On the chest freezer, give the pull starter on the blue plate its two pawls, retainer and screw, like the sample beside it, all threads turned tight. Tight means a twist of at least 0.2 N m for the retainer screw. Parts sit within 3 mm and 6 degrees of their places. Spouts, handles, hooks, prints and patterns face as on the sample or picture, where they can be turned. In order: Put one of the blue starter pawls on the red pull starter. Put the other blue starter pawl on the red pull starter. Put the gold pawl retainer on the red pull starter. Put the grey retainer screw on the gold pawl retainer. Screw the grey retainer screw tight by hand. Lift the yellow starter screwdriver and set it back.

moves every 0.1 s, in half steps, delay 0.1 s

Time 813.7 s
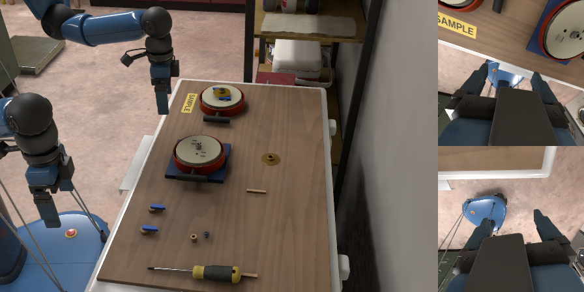C538 R416669412500600500502500400094e352635453 L461669511500600500502500400094e389623543

hold
B502499500
B506498501
B513496502
B519495503
B525493503
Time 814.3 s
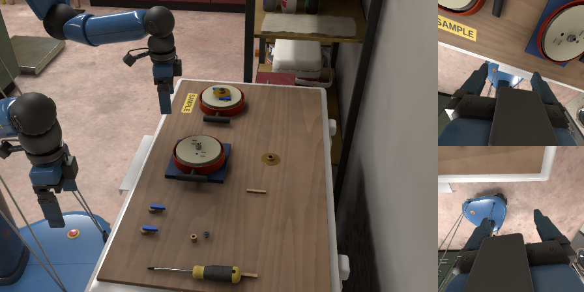C538 R421669411500600500502500400094e357635452 L465669510500600500502500400094e394623542

B529492504
B533490504
B534490504
B534490504
B533490505
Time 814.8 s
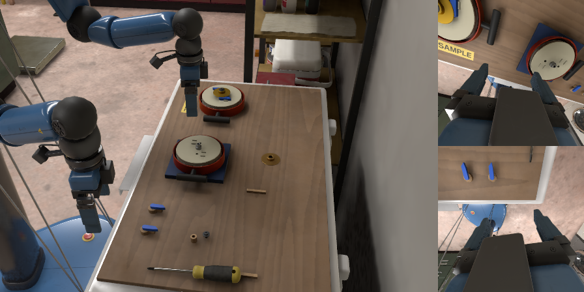C538 R441669408500600500504500400094e376635447 L484669507500600500504500400094e411623539

B532491505
B530492504
B525493503
B520494503
B514495502
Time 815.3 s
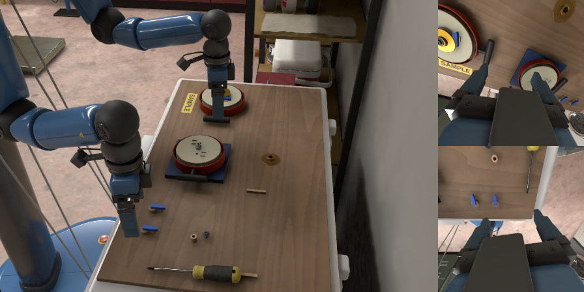C538 R458669405500600500505500400094e392635444 L500669506500600500505500400094e426623536

B508497501
hold
hold
hold
hold
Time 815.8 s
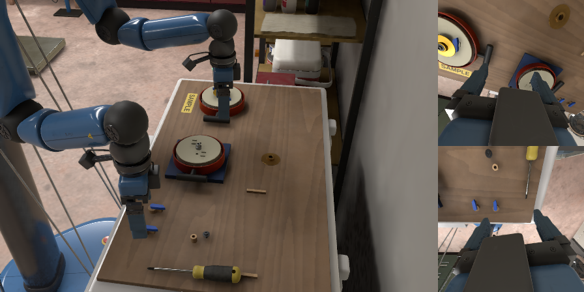C538 R459669405500600500506500400094e394635443 L501669505500600500506500400094e428623535

hold
hold
hold
hold
L498498501
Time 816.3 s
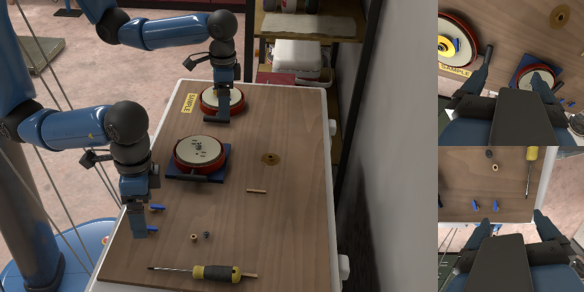C538 R460669405500600500506500400094e394635443 L501669505500600500506500400094e428623535

hold
R501500502500500500460 L501500502
R501500504500502500460 L502500506500498500500
R502502508500508500460 L502498518500496500500
R506508519500518500500 L503498541500490500500
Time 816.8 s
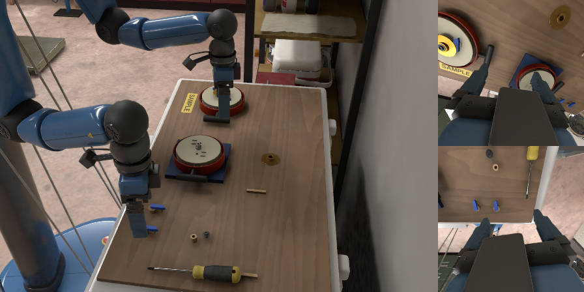C538 R460669406500600500503500400080e394635444 L501669507500600500507500400094e428623536

R509512527500524500460 L504496566500486500500
R507514529500524500460 L507496586500480500500
R507514523500518500469 L508496598500478500500
R504510511500510500500 L507496601500478500500
R501504504 L506498591500478500500
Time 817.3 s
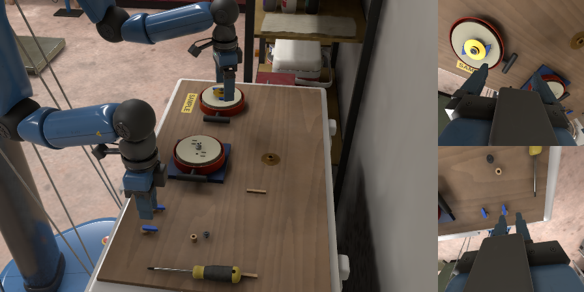C538 R462673412500600500485500401020e392635445 L503668530500600499525499403094e426625545

R500500500499502498500 L505502574502480499500
R500500500 L503504554502486499500
L501504529
L502502512500498500500
hold
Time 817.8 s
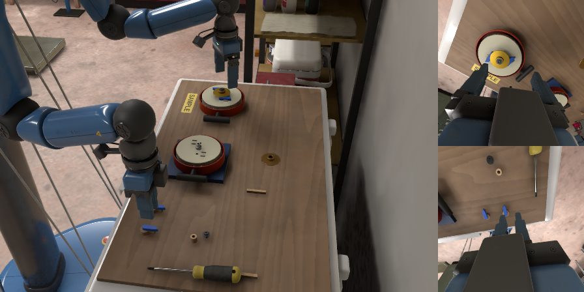C538 R462673412500600499484500401020e392635445 L504669543500600500535500406094e426626549

L500500500
hold
hold
R499500504
R500504515
R503514537
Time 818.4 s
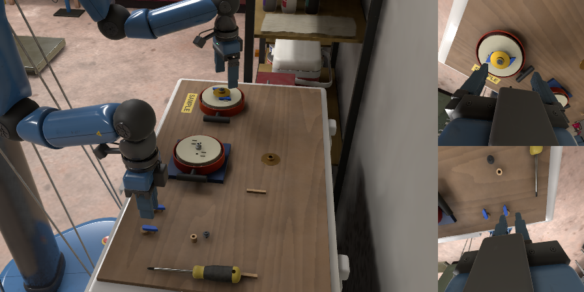C538 R462674413500600499484500401020e391635445 L504669543500600500535500406094e426626549

R506524559501498502500
R507532575
R507540580
R504540564
R501536542502502499500
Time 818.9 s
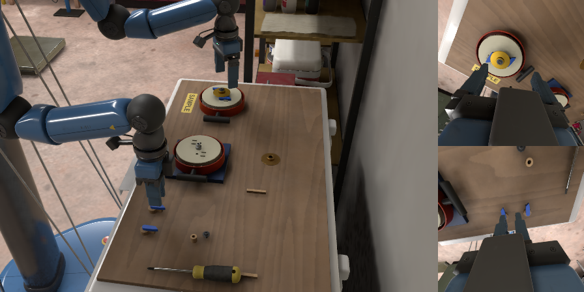C538 R464683431499600499485499401020e386635446 L504669543500600500535500406094e426626549

R500524521
R500512506
hold
R500500500
hold
hold
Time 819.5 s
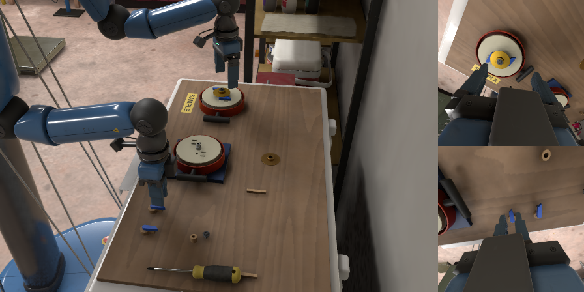C538 R464686434499600500484500401020e385635446 L504669543500600500535500406094e426626549

R500502500
R500508500
R499516498499502498500
R499520498
R500520500
R500516500
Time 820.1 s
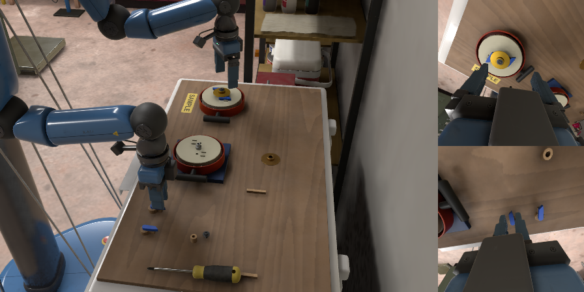C538 R464690434500600500483500401020e385635446 L504669543500600500535500406094e426626549

R500510500
R500504500
R500502500
hold
hold
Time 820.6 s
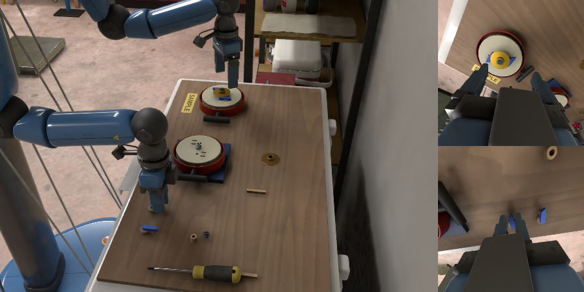C538 R464692434500600500483500401020e385635446 L504669543500600500535500406094e426626549

R500498500500500500488
hold
R500500500
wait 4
R500500500500500500497
hold
hold
R500498500
R500496500
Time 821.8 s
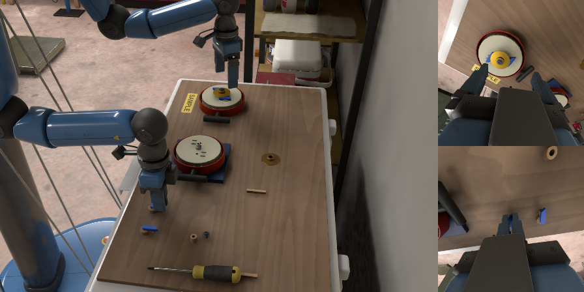C538 R464692434500600500483500401010e385635446 L504669543500600500535500406094e426626549

R500490500
R501482502
R504472507
R509466514
R523460532
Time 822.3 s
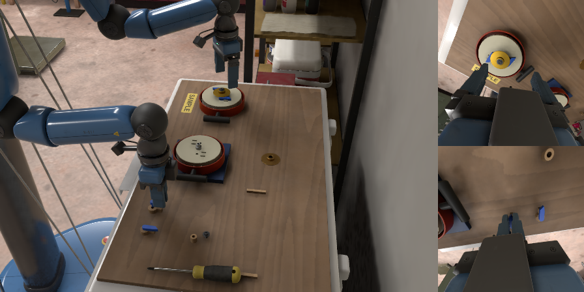C538 R465687435500600500483500401010e386635446 L504669543500600500535500406094e426626549

R537458555500498500500
R549460573500494500500
R556464583
R557466587503496501500
R557470587
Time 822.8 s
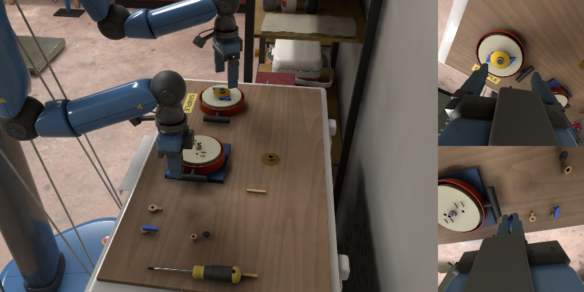C538 R475678450501600499486499401010e397635445 L504669543500600500535500406094e426626549

R554480582500502500500
R547494575500504500500
R532510555502506499500
R521522531502506499500
R509520514
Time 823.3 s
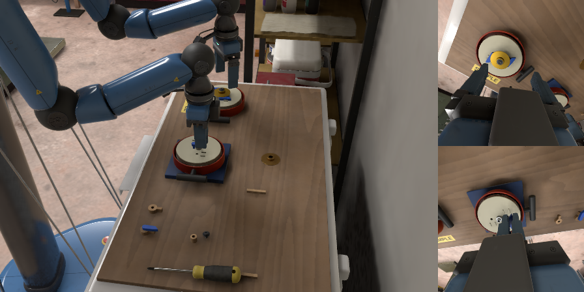C538 R489675471500600500484500401010e414632451 L504669543500600500535500406094e426626549

R501510504
R500504500
hold
R500500500
R498500501500502500500
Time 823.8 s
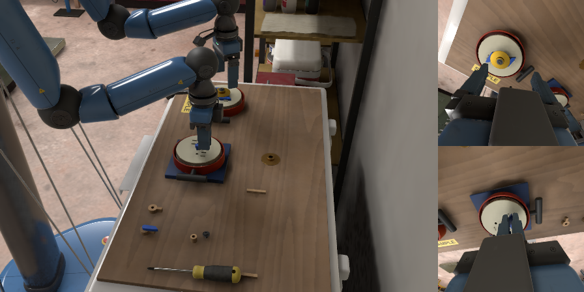C538 R490677472500600500483500401010e414632451 L504669543500600500535500406094e426626549

hold
hold
R499502498
R499504498
R497510499499498498500
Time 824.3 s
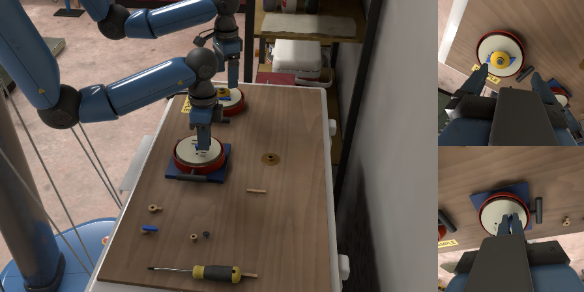C538 R489678472500600500482500402010e414632451 L504669543500600500535500406094e426626549

R498514501
R498514501
R500510500
R500508500
R500504500
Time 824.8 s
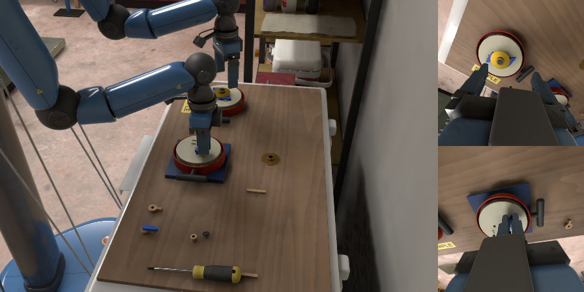C538 R489681472501600500483500401010e412633451 L504669543500600500535500406094e426626549

hold
hold
R500502500
R500504500500500500507
R500506500
R500506500
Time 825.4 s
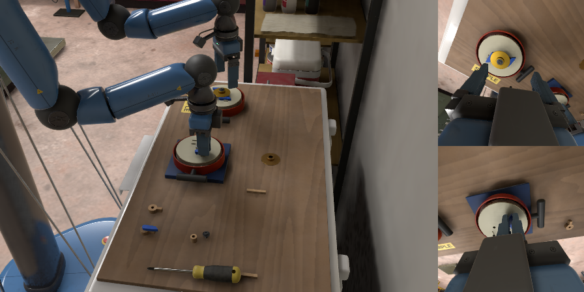C538 R489682472500600500483500401010e412633451 L504669543500600500535500406094e426626549

hold
hold
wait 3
R500498500
R499494498
R499484496500498500500
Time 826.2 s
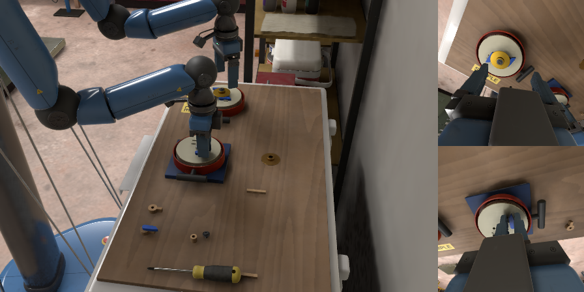C538 R489682472501600500483500401017e412633451 L504669543500600500535500406094e426626549

R495476491500496500504
R488470476500494500500
R478472459500494500500
R467484437500494500500
R460500422
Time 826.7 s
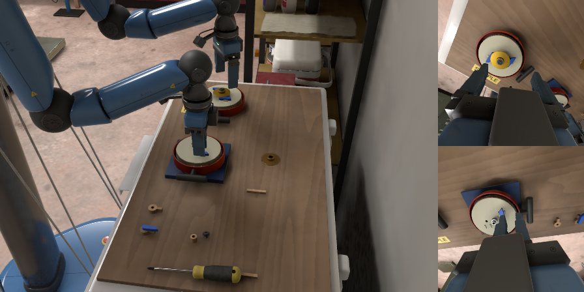C538 R485676463501600500488500401021e407634448 L504669543500600500535500406094e426626549

R458510415
R457514413
R455514414
R455514414498502501500
R455514414498506501500
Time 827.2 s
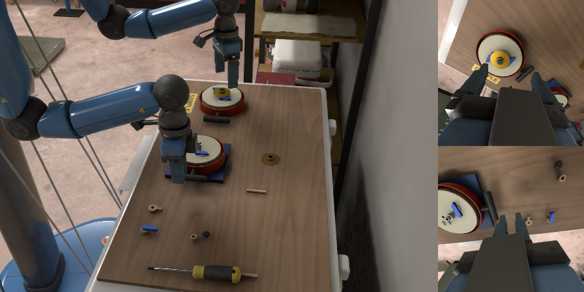C538 R473679440501600500488500401021e394635445 L504669543500600500535500406094e426626549

R458516415500508500500
R459518419500506500500
R463522426498506501500
R471526444
R483526466
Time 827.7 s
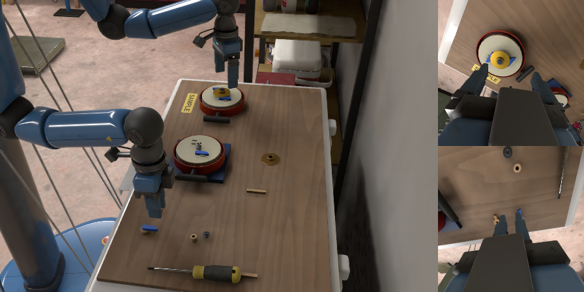C538 R462685419501600501482501402021e388635446 L504669543500600500535500406094e426626549

R493518483
R496508495
R499502498
hold
R500500500
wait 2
R500504500
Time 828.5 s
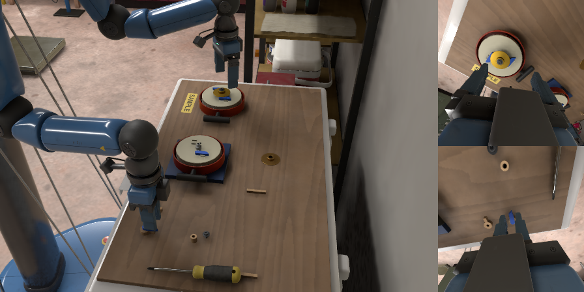C538 R461688417501600500482500402021e387635447 L504669543500600500535500406094e426626549

R500510500
R500516500501500502500
R498520501
R500516500
R500508500
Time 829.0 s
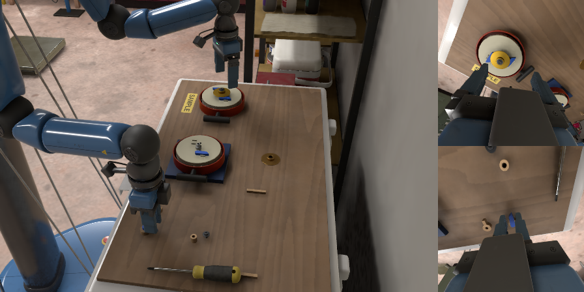C538 R461692417500600500482500402021e387635447 L504669543500600500535500406094e426626549

R500502500
hold
R500500500500500500488
hold
hold
hold
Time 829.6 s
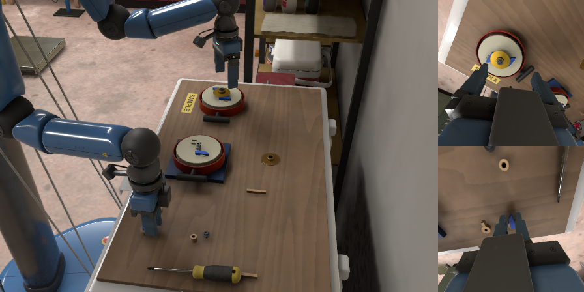C538 R461692417500600500482500402011e387635447 L504669543500600500535500406094e426626549

R500500500500500500497
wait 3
R498498501
R498496501
R500490500
R501484502500498500500
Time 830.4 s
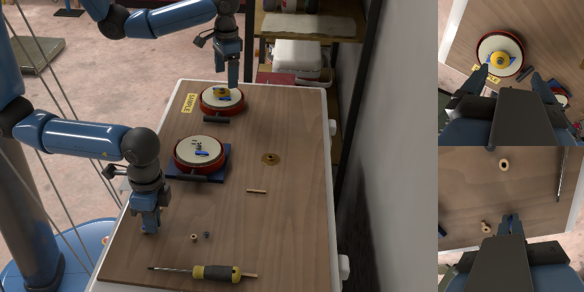C538 R461691417500600500482500402010e387635447 L504669543500600500535500406094e426626549

R502474506500490500500
R504468513500478500500
R509466529500454500500
R513468546500430500500
R518472562500416500500
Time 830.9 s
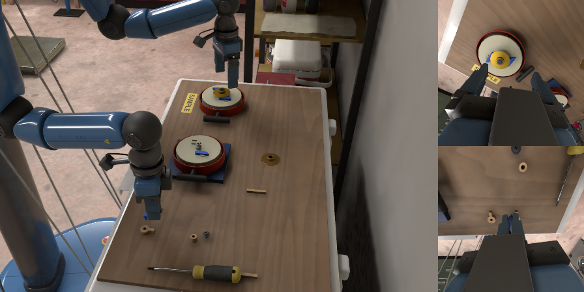C538 R463684422500600500509500400010e388635446 L504669543500600500535500406094e426626549

R519478572500408500500
R519482574500404500500
R521482573502404499500
R522482575503404501500
R520482575501404502500
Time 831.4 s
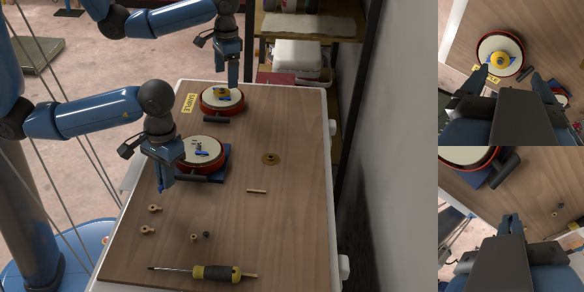C538 R469678443500600500587500451010e391635445 L504669543500600500535500406094e426626549

R520482575502404499500
R520482575502404499500
R521482577502404499500
R521482579500404500500
R522486581500404500500
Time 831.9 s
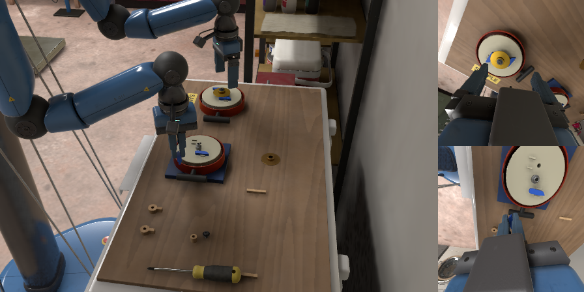C538 R475673465500600499592500540010e400635447 L504669543500600500535500406094e426626549

R522490581502404499500
R520500575503406501500
R520512567500410500500
R514522550502426499500
R506528532502446499500
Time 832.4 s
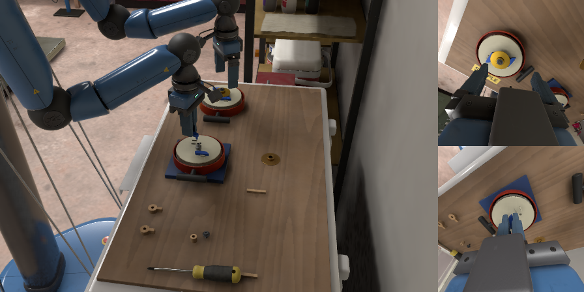C538 R480675484500600499531501595010e409633453 L504669543500600500535500406094e426626549

R502522514502470499500
R501510504500488500500
hold
R500500500
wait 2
R500502500
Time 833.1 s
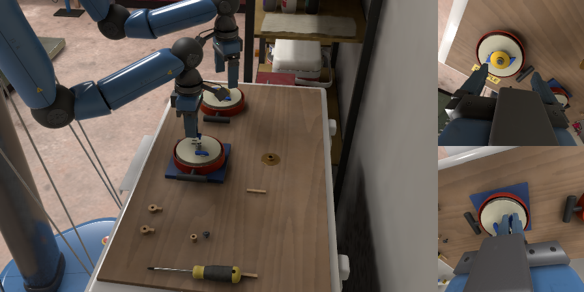C538 R480678486500600500517500598010e409633453 L504669543500600500535500406094e426626549

R500506500
R500510500502500499500
R501512497
R501512497
R500510500
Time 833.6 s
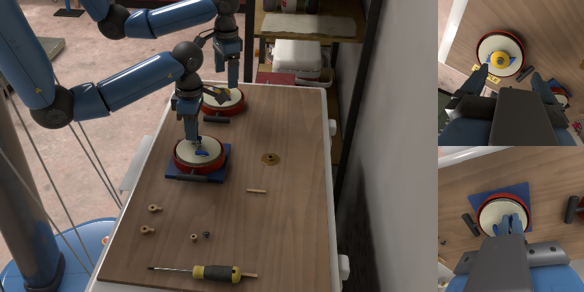C538 R481681486500600500518500598010e409633453 L504669543500600500535500406094e426626549

R500508500
R500504500
hold
R498500501
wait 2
R500502500
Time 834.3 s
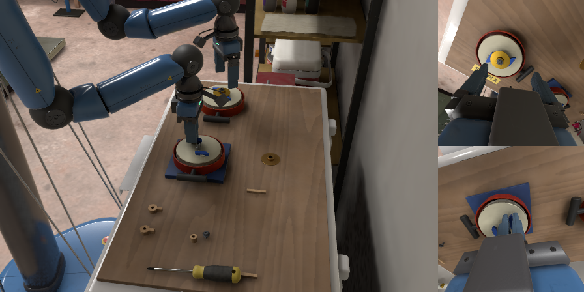C538 R481682486500600500518500598010e408633453 L504669543500600500535500406094e426626549

R500504500500500500507
R500506500
R500506500
hold
hold
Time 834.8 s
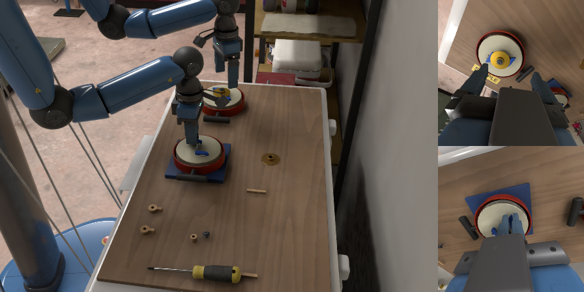C538 R481683486500600500518500598017e408633453 L504669543500600500535500406094e426626549

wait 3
R500498500
R500494500500500500516
R504484501500498500500
R515472500499496498500
R537466497499496498500
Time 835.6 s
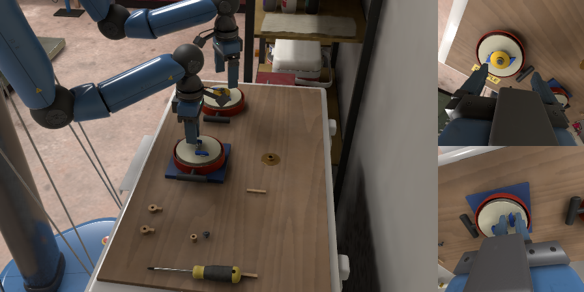C538 R482680486500600500516500599033e410633453 L504669543500600500535500406094e426626549

R561468495499496496500
R584486492499494496500
R600504491501492496500
R608516488501492496500
R608524488500492494500
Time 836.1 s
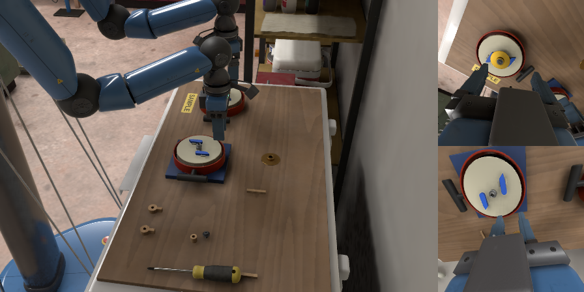C538 R505678484503600500510499599033e428627458 L504669543500600500535500406094e426626549

R604530490500490494500
R596532490498490494500
R573530493498492494500
R549528495501492496500
R524522496
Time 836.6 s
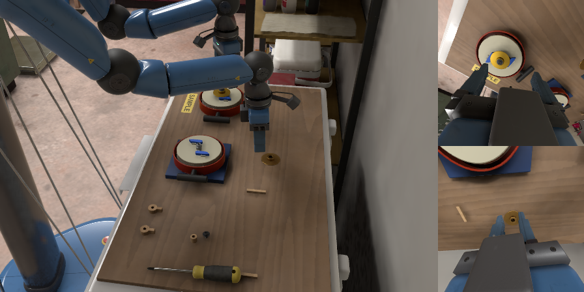C538 R528686481507600500502500600033e447614460 L504669543500600500535500406094e426626549

R508510499499498498500
R500504500
hold
hold
hold
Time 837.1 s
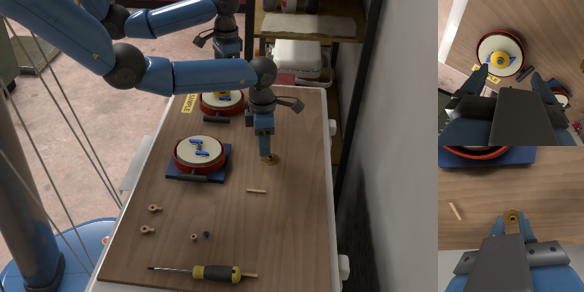C538 R529688481508600500501500600033e449613461 L504669543500600500535500406094e426626549

R504502501499500498500
R511506501501500496500
R521514501500500494500
R528520502499502492500
R521524501500502494500
R511522501501500496500
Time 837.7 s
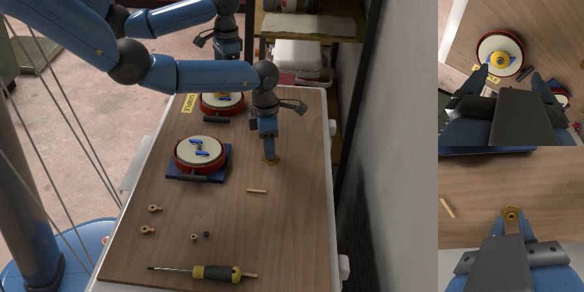C538 R534692481513599500502500600033e453609462 L504669543500600500535500406094e426626549

R504516499
R500508500
hold
hold
R500500500500500500482
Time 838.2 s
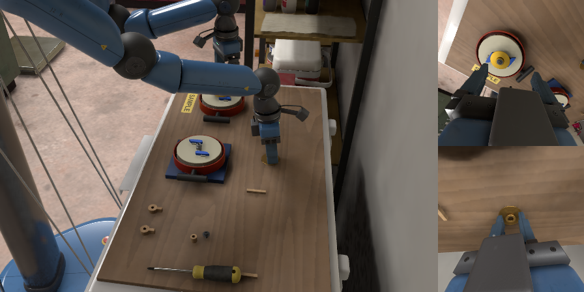C538 R534695481514599500501500600033e454608462 L504669543500600500535500406094e426626549

hold
hold
hold
hold
hold
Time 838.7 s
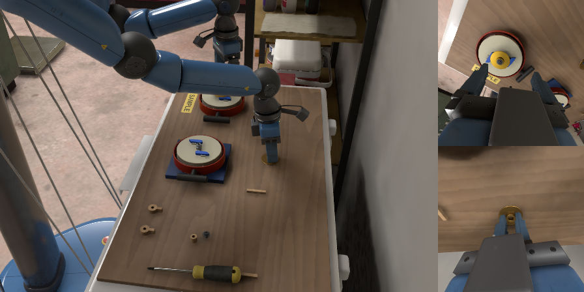C538 R534695481514599500501500600020e454608462 L504669543500600500535500406094e426626549

hold
R500500500500500500493
R500500500500500500504
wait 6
R497496499
R496492499
R489480499
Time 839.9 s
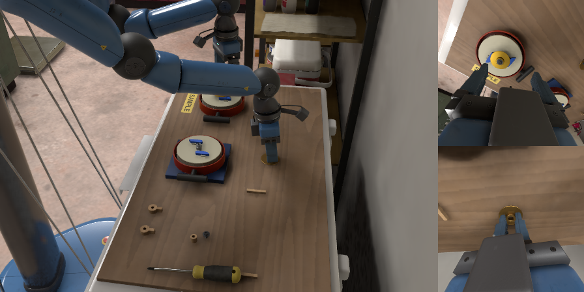C538 R534694481514599500501500600020e453609462 L504669543500600500535500406094e426626549

R475468500
R454458500500498500500
R436454497
R421454496500496500500
R408452496500496500500
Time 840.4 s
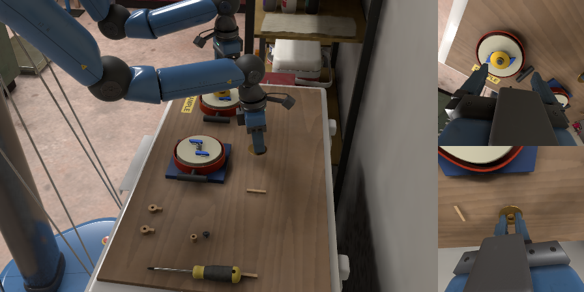C538 R521683481515599500500500600020e435623458 L504669543500600500535500406094e426626549

R402452496501496502500
R402456496501494502500
R402466496499492503500
R405482497498492501500
R422500498500494500500
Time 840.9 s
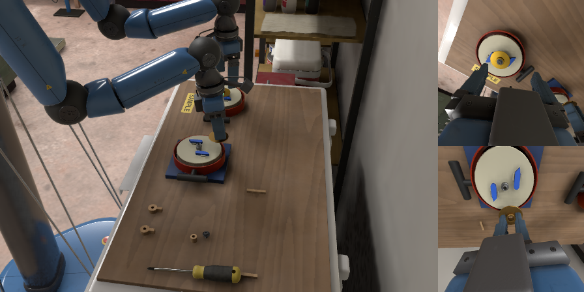C538 R494673480515599501494500600020e412632453 L504669543500600500535500406094e426626549

R444516497501496502500
R468518498
R487512500500498500500
R496506501
hold
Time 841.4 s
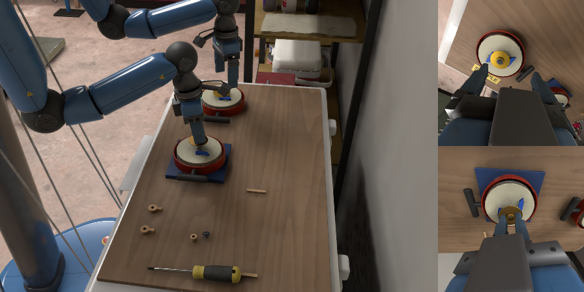C538 R486677479514599502491500600020e405634450 L504669543500600500535500406094e426626549

hold
R499500498
R499502498
R502504499
R502506499
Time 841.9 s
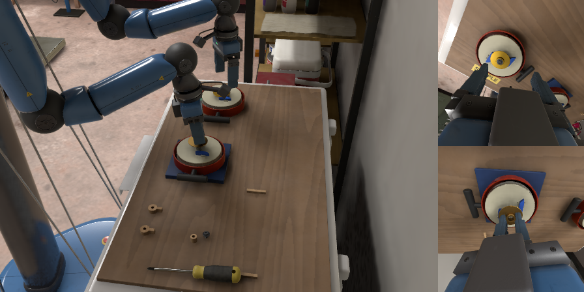C538 R486677479514599502491500600020e405634450 L504669543500600500535500406094e426626549

R501510497
R501510497
R500508500
R500506500
hold
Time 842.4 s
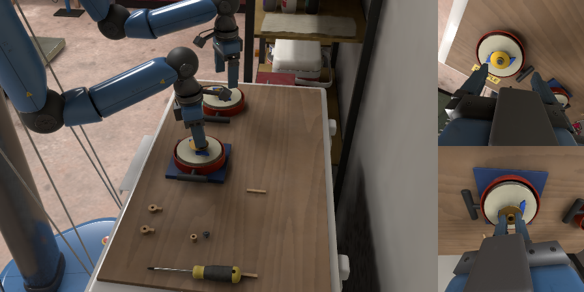C538 R486680479514599502491500600020e404634450 L504669543500600500535500406094e426626549

hold
hold
R500502500
R500504500498500501510
R500504500498500501507
R500502500500500500500
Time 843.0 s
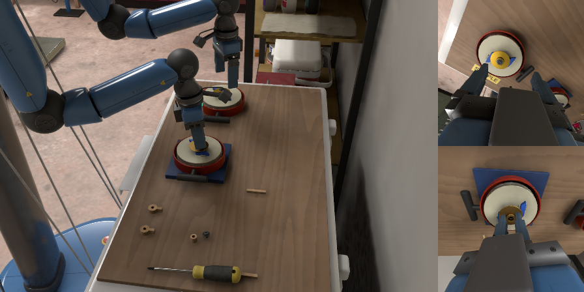C538 R486681479514599501491500600020e405634450 L504669543500600500535500406094e426626549

hold
hold
hold
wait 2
R500498500
R499494498500502500497
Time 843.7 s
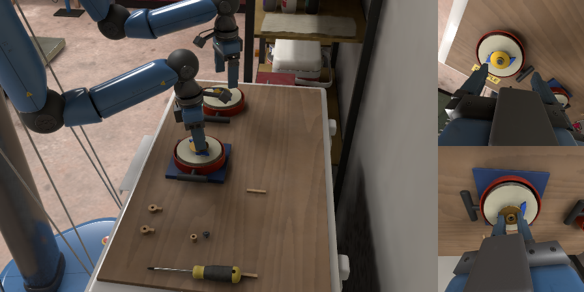C538 R486681479514599501491500600027e405634450 L504669543500600500535500406094e426626549

R499486492503510501500
R501478483503524501500
R504476461505546503500
R505482437508566506500
R506494420508582506500
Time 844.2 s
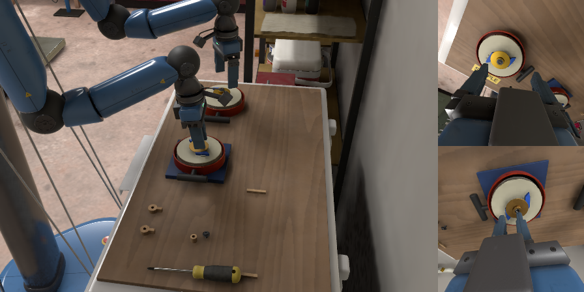C538 R487676470512599501524496597024e405634449 L504669543500600500535500406094e426626549

R507506412508590506500
R506512408508592506500
R506514408506592506500
R509514409506592506500
R509516409504594505500
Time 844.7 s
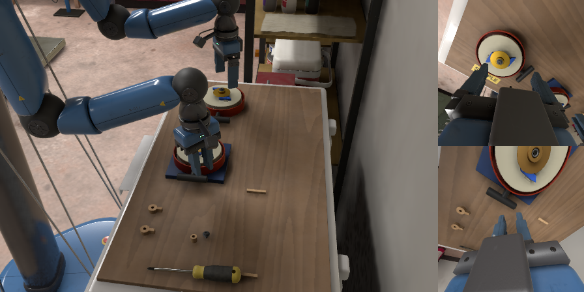C538 R489679446506600501590494543024e407634445 L504669543500600500535500406094e426626549

R508516407504594505500
R508516407502592506500
R506518408502590506500
R504522415500586506500
R504524434499570504500
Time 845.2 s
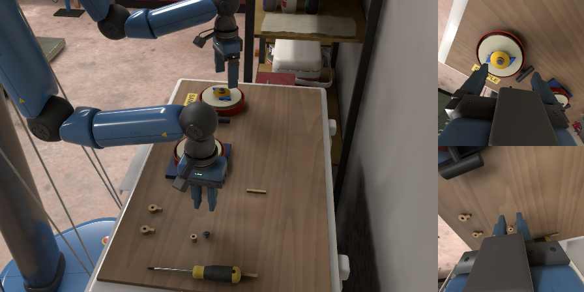C538 R491684421501600501591499459024e413632440 L504669543500600500535500406094e426626549

R502522455499550503500
R499516477499528503500
R502508493500512500500
hold
R500500500
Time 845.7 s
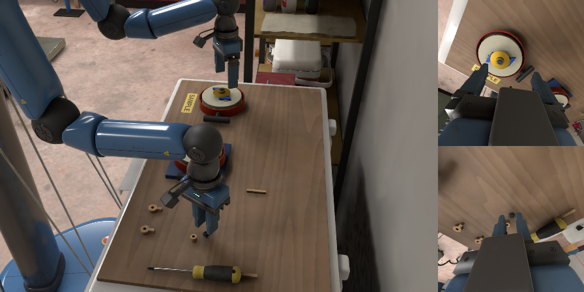C538 R492688414500600500578500437024e415632438 L504669543500600500535500406094e426626549

hold
R498500501
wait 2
R500502500
R499506498
R499514496498500501500
R497520497
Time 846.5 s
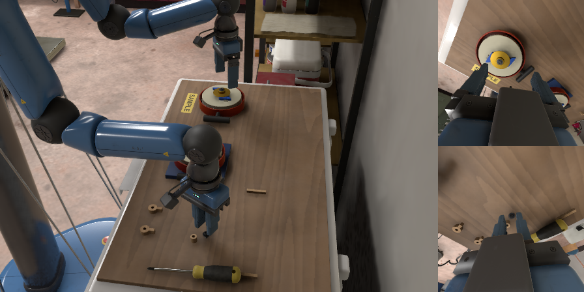C538 R491689414500600500578500437024e415632438 L504669543500600500535500406094e426626549

R497518497
R499514498
R500510500
R500504500
hold
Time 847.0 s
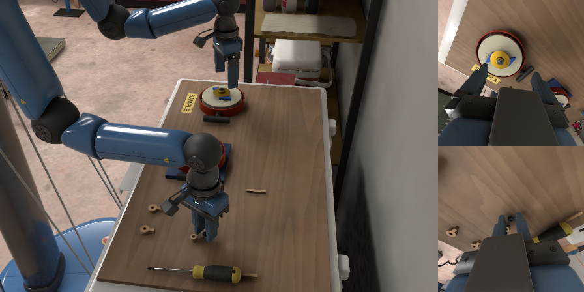C538 R491693414500600500578500437024e415632438 L504669543500600500535500406094e426626549

R500500500500500500487
hold
hold
hold
hold
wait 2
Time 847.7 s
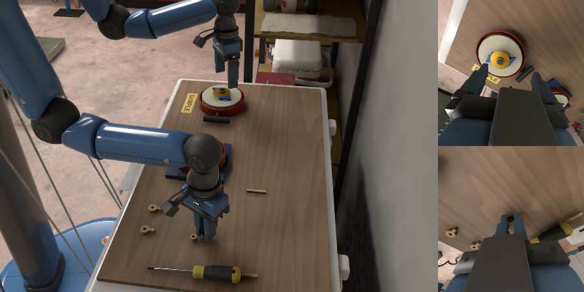C538 R491694414500600500578500437015e415632438 L504669543500600500535500406094e426626549

R500500500500500500495
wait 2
R498498501
R498496501
R500490500
R500482500500498500500
R500472506500490500500
R497464518500478500500
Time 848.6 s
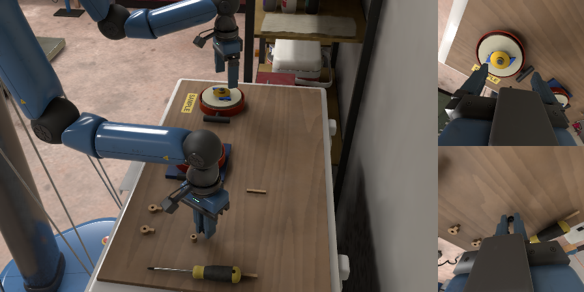C538 R491691414500600500579500439015e415632438 L504669543500600500535500406094e426626549

R496462541500456500500
R493464563500434500500
R490470581500418500500
R489474590501410502500
R490476594501406502500
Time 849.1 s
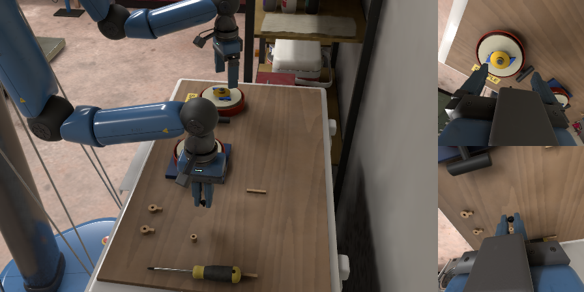C538 R490681429500600499600500491015e412633441 L504669543500600500535500406094e426626549

R490478594502404499500
R490478592502406499500
R490478592503406501500
R488478592501406502500
R490480594500406500500
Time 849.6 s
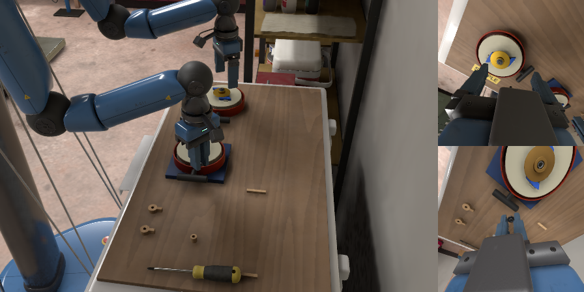C538 R486675457500600499562500578015e409633447 L504669543500600500535500406094e426626549

R490486592500406500500
R492490585503412501500
R492502568503426501500
R494510548500444500500
R496512527500468500500
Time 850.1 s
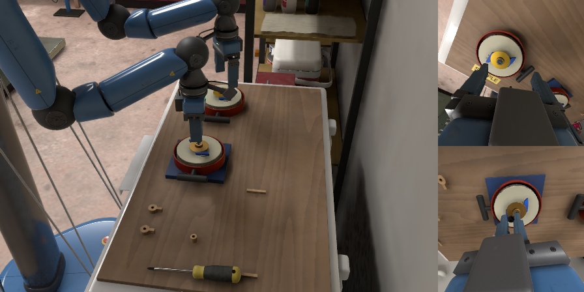C538 R484674478500600499492501600015e411633452 L504669543500600500535500406094e426626549

R499508509502486499500
R498504501
hold
hold
R503500501
R504504501
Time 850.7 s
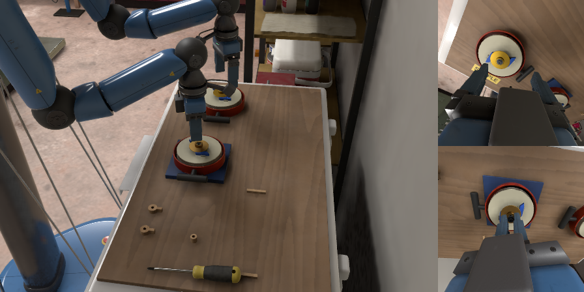C538 R484675479500600500486500599015e410633452 L504669543500600500535500406094e426626549

R506508500
R508510499
R506510498
R502510499
R500510500
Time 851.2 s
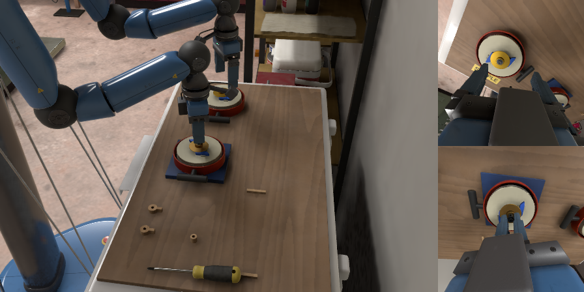C538 R485677479500600500486500599015e411633452 L504669543500600500535500406094e426626549

R498510501
R498508501
hold
hold
R500502500500546500500
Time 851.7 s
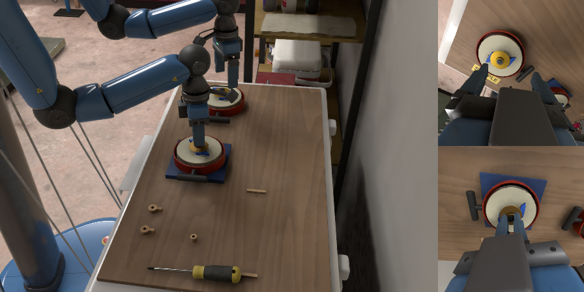C538 R485679479501600500486500599015e411633452 L504669543500600500535500406094e426626549

R500502500501594502500
R499502498501610502500
R499502498500612500500
R497502499500612500500
R497502499500612500500
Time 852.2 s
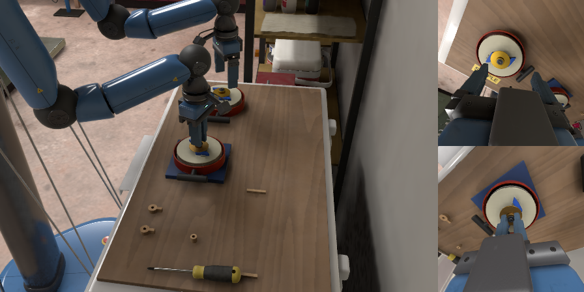C538 R485679479500600500566500575015e411633452 L504669543500600500535500406094e426626549

R497502499500612500500
R498502501500612500500
R496502501500612500500
R496502501500612500500
R496502501501610502500
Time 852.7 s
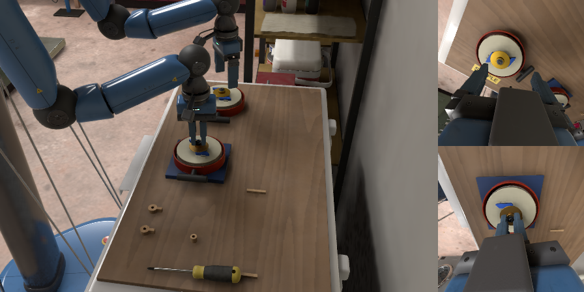C538 R485679479500600500598499480015e411633452 L504669543500600500535500406094e426626549

R496502501501610502500
R496502501500612500500
R496502501500612500500
R497502503501610502500
R497502503501610502500
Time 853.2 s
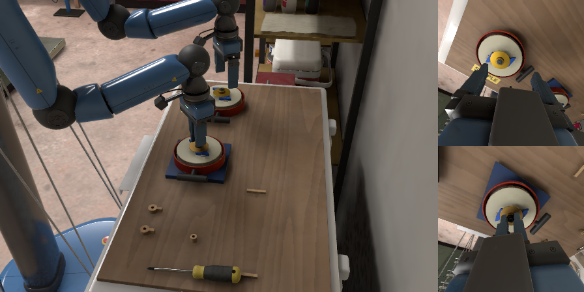C538 R485679479500600500532499405015e411633452 L504669543500600500535500406094e426626549

R497502503500612500500
R497502503500612500500
R499502503500612500500
R499502503502610499500
R499502503502610499500
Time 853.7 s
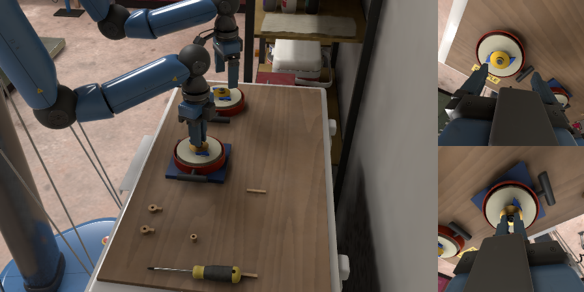C538 R485679479500600499434499425015e411633452 L504669543500600500535500406094e426626549

R499502503500612500500
R501502502500612500500
R501502502502610499500
R501500502502612499500
R501500502500612500500
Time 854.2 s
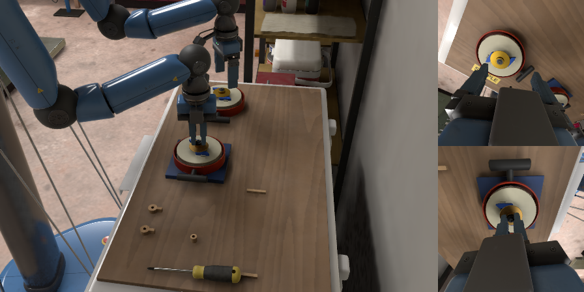C538 R485679479500600500402500519015e411633452 L504669543500600500535500406094e426626549

R501500502500612500500
R501500502500604500510
R501500502500564500505
R501498502500522500500
hold
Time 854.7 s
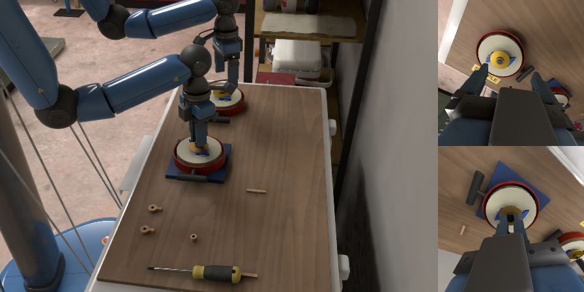C538 R485679479499600499447500584023e412633452 L504669543500600500535500406094e426626549

hold
hold
hold
R499500498
hold
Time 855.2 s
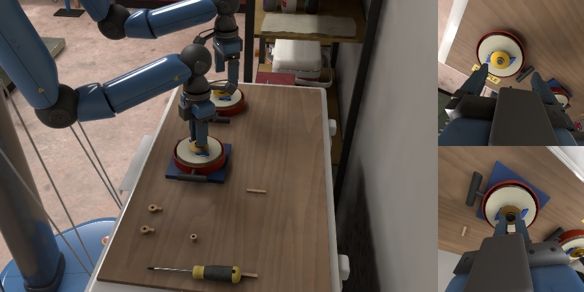C538 R485679479499600499447500585020e412633453 L504669543500600500535500406094e426626549

hold
hold
R498498501500454500500
R497496499502408499500
R497496499502392499500
R498496501500390500500
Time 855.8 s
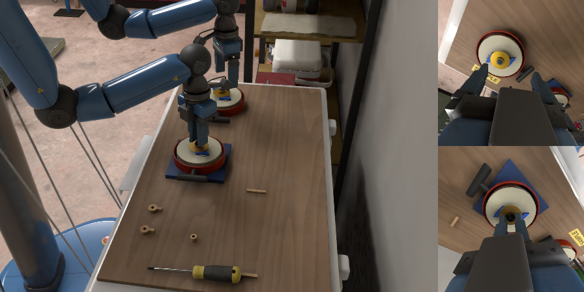C538 R485679479500600500416500554020e411633452 L504669543500600500535500406094e426626549

R498496501500390500500
R500498500500390500500
R500500500500390500500
R500500500500388500500
R500498500500388500500
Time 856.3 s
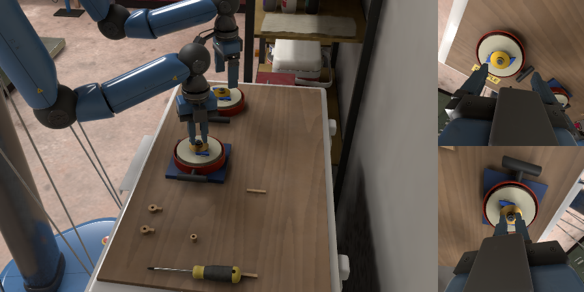C538 R485678479500600500411500454020e411633452 L504669543500600500535500406094e426626549

R500498500500390500500
R500500500500390500500
R500500500500390500500
R500500500500390500500
R500500500500390500493
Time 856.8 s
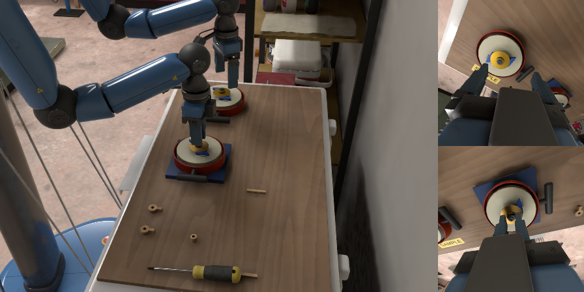C538 R485678479500600500485500401020e411633452 L504669543500600500535500406094e426626549

R498500501500390500500
R498498501500390500500
R500498500500388500500
R500500500500388500500
R500500500500390500500
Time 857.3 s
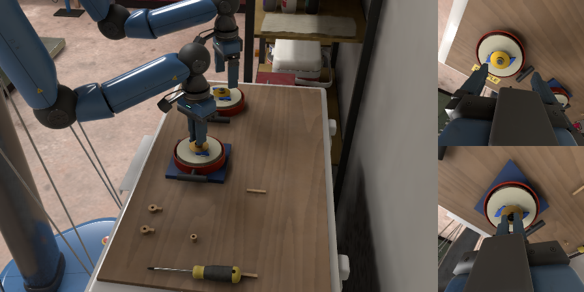C538 R485678479500600500584500446013e411633452 L504669543500600500535500406094e426626549

R500500500500390500500
R500500500500390500500
R499498498500390500500
R500498500500388500500
R500500500500388500500
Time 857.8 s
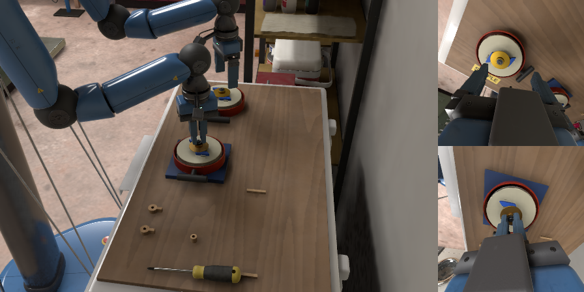C538 R485678479500600500589500546013e411633452 L504669543500600500535500406094e426626549

R498500501500390500500
R500500500500390500500
R500500500500390500500
R500500500500396500493
R500502500500436500500
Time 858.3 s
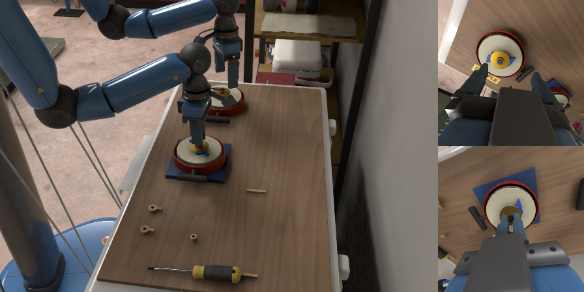C538 R485678479499600499506501600013e411633452 L504669543500600500535500406094e426626549

R500502500500478500500
hold
R498502501502500499500
hold
R498502501500500500496
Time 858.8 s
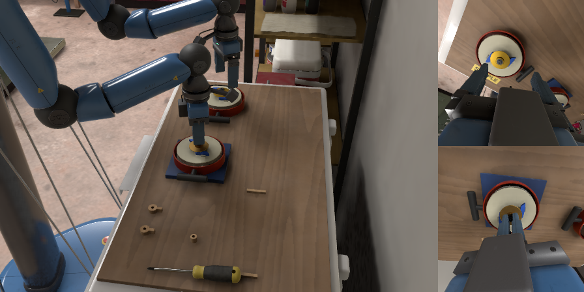C538 R485678479500600500486500599009e411633452 L504669543500600500535500406094e426626549

hold
hold
R498500501500546500500
R498500501500594500500
R498500501500610500500
R498500501500610500500
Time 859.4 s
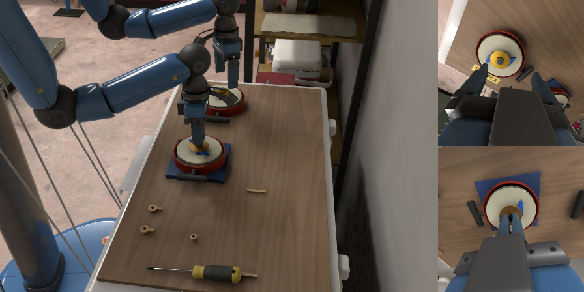C538 R485678479500600500521500598009e411633452 L504669543500600500535500406094e426626549

R498500501500610500500
R498500501500610500500
R498500501500610500500
R498500501500612500500
R498500501500610500500
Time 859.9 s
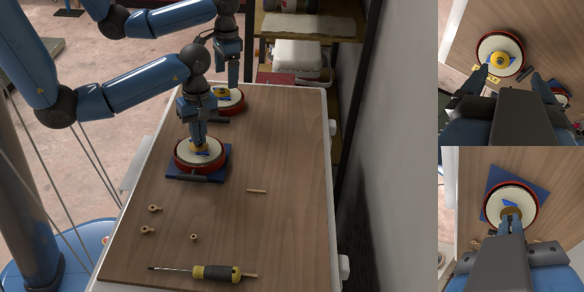C538 R485679479500600500598500521009e411633452 L504669543500600500535500406094e426626549

R498500501500610500500
R498500501500612500500
R498500501500610500500
R498500501500610500500
R498500501500612500500
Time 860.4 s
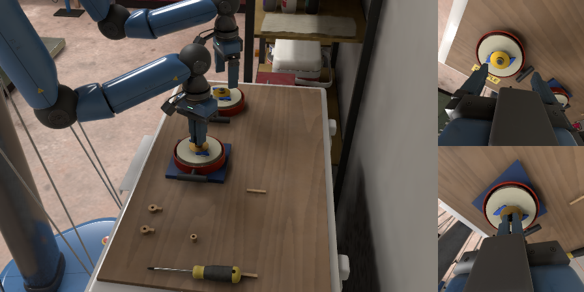C538 R485679479500600500568500426009e411633452 L504669543500600500535500406094e426626549

R498500501500612500500
R498500501500610500500
R498500501500610500500
R498500501500610500500
R498500501498610501500
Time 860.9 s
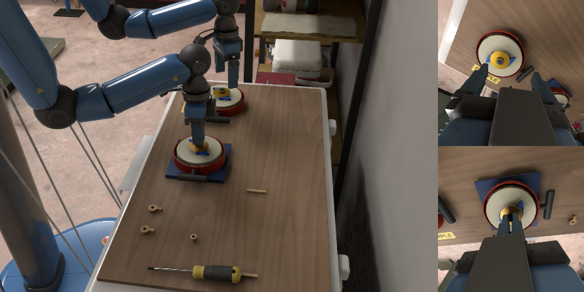C538 R485679479500600500470500405009e411633452 L504669543500600500535500406094e426626549

R498500501498610501500
R498500501500610500500
R498500501500612500500
R498500501500612500500
R498500501500612500500
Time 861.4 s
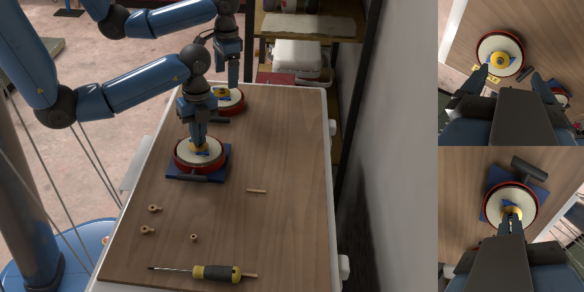C538 R485679479500600500402500478009e411633452 L504669543500600500535500406094e426626549

R498500501500610500500
R498500501500610500500
R498500501500610500500
R498498501500604500510
R498498501500564500504
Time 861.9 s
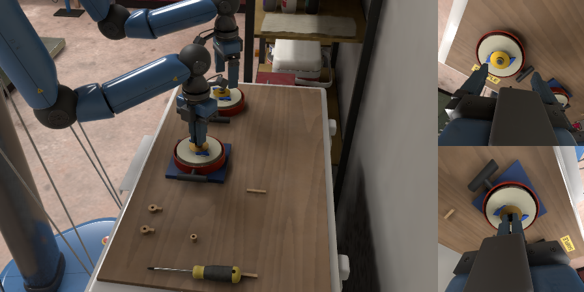C538 R485679479500600500432500573009e411633452 L504669543500600500535500406094e426626549

R498498501500522500500
hold
hold
hold
hold
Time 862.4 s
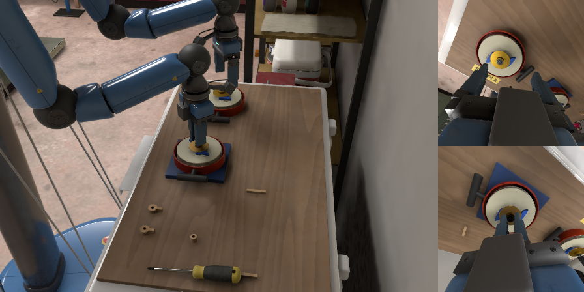C538 R485678479500600500447500585013e411633452 L504669543500600500535500406094e426626549

hold
hold
hold
R500498500500454500500
R500498500500408500500
R500498500500392500500
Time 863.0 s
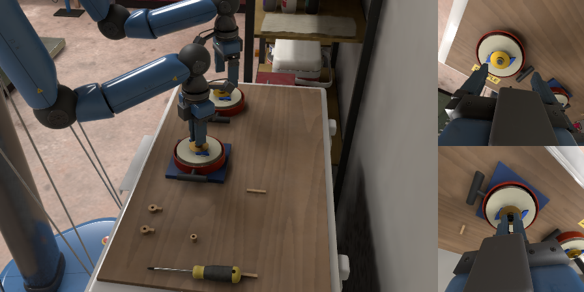C538 R485678479500600500428500570013e411633452 L504669543500600500535500406094e426626549

R500498500500390500500
R500500500500390500500
R500500500500390500500
R500500500500388500500
R500498500500388500500
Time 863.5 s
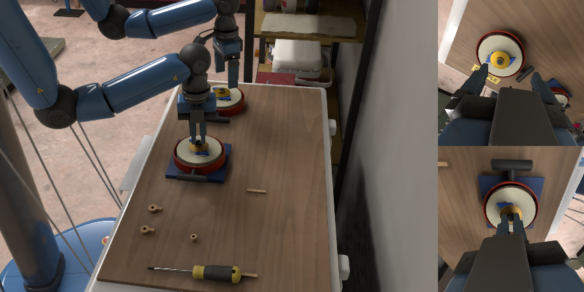C538 R485678479500600500404500474013e411633452 L504669543500600500535500406094e426626549

R500498500500390500500
R500500500500390500500
R500500500500390500500
R497500499500390500500
R497500499500390500500
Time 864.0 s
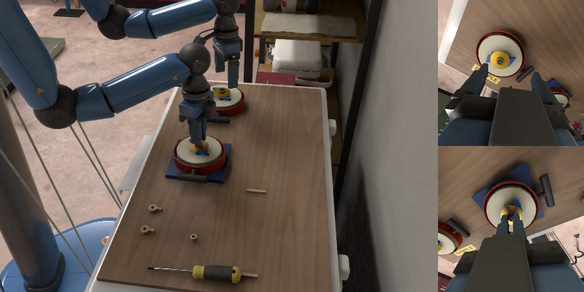C538 R485678479500600500475500403013e411633452 L504669543500600500535500406094e426626549

R500500500500388500500
R500498500500388500500
R500498500500390500500
R500500500498390501500
R500500500498390501500
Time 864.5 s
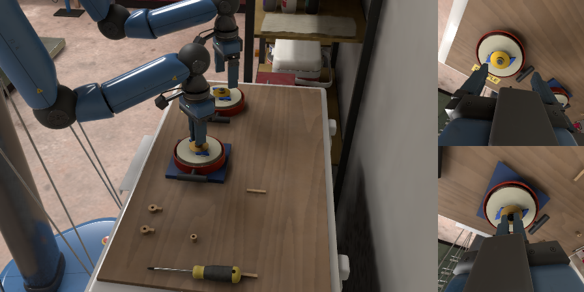C538 R485678479500600500571500430013e411633452 L504669543500600500535500406094e426626549

R500500500500388500500
R500500500501388502500
R498500501500390500500
R500498500500390500500
R500498500500390500500
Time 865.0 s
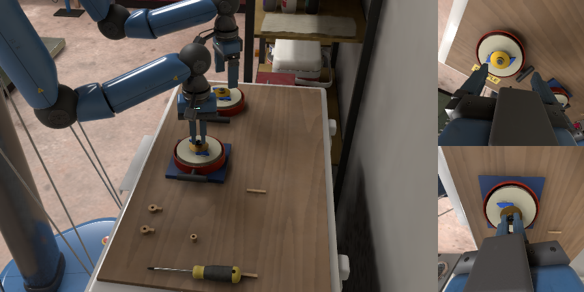C538 R485678479500600500596500526013e411633452 L504669543500600500535500406094e426626549

R500500500500390500500
R498500501500390500500
R500500500500388500500
R500500500500388500500
R500502500500398500493
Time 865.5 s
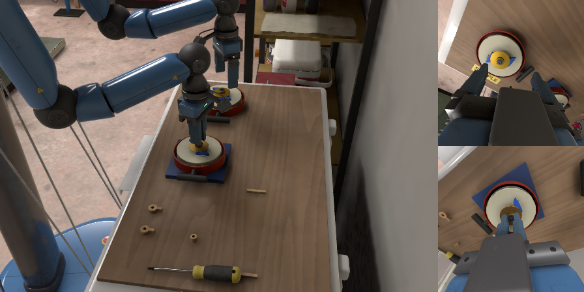C538 R485678479500600500525500597013e411633452 L504669543500600500535500406094e426626549

R500502500500436500500
hold
R498500501
hold
R498502501500500500497
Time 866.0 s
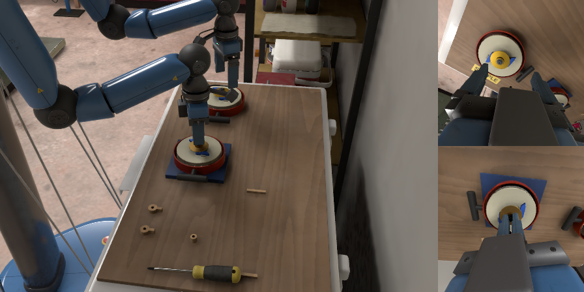C538 R485679479500600499487501599009e411633452 L504669543500600500535500406094e426626549

R498502501501500502497
hold
hold
R498502501500546500500
R498500501500592500500
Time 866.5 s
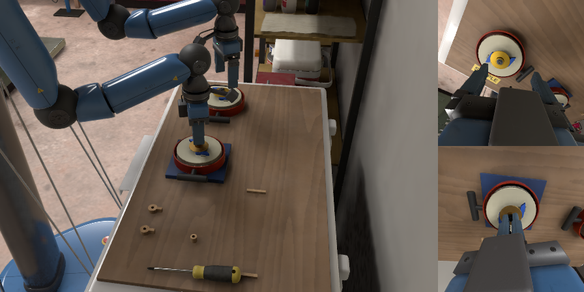C538 R485679479500600500500500600009e411633452 L504669543500600500535500406094e426626549

R498500501500610500500
R498500501500612500500
R498500501500612500500
R498500501500612500500
R498500501500610500500
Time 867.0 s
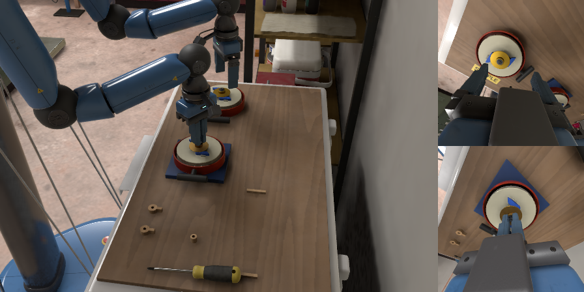C538 R485679479500600500586500550009e411633452 L504669543500600500535500406094e426626549

R498500501500610500500
R498500501500610500500
R498500501500610500500
R498500501500612500500
R498500501500612500500
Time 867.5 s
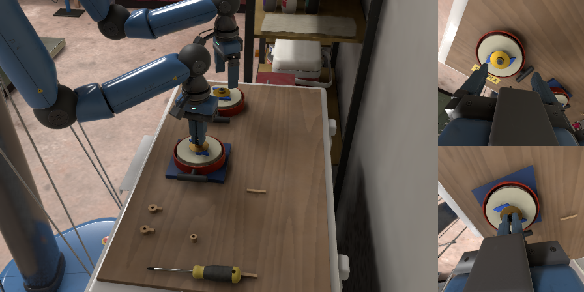C538 R485679479500600500587500451009e411633452 L504669543500600500535500406094e426626549

R498500501500610500500
R498500501500610500500
R498500501500610500500
R498500501500610500500
R498500501500612500500
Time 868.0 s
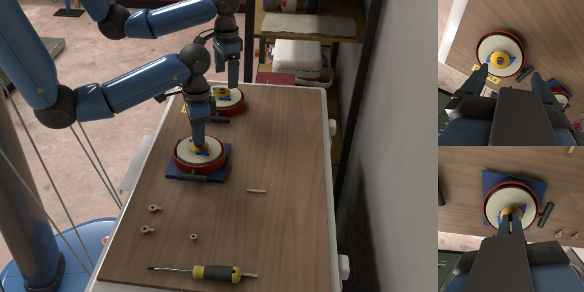C538 R485679479500600499501499400009e411633452 L504669543500600500535500406094e426626549

R498500501500612500500
R498500501500610500500
R498500501500610500500
R498500501500612500500
R498500501500610500500
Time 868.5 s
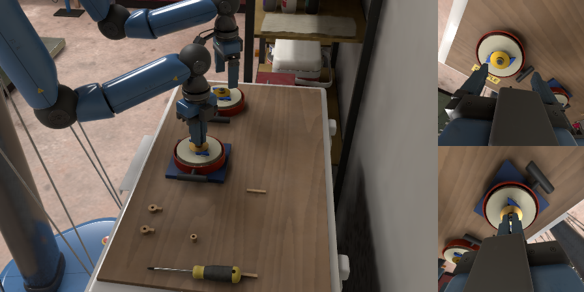C538 R485679479500600500420499441009e411633452 L504669543500600500535500406094e426626549

R498500501500610500500
R498500501500610500500
R498500501500612500500
R498500501500612500500
R498500501500610500500
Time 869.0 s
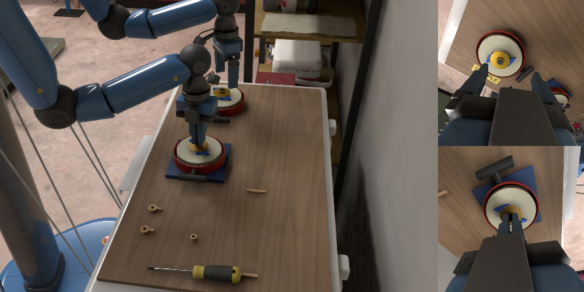C538 R485679479500600500413500550009e411633452 L504669543500600500535500406094e426626549

R498500501500602500504
R498498501500564500500
hold
R498498501500504500500
hold
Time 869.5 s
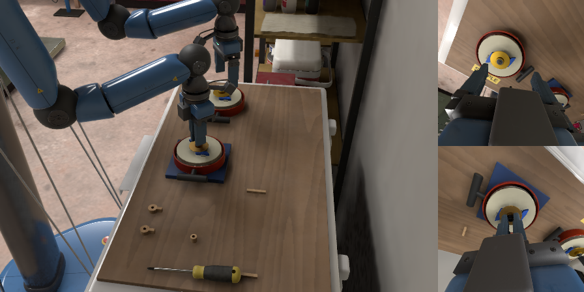C538 R485679479500600500447500585013e411633452 L504669543500600500535500406094e426626549

hold
hold
R502498499500452500500
R502498499500406500500
R500498500500392500500
R498500501500390500500
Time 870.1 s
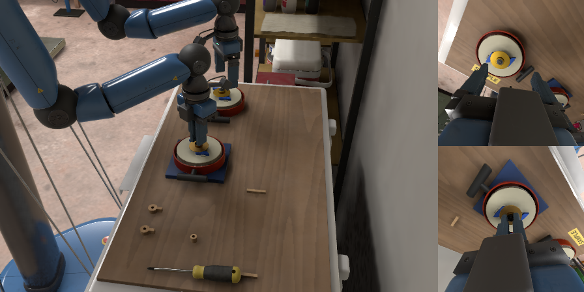C538 R485678479500600500416500554013e411633452 L504669543500600500535500406094e426626549

R500500500500390500500
R500500500500390500500
R500498500500388500500
R500498500500388500500
R500500500500390500500
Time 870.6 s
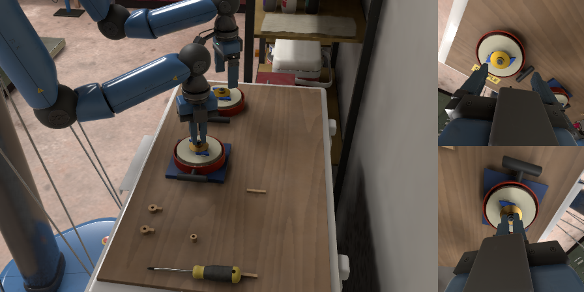C538 R485678479500600500411500454013e411633452 L504669543500600500535500406094e426626549

R500500500500390500500
R498500501500388500500
R498500501500390500500
R499500498501390502500
R499498498501390502500
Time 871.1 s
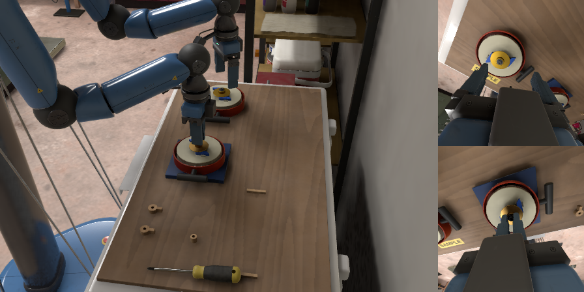C538 R485678479500600500495500400013e411633452 L504669543500600500535500406094e426626549

R500498500500390500500
R500500500500388500500
R500500500500390500500
R500500500500390500500
R500500500500390500500
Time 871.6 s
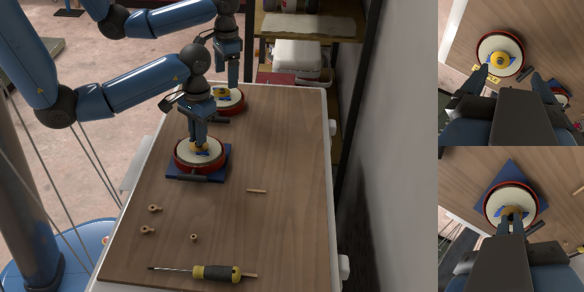C538 R485678479500600500584500446013e411633452 L504669543500600500535500406094e426626549

R500500500500390500500
R500498500500390500500
R500498500500388500500
R500500500500388500500
R498500501500390500500
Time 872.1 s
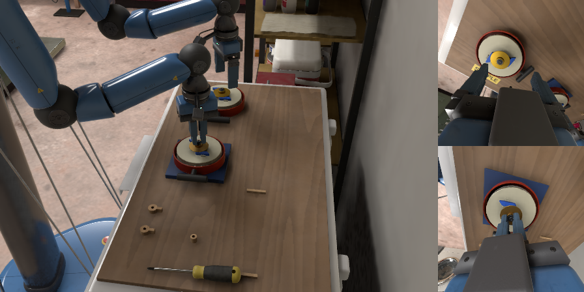C538 R485678479500600500593500537013e411633452 L504669543500600500535500406094e426626549

R498500501500390500500
R500500500500390500500
R500500500500390500500
R500500500500398500494
R500502500500436500500
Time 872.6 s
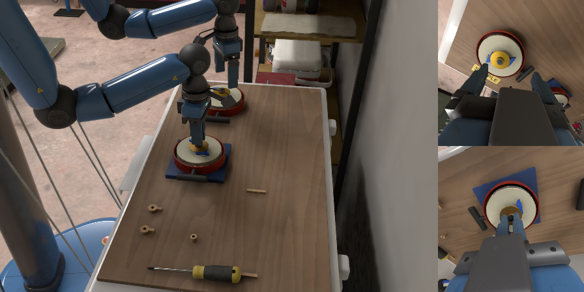C538 R485679479500600499506501600013e411633452 L504669543500600500535500406094e426626549

R500502500501476502500
hold
hold
hold
R498502501500502500497
R498502501500502500497
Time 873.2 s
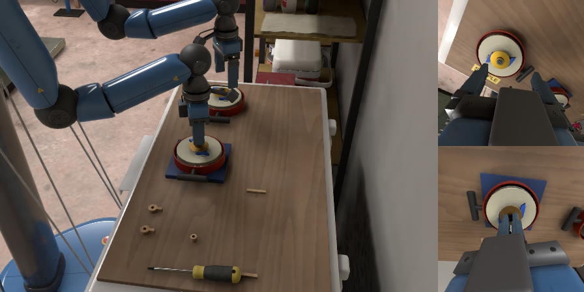C538 R485679479499600500486500599009e411633452 L504669543500600500535500406094e426626549

R498502501500500500497
R498502501500500500497
R498502501500508500497
R498500501500546500497
R498500501500588500497
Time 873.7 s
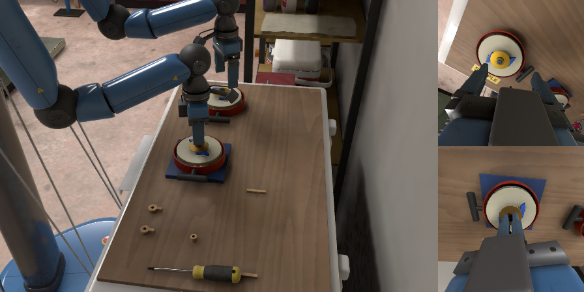C538 R485679479500600500501500600009e411633452 L504669543500600500535500406094e426626549

R498500501500608500497
R498500501500610500497
R498500501500610500497
R498500501500610500497
R498500501500612500497
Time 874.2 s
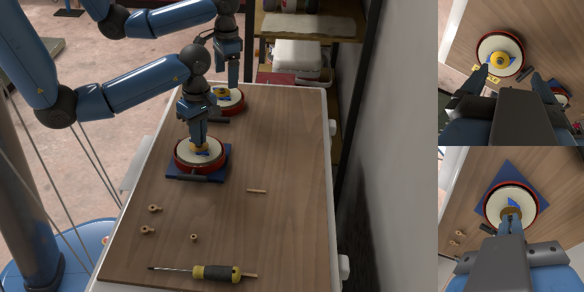C538 R485679479500600500586500551009e411633452 L504669543500600500535500406094e426626549

R498500501500612500497
R498500501500610500497
R498500501500610500497
R498500501500612500497
R498500501500610500497
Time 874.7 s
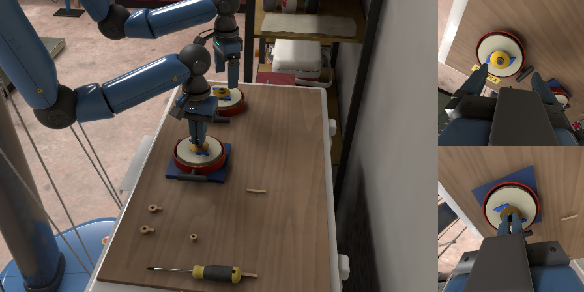C538 R485679479500600500587500450009e411633452 L504669543500600500535500406094e426626549

R498500501500610500497
R498500501500612500497
R498500501500610500497
R498500501500610500497
R498500501500610500497
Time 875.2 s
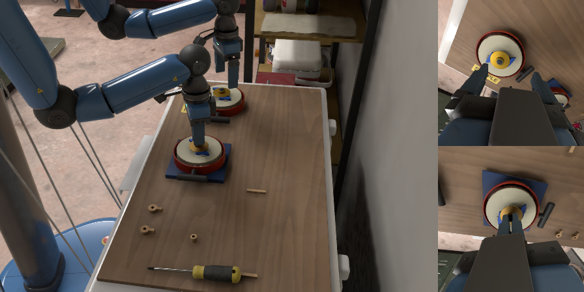C538 R485679479500600500501500400009e411633452 L504669543500600500535500406094e426626549

R498500501500612500497
R498500501500612500497
R498500501500610500497
R498500501500610500497
R498500501500610500497
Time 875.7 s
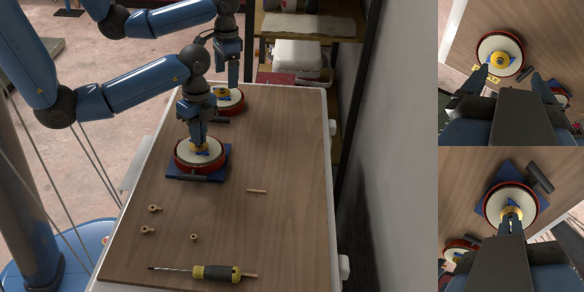C538 R485679479500600500420500441009e411633452 L504669543500600500535500406094e426626549

R498500501500610500497
R498500501500610500497
R498500501500612500497
R498500501500612500497
R498500501500610500497
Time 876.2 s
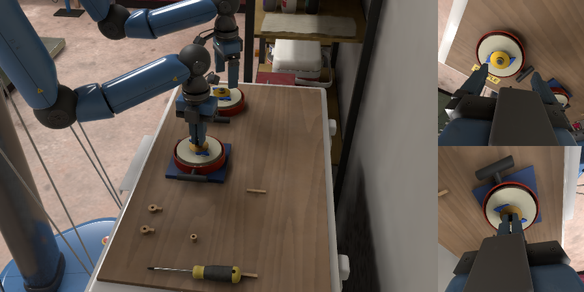C538 R485679479500600500413500550009e411633452 L504669543500600500535500406094e426626549

R498498501500602500504
R498498501500564500500
R498498501500524500500
hold
hold
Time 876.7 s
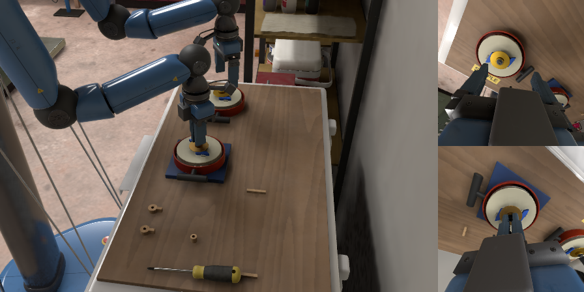C538 R485679479500600500447500585013e411633452 L504669543500600500535500406094e426626549

hold
hold
hold
hold
R500498500500454500500
R500498500500406500500
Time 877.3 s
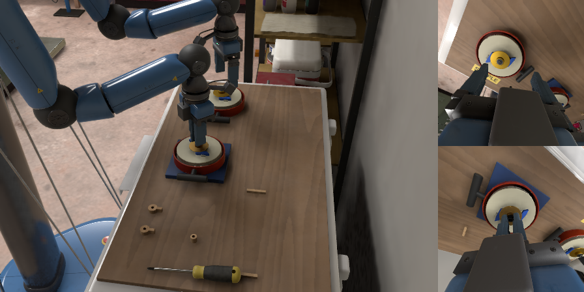C538 R485679479500600500443500582013e411633452 L504669543500600500535500406094e426626549

R500498500500390500500
R500498500500390500500
R500500500500390500500
R500500500500390500500
R499500498501390502500
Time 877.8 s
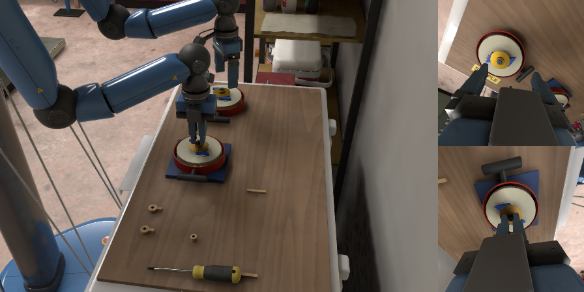C538 R485679479500600500400500494013e411633452 L504669543500600500535500406094e426626549

R499500498501390502500
R500500500500388500500
R500498500500388500500
R500498500500390500500
R500500500500390500500
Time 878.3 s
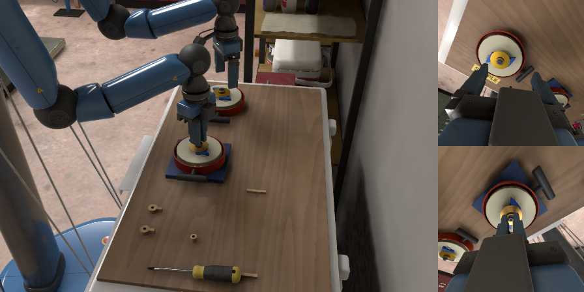C538 R485678479500600500455499410013e411633452 L504669543500600500535500406094e426626549

R498500501500390500500
R498500501500390500500
R500500500500388500500
R500500500501388502500
R500498500501390502500
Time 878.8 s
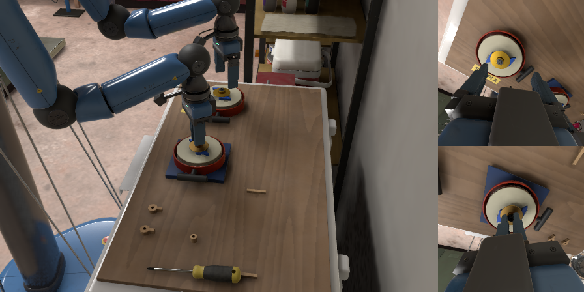C538 R485679479500600500555500417013e411633452 L504669543500600500535500406094e426626549

R500498500500390500500
R500500500500390500500
R500500500500390500500
R500498500500388500500
R500498500500390500500
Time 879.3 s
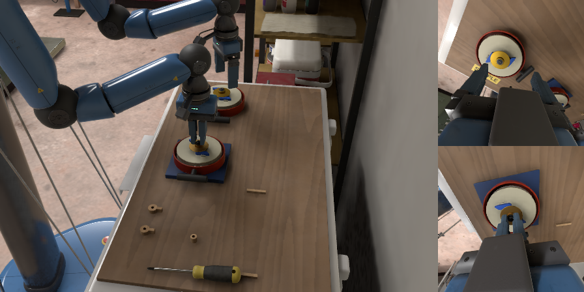C538 R485679479499600500600501506013e411633452 L504669543500600500535500406094e426626549

R500500500500390500500
R500500500500390500500
R498500501500388500500
R498500501502388499500
R500500500502390499500
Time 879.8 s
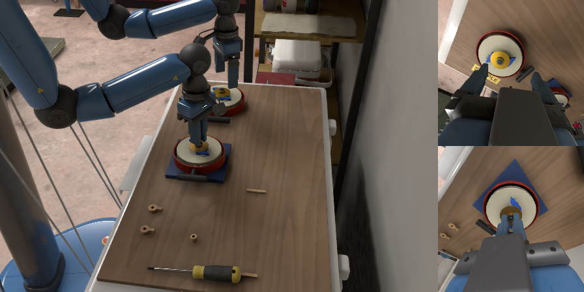C538 R485679479500600499545501589013e411633452 L504669543500600500535500406094e426626549

R499502498500398500494
R500502500500436500500
R500502500500476500500
hold
hold
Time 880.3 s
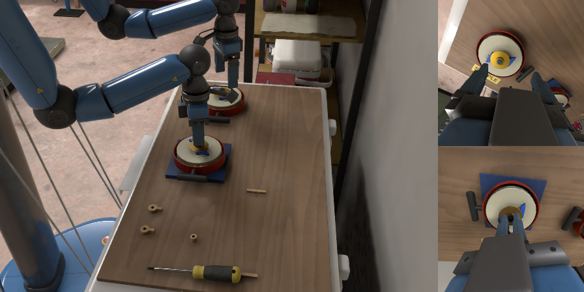C538 R485679479500600500486500599010e411633452 L504669543500600500535500406094e426626549

hold
hold
R498500501500502500496
hold
hold
R498500501500546500500
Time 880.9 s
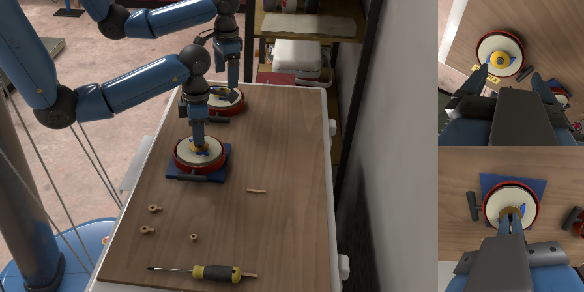C538 R485679479500600500487500599009e411633452 L504669543500600500535500406094e426626549

R498500501500592500500
R498500501500608500500
R498500501500610500500
R498500501500612500500
R498500501500610500500
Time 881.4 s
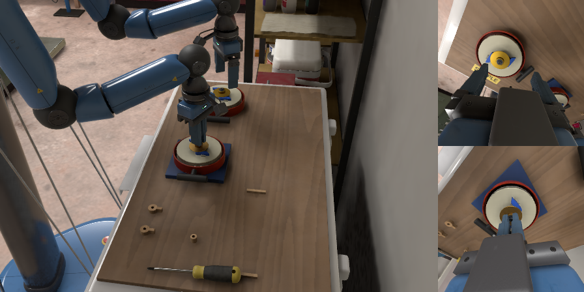C538 R485679479500600500574500567009e411633452 L504669543500600500535500406094e426626549

R498500501500610500500
R498500501500610500500
R498500501500610500500
R498500501500610500500
R498500501500612500500
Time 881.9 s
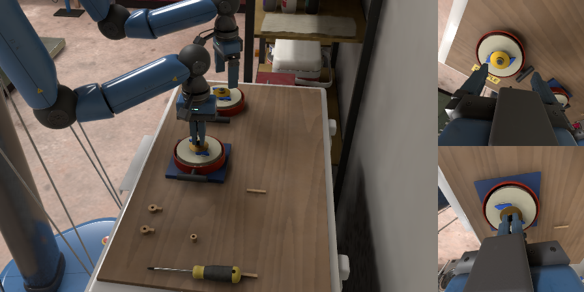C538 R485679479500600499595500470009e411633452 L504669543500600500535500406094e426626549

R498500501500612500500
R498500501500610500500
R498500501500610500500
R498500501500612500500
R498500501500612500500
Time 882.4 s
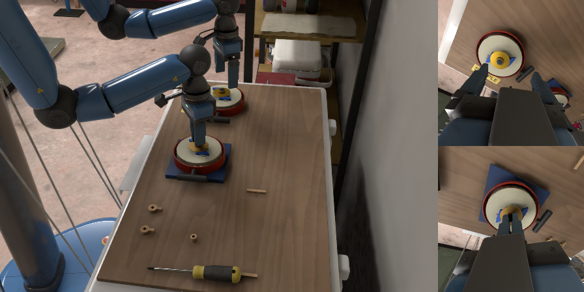C538 R485679479500600499521499402009e411633452 L504669543500600500535500406094e426626549

R498500501500610500500
R498500501500610500500
R498500501500610500500
R498500501500610500500
R498500501500610500500
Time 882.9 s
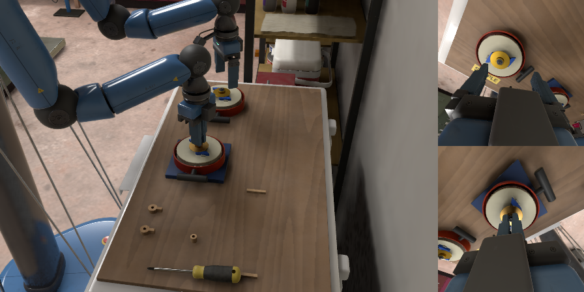C538 R485679479499600500426499432009e411633452 L504669543500600500535500406094e426626549

R498500501499612498500
R498500501499612498500
R498500501500610500500
R498500501500610500500
R500500500500612500500
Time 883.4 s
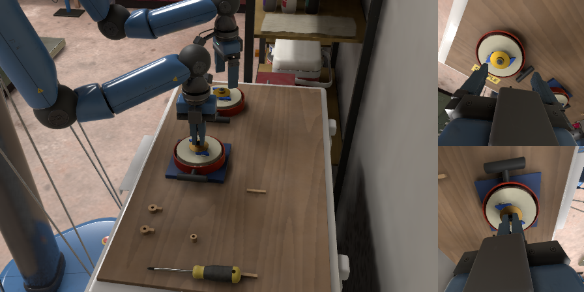C538 R485679479500600500402500519009e411633452 L504669543500600500535500406094e426626549

R499500498500612500500
R497500499500604500510
R497498499500566500504
hold
R500498500500504500500
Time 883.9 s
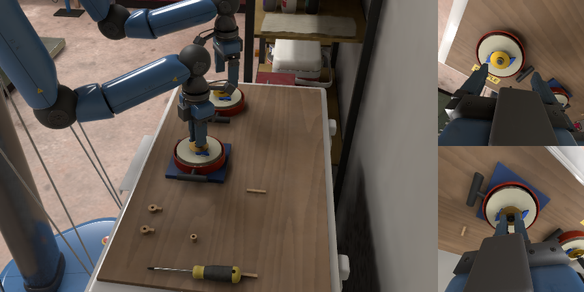C538 R485679479500600500446500584019e411633452 L504669543500600500535500406094e426626549

hold
hold
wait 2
R500500500500454500500
R500498500500408500500
R500498500500392500500
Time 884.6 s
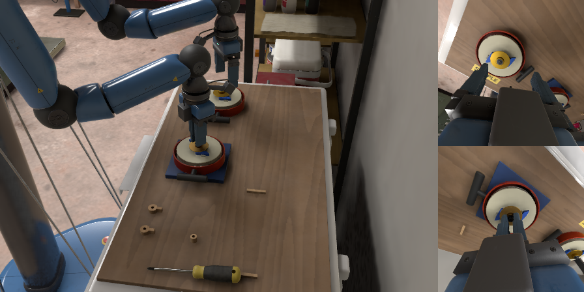C538 R485679479499600500428500570013e411633452 L504669543500600500535500406094e426626549

R500498500500390500500
R500500500500388500500
R500500500500390500500
R498500501500390500500
R498500501500388500500
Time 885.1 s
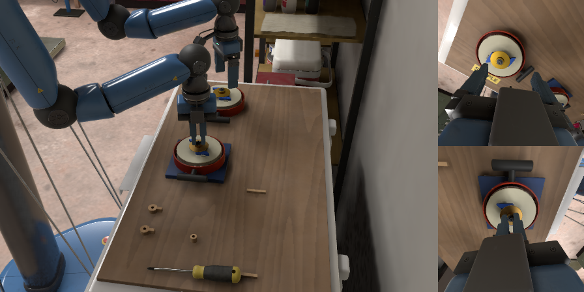C538 R485679479500600499404500474013e411633452 L504669543500600500535500406094e426626549

R500500500501390502500
R500498500501390502500
R500498500500388500500
R500500500500390500500
R500500500500390500500
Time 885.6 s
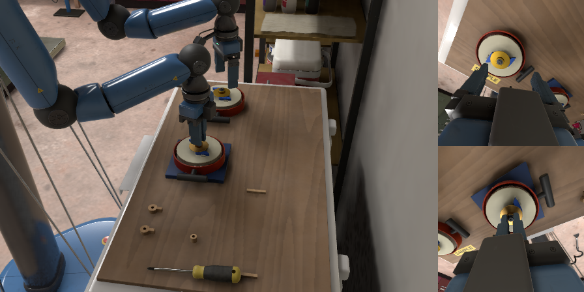C538 R485679479500600500475500403013e411633452 L504669543500600500535500406094e426626549

R500500500500390500500
R500500500500390500500
R498500501500390500500
R498498501501390502500
R500498500500388500500
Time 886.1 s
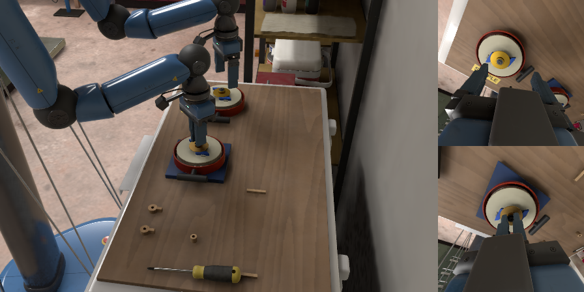C538 R485679479500600500571500430013e411633452 L504669543500600500535500406094e426626549

R500500500500388500500
R499502498500398500494
R500502500500436500500
R500502500
R500502500500496500500
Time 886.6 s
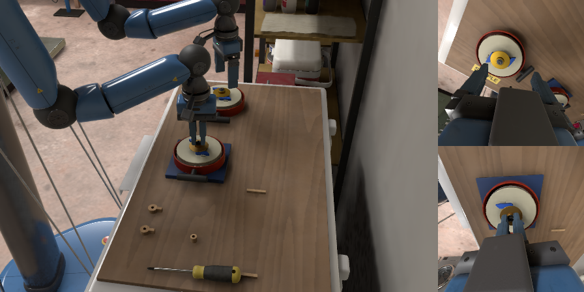C538 R485679479500600500600500503013e411633452 L504669543500600500535500406094e426626549

hold
hold
hold
hold
hold
R500500500500548500497
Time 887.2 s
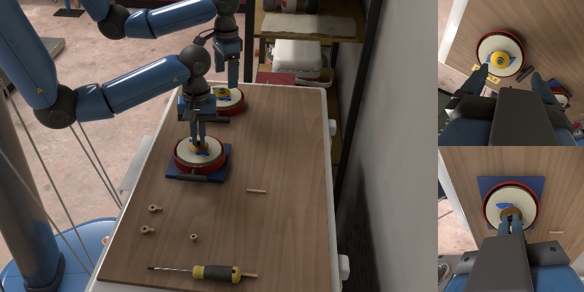C538 R485679479500600500600500504009e411633452 L504669543500600500535500406094e426626549

R500500500500594500497
R498500501500608500500
R498500501500610500500
R498500501500612500500
R498500501500612500500
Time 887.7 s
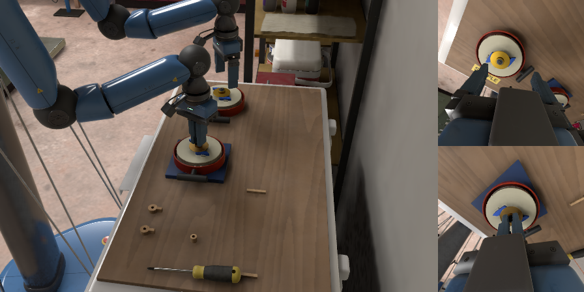C538 R485679479500600500568500427010e411633452 L504669543500600500535500406094e426626549

R498500501500612500500
R500500500500612500500
R500500500500612500500
R500500500500612500500
R500500500500612500500
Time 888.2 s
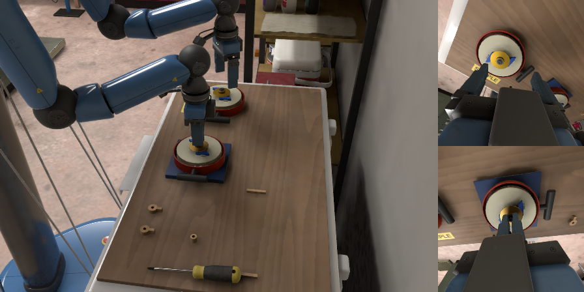C538 R485679479500600500470500404010e411633452 L504669543500600500535500406094e426626549

R502500499500612500500
R500500500500612500500
R499500498500612500500
R499500498499612498500
R499500498500612500500
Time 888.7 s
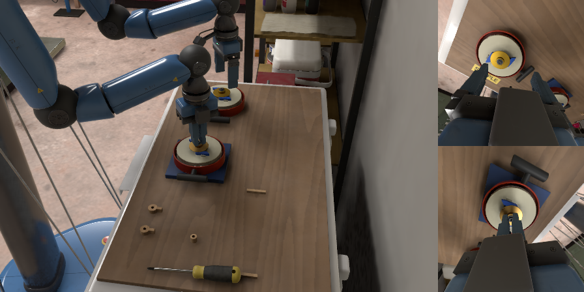C538 R485679479500600500402500478009e411633452 L504669543500600500535500406094e426626549

R498500501500612500500
R498500501500612500500
R500500500500610500500
R500498500500604500510
R500498500500566500503
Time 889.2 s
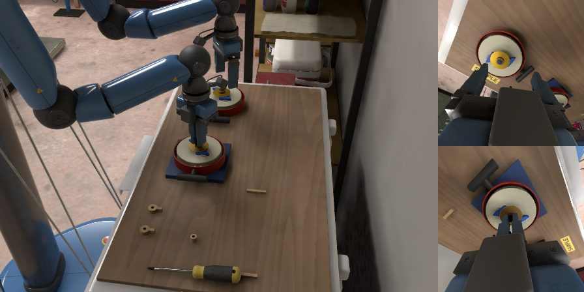C538 R485679479500600500431500573010e411633452 L504669543500600500535500406094e426626549

R500498500500524500500
hold
hold
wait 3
R498498501
R498494501
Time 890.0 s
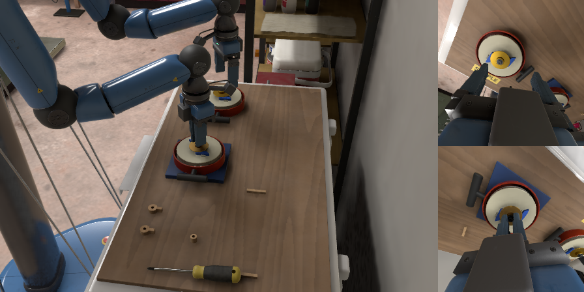C538 R485679479500600500447500585013e411633452 L504669543500600500535500406094e426626549

R499486498
R501478496500496500530
R501476483501486502500
R502478466499474504500
R502484441502454506500
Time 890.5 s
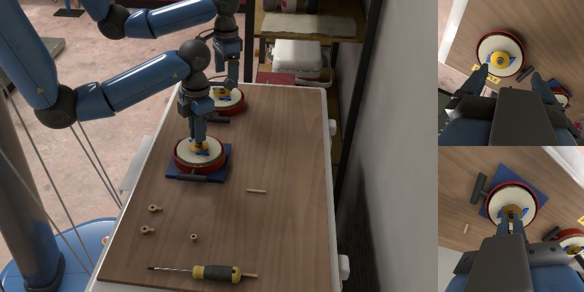C538 R485675476499600500441499581018e412633452 L504669543500600500535500406094e426626549

R503492417504436507500
R505498404504426507500
R508500401504424507500
R512500400506422504500
R514500399507422502500
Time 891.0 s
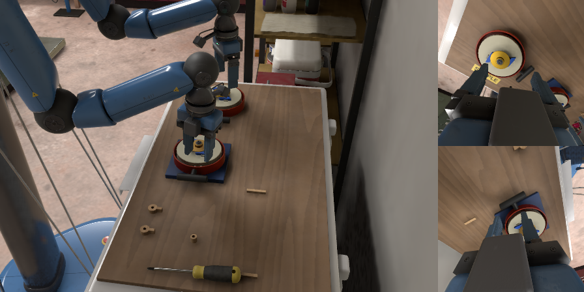C538 R487673453492600502405492530043e414632446 L504669543500600500535500406094e426626549

R514502399507424502500
R514502399505424503500
R512500400505422503500
R507502399506422504500
R505502398508422506500
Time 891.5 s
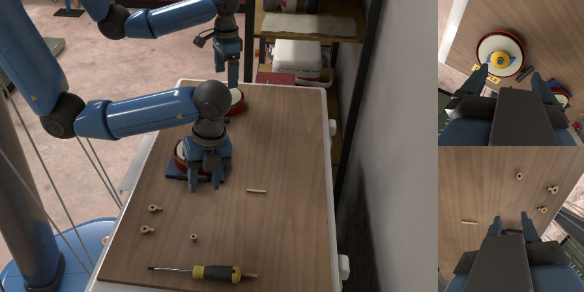C538 R490673425488599502409490459043e421630438 L504669543500600500535500406094e426626549

R503500398509422508500
R499500399512420511500
R496500403514420512500
R493498414514430510500
R493496433513442508500
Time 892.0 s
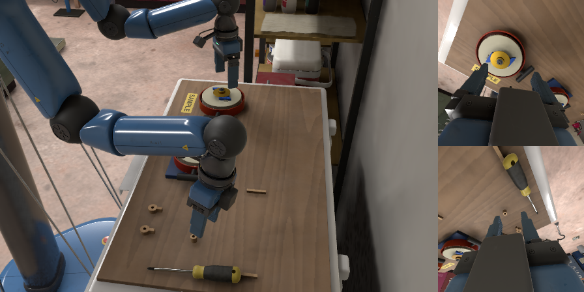C538 R490674397478598502461493408043e431624427 L504669543500600500535500406094e426626549

R495498458508462506500
R496498480503482503500
hold
R500498500500498500500
hold
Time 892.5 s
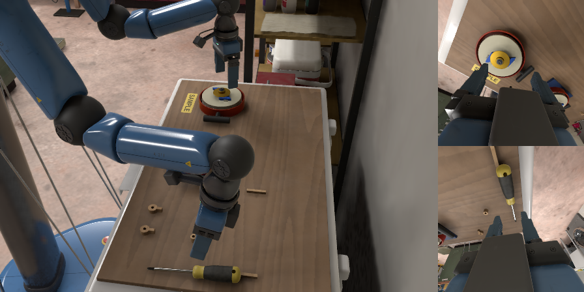C538 R489674389474597502484497401043e433622424 L504669543500600500535500406094e426626549

hold
R504504499
R508512498501500502500
R520528496503498503500
R533544491504498505500
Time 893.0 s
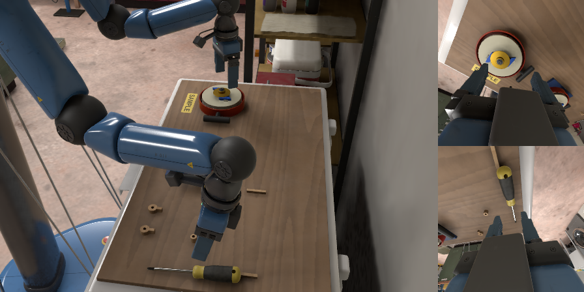C538 R491676389473596502485498401043e436620423 L504669543500600500535500406094e426626549

R533550491502498508500
R525550494502498506500
R516544497
R504536499
R500532500
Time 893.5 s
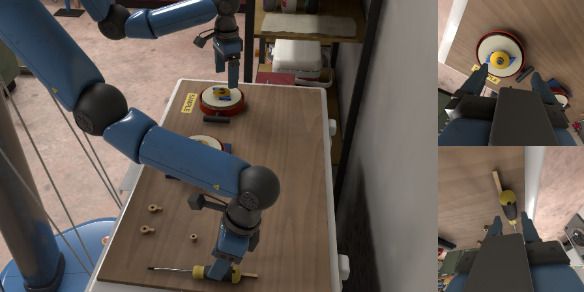C538 R497689387468595504487500401043e446612419 L504669543500600500535500406094e426626549

R498528501
R500518500
R500508500
hold
R500500500500500500460
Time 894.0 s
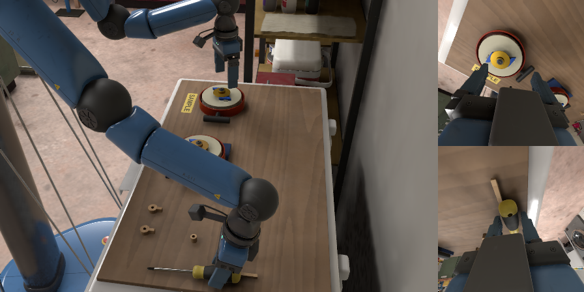C538 R497694387469595504487499401043e448610418 L504669543500600500535500406094e426626549

R500500500500500500460
R498500501500500500460
hold
R500500500500500500460
hold
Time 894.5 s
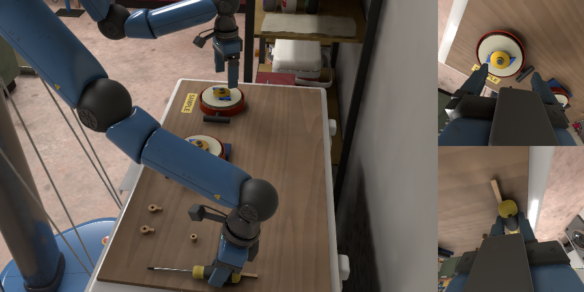C538 R497694387469595504487499401031e448610418 L504669543500600500535500406094e426626549

hold
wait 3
R500498500 L499500496500502500460
R500494500 L498500488500508500460
R500482500 L495500470500520500460
R501468504502498499500 L492500450500532500460
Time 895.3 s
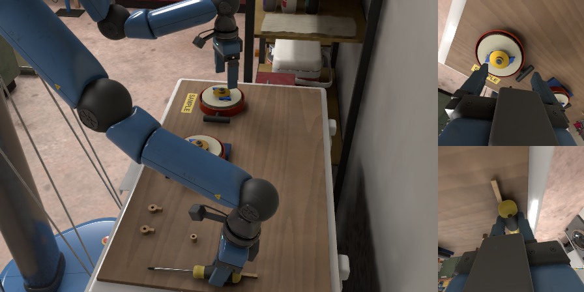C538 R497693387469595504487499401031e447611418 L504669541500600500531500405084e426626548

R505454515505496496500 L489502432500542500460
R509442533510494491500 L487504420500550500460
R512438557515488482500 L486504416500554500466
R516440577520480477500 L484504419500554500500
R514442590523476474500 L487506433500544500500
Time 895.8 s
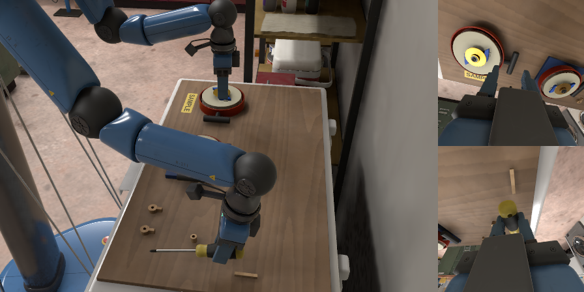C538 R500679397479597510495509401031e438619424 L501670521500600500487500401035e425625541

R514440596524474471500 L490508449500532500500
R511440599523472467500 L495506470498520501500
R508440598525472467500 L498504488
R505440599524472465500 L499502496500502500500
R500440599524470463500
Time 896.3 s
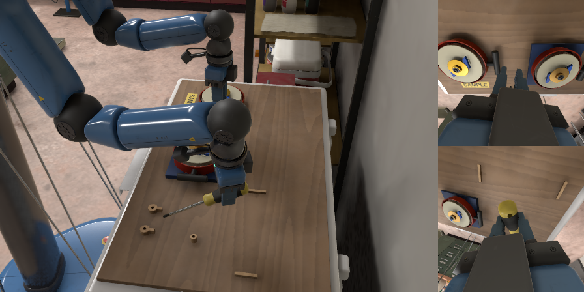C538 R503663423503596528525527407031e427627433 L499672511500600500466500406020e425625538

R492442599526468462500
R488442599526468462500
R481444598525466460500
R477446598526466456500
R474450595527466453500
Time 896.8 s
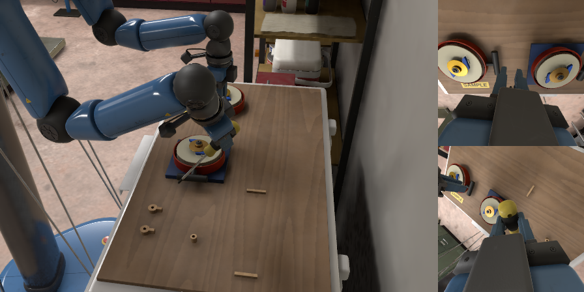C538 R499647449524582552562529427031e414632439 L499672511500600500466500406020e425625538

R469456592526466452500
R465464587526466452500
R463472579526468452500
R466482570525472454500
R468492559523476459500
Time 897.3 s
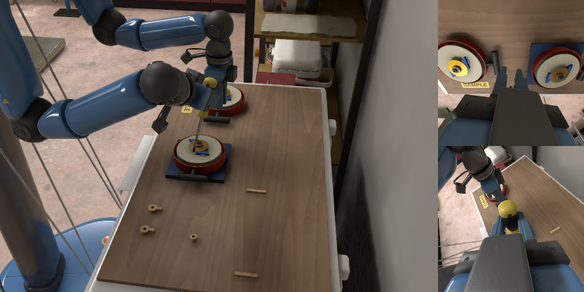C538 R490638473534553578589508456031e396635444 L499672511500600500466500406020e425625538

R476504537517484469500
R485510519511492482500
R494510508
R499506503501498497500
hold
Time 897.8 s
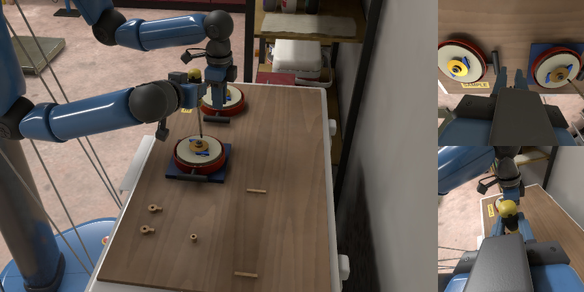C538 R486639480534537586594494465031e389635445 L499672511500600500466500406020e425625538

R500500500
hold
hold
R498502501501500504500
R499506503502500508500
R499510503502500508500
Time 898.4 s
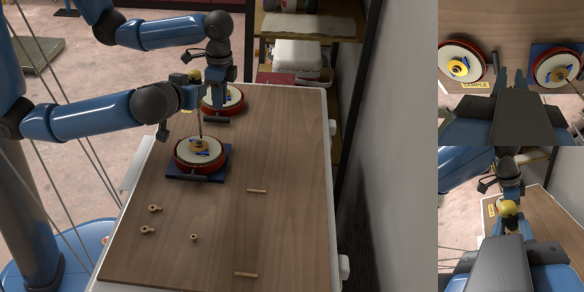C538 R486640481533537587594496466031e390635445 L499672511500600500466500406020e425625538

R496512501502500506500
R498512501501500504500
R498510501
R500506500
R498506501500502500500
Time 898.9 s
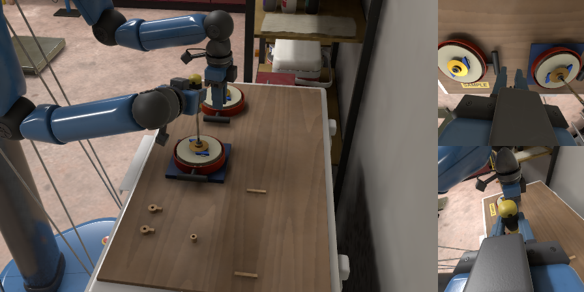C538 R485642481532537587594499466031e390635445 L499672511500600500466500406020e425625538

R500506500500508500500
R501506502501514502500
R503506501501520502500
R503506501501526502500
R501504502501530502500
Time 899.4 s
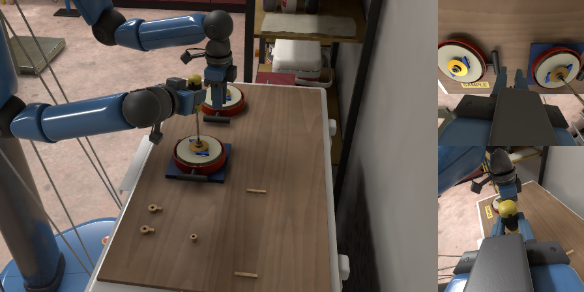C538 R486643481545537581587499452031e382635447 L499672511500600500466500406020e425625538

R500504500500530500500
R500504500500524500500
R500504500501518502500
R502504499
hold
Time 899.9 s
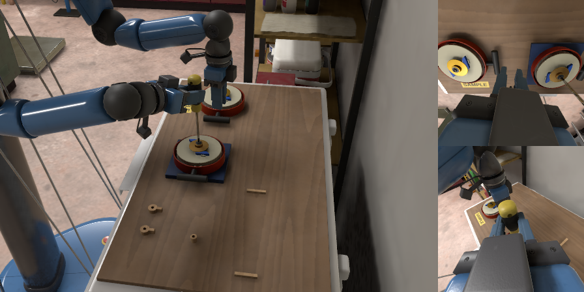C538 R486643480560536571577499436031e372633447 L499672511500600500466500406020e425625538

hold
hold
R500504500501506502500
R500504500501510502500
R500504500501514502500
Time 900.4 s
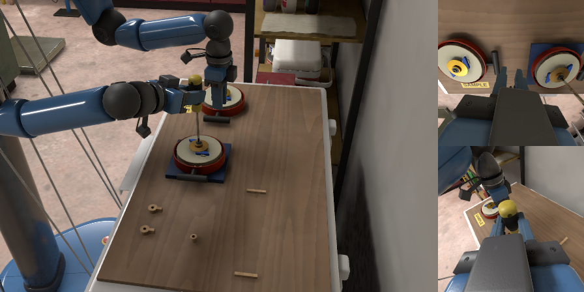C538 R486643480562536570575499434031e371633447 L499672511500600500466500406020e425625538

R500504500501516502500
R500504500501516502500
R500502500501512502500
hold
R500502500501504502500
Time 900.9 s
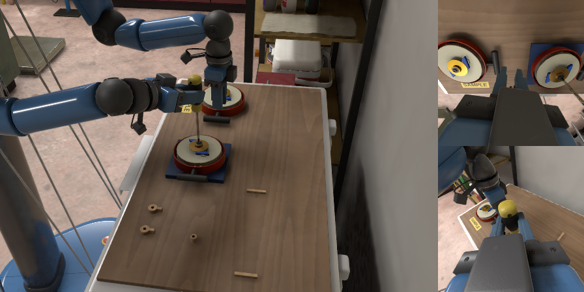C538 R486643480568536563568499427031e367632446 L499672511500600500466500406020e425625538

hold
hold
R500504500501508502500
R500504500501514502500
R500504500501520502500
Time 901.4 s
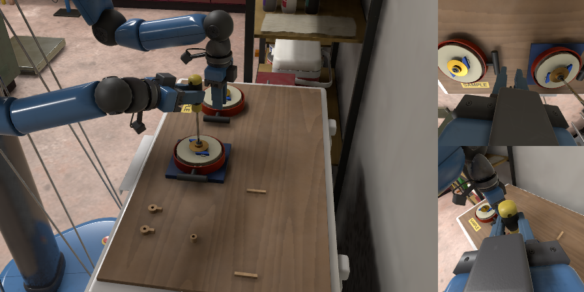C538 R486643480570536561566499425031e366632446 L499672511500600500466500406020e425625538

R500504500501524502500
R499504498501522502500
R501504497501516504500
R501504497501510502500
hold
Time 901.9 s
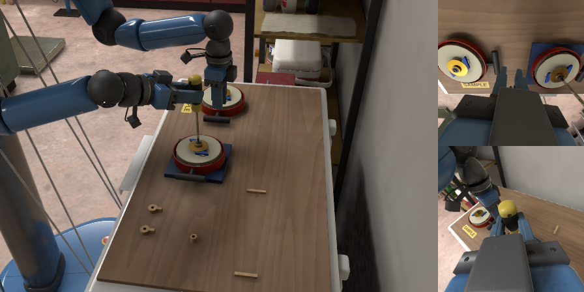C538 R486643480579536550554499416031e361630441 L499672511500600500466500406020e425625538

R499504498501504502500
hold
hold
R501504497501506502500
R501504497501510502500
R501504497501516502500
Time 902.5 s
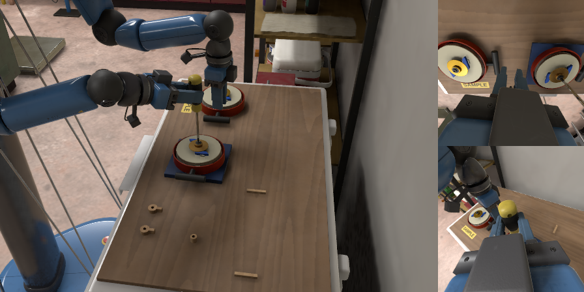C538 R486643480580536547551499414031e361630440 L499672511500600500466500406020e425625538

R499504498501520502500
R499504498501518502500
R499504498501512502500
hold
R501504497
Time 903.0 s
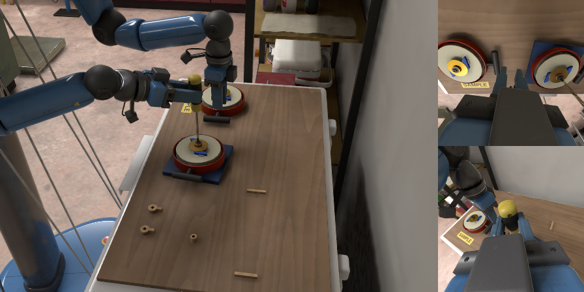C538 R486643480585536539542499409031e360629436 L499672511500600500466500406020e425625538

hold
hold
R501502497501498502500 L500498506
R501500497501494502500 L499498515
R500498500498494501500 L493496538
R498496501 L489492563500502500500
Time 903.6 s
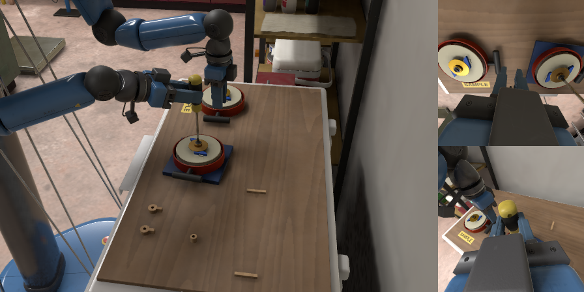C538 R486643480583537541544500410031e360629438 L499671514500600500466500406020e424626540

R499490498 L484490587
R501484497498500501500 L481488603
R507480489496502508500 L480488607
R515480476491504518500 L481490603
R525490452484510528500 L484494587
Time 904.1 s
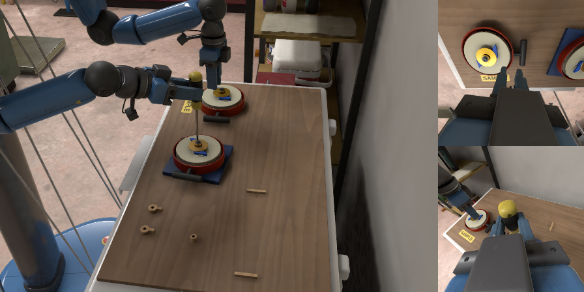C538 R487639478582542540544499410031e364631440 L494668539500600500465500406020e417630550

R530504429479516540500 L486500568501498502500
R533518412477520547500 L492502540
R532526404478520549500 L497502516
R527534401482520550500 L499502504
R523538402486520549500
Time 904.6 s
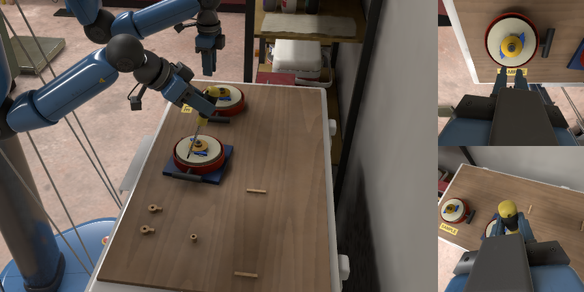C538 R495643457562576518531497405031e391635445 L491668552499600500466500406020e415630553

R521542403489520545500
R518546406491518543500
R514548407492518540500
R510550408493518538500
R507552412495516537500
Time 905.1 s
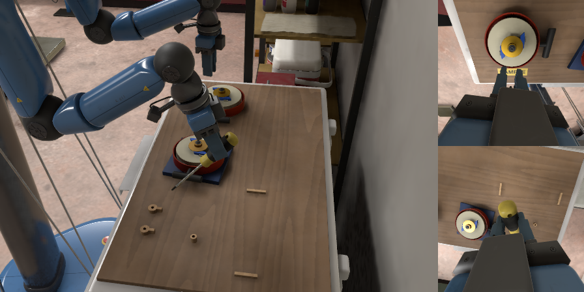C538 R500655431528596503515499401031e414632441 L491669552499600500466500406020e415630552

R505552412497516537500
R502552413498516534500
R498554415498516534500
R496556417500516532500
R495556418501516529500
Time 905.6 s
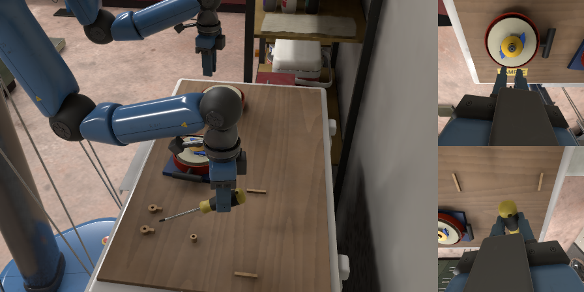C538 R501670407494600500500500400031e431625431 L491669552499600500466500406020e415630552

R491556421501514529500
R489556428500512527500
R487554445500510521500
R486550464500506515500
R491542484500504506500
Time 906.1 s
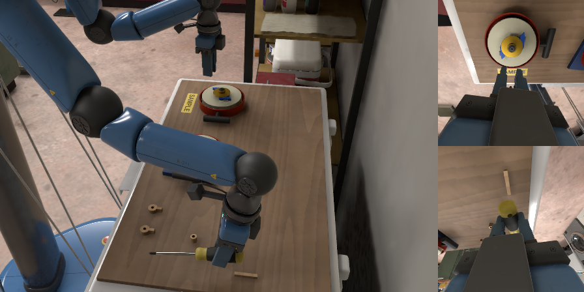C538 R498686389471596503488500401031e445613419 L492669552499600500466500406020e415630552

R494532496
R496524501500500500500
R499518503
R503510501
R500504500500500500511
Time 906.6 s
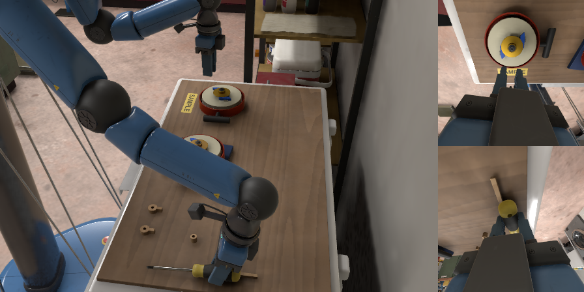C538 R497693387469595504487500401031e447610418 L491669552499600500466500406020e415630552

R500500500
hold
hold
hold
hold
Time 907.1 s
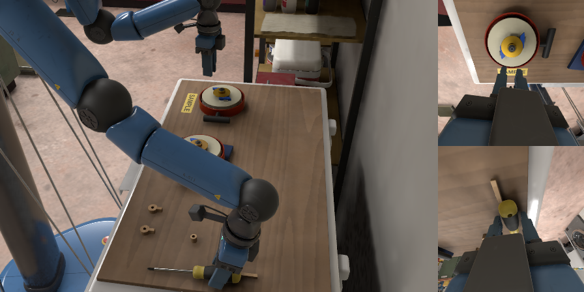C538 R497694387469595504487500401042e448610418 L491669552499600500466500406020e415630552

R500496500
R500490500
R500476500
R500460500
R502444499
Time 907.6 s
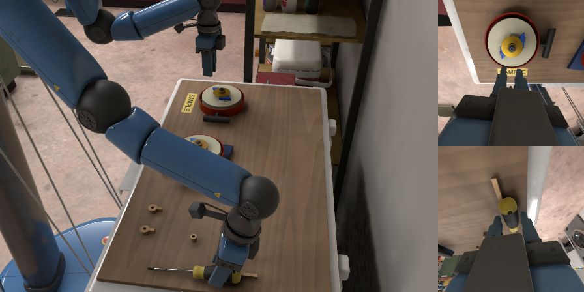C538 R497690387469595504487500401042e446612419 L492669552499600500466500406020e415630552

R502434499
R503432501
R503438501
R502458499
R502478499
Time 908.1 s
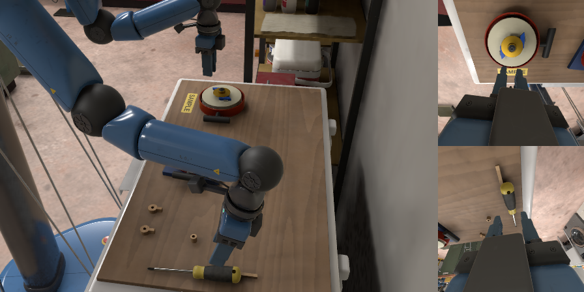C538 R498673387469595504487500401042e444614420 L491669552499600500466500406020e415630552

R500492500
hold
hold
hold
hold
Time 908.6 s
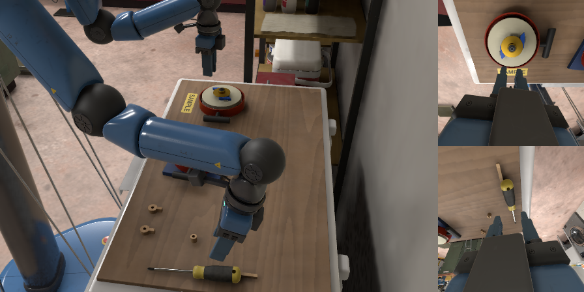C538 R498672387469595504487500401042e444614420 L491669552499600500466500406020e415630552

hold
hold
hold
hold
hold
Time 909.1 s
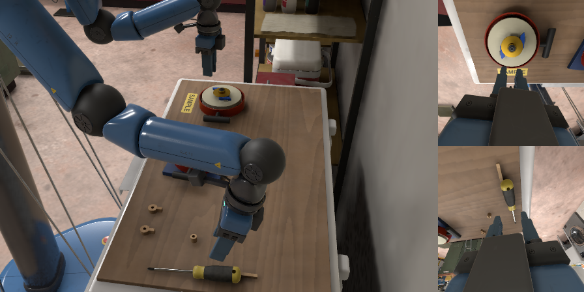C538 R498672387469595504487500401042e444614420 L491669552499600500466500406020e415630552

R500498500
done
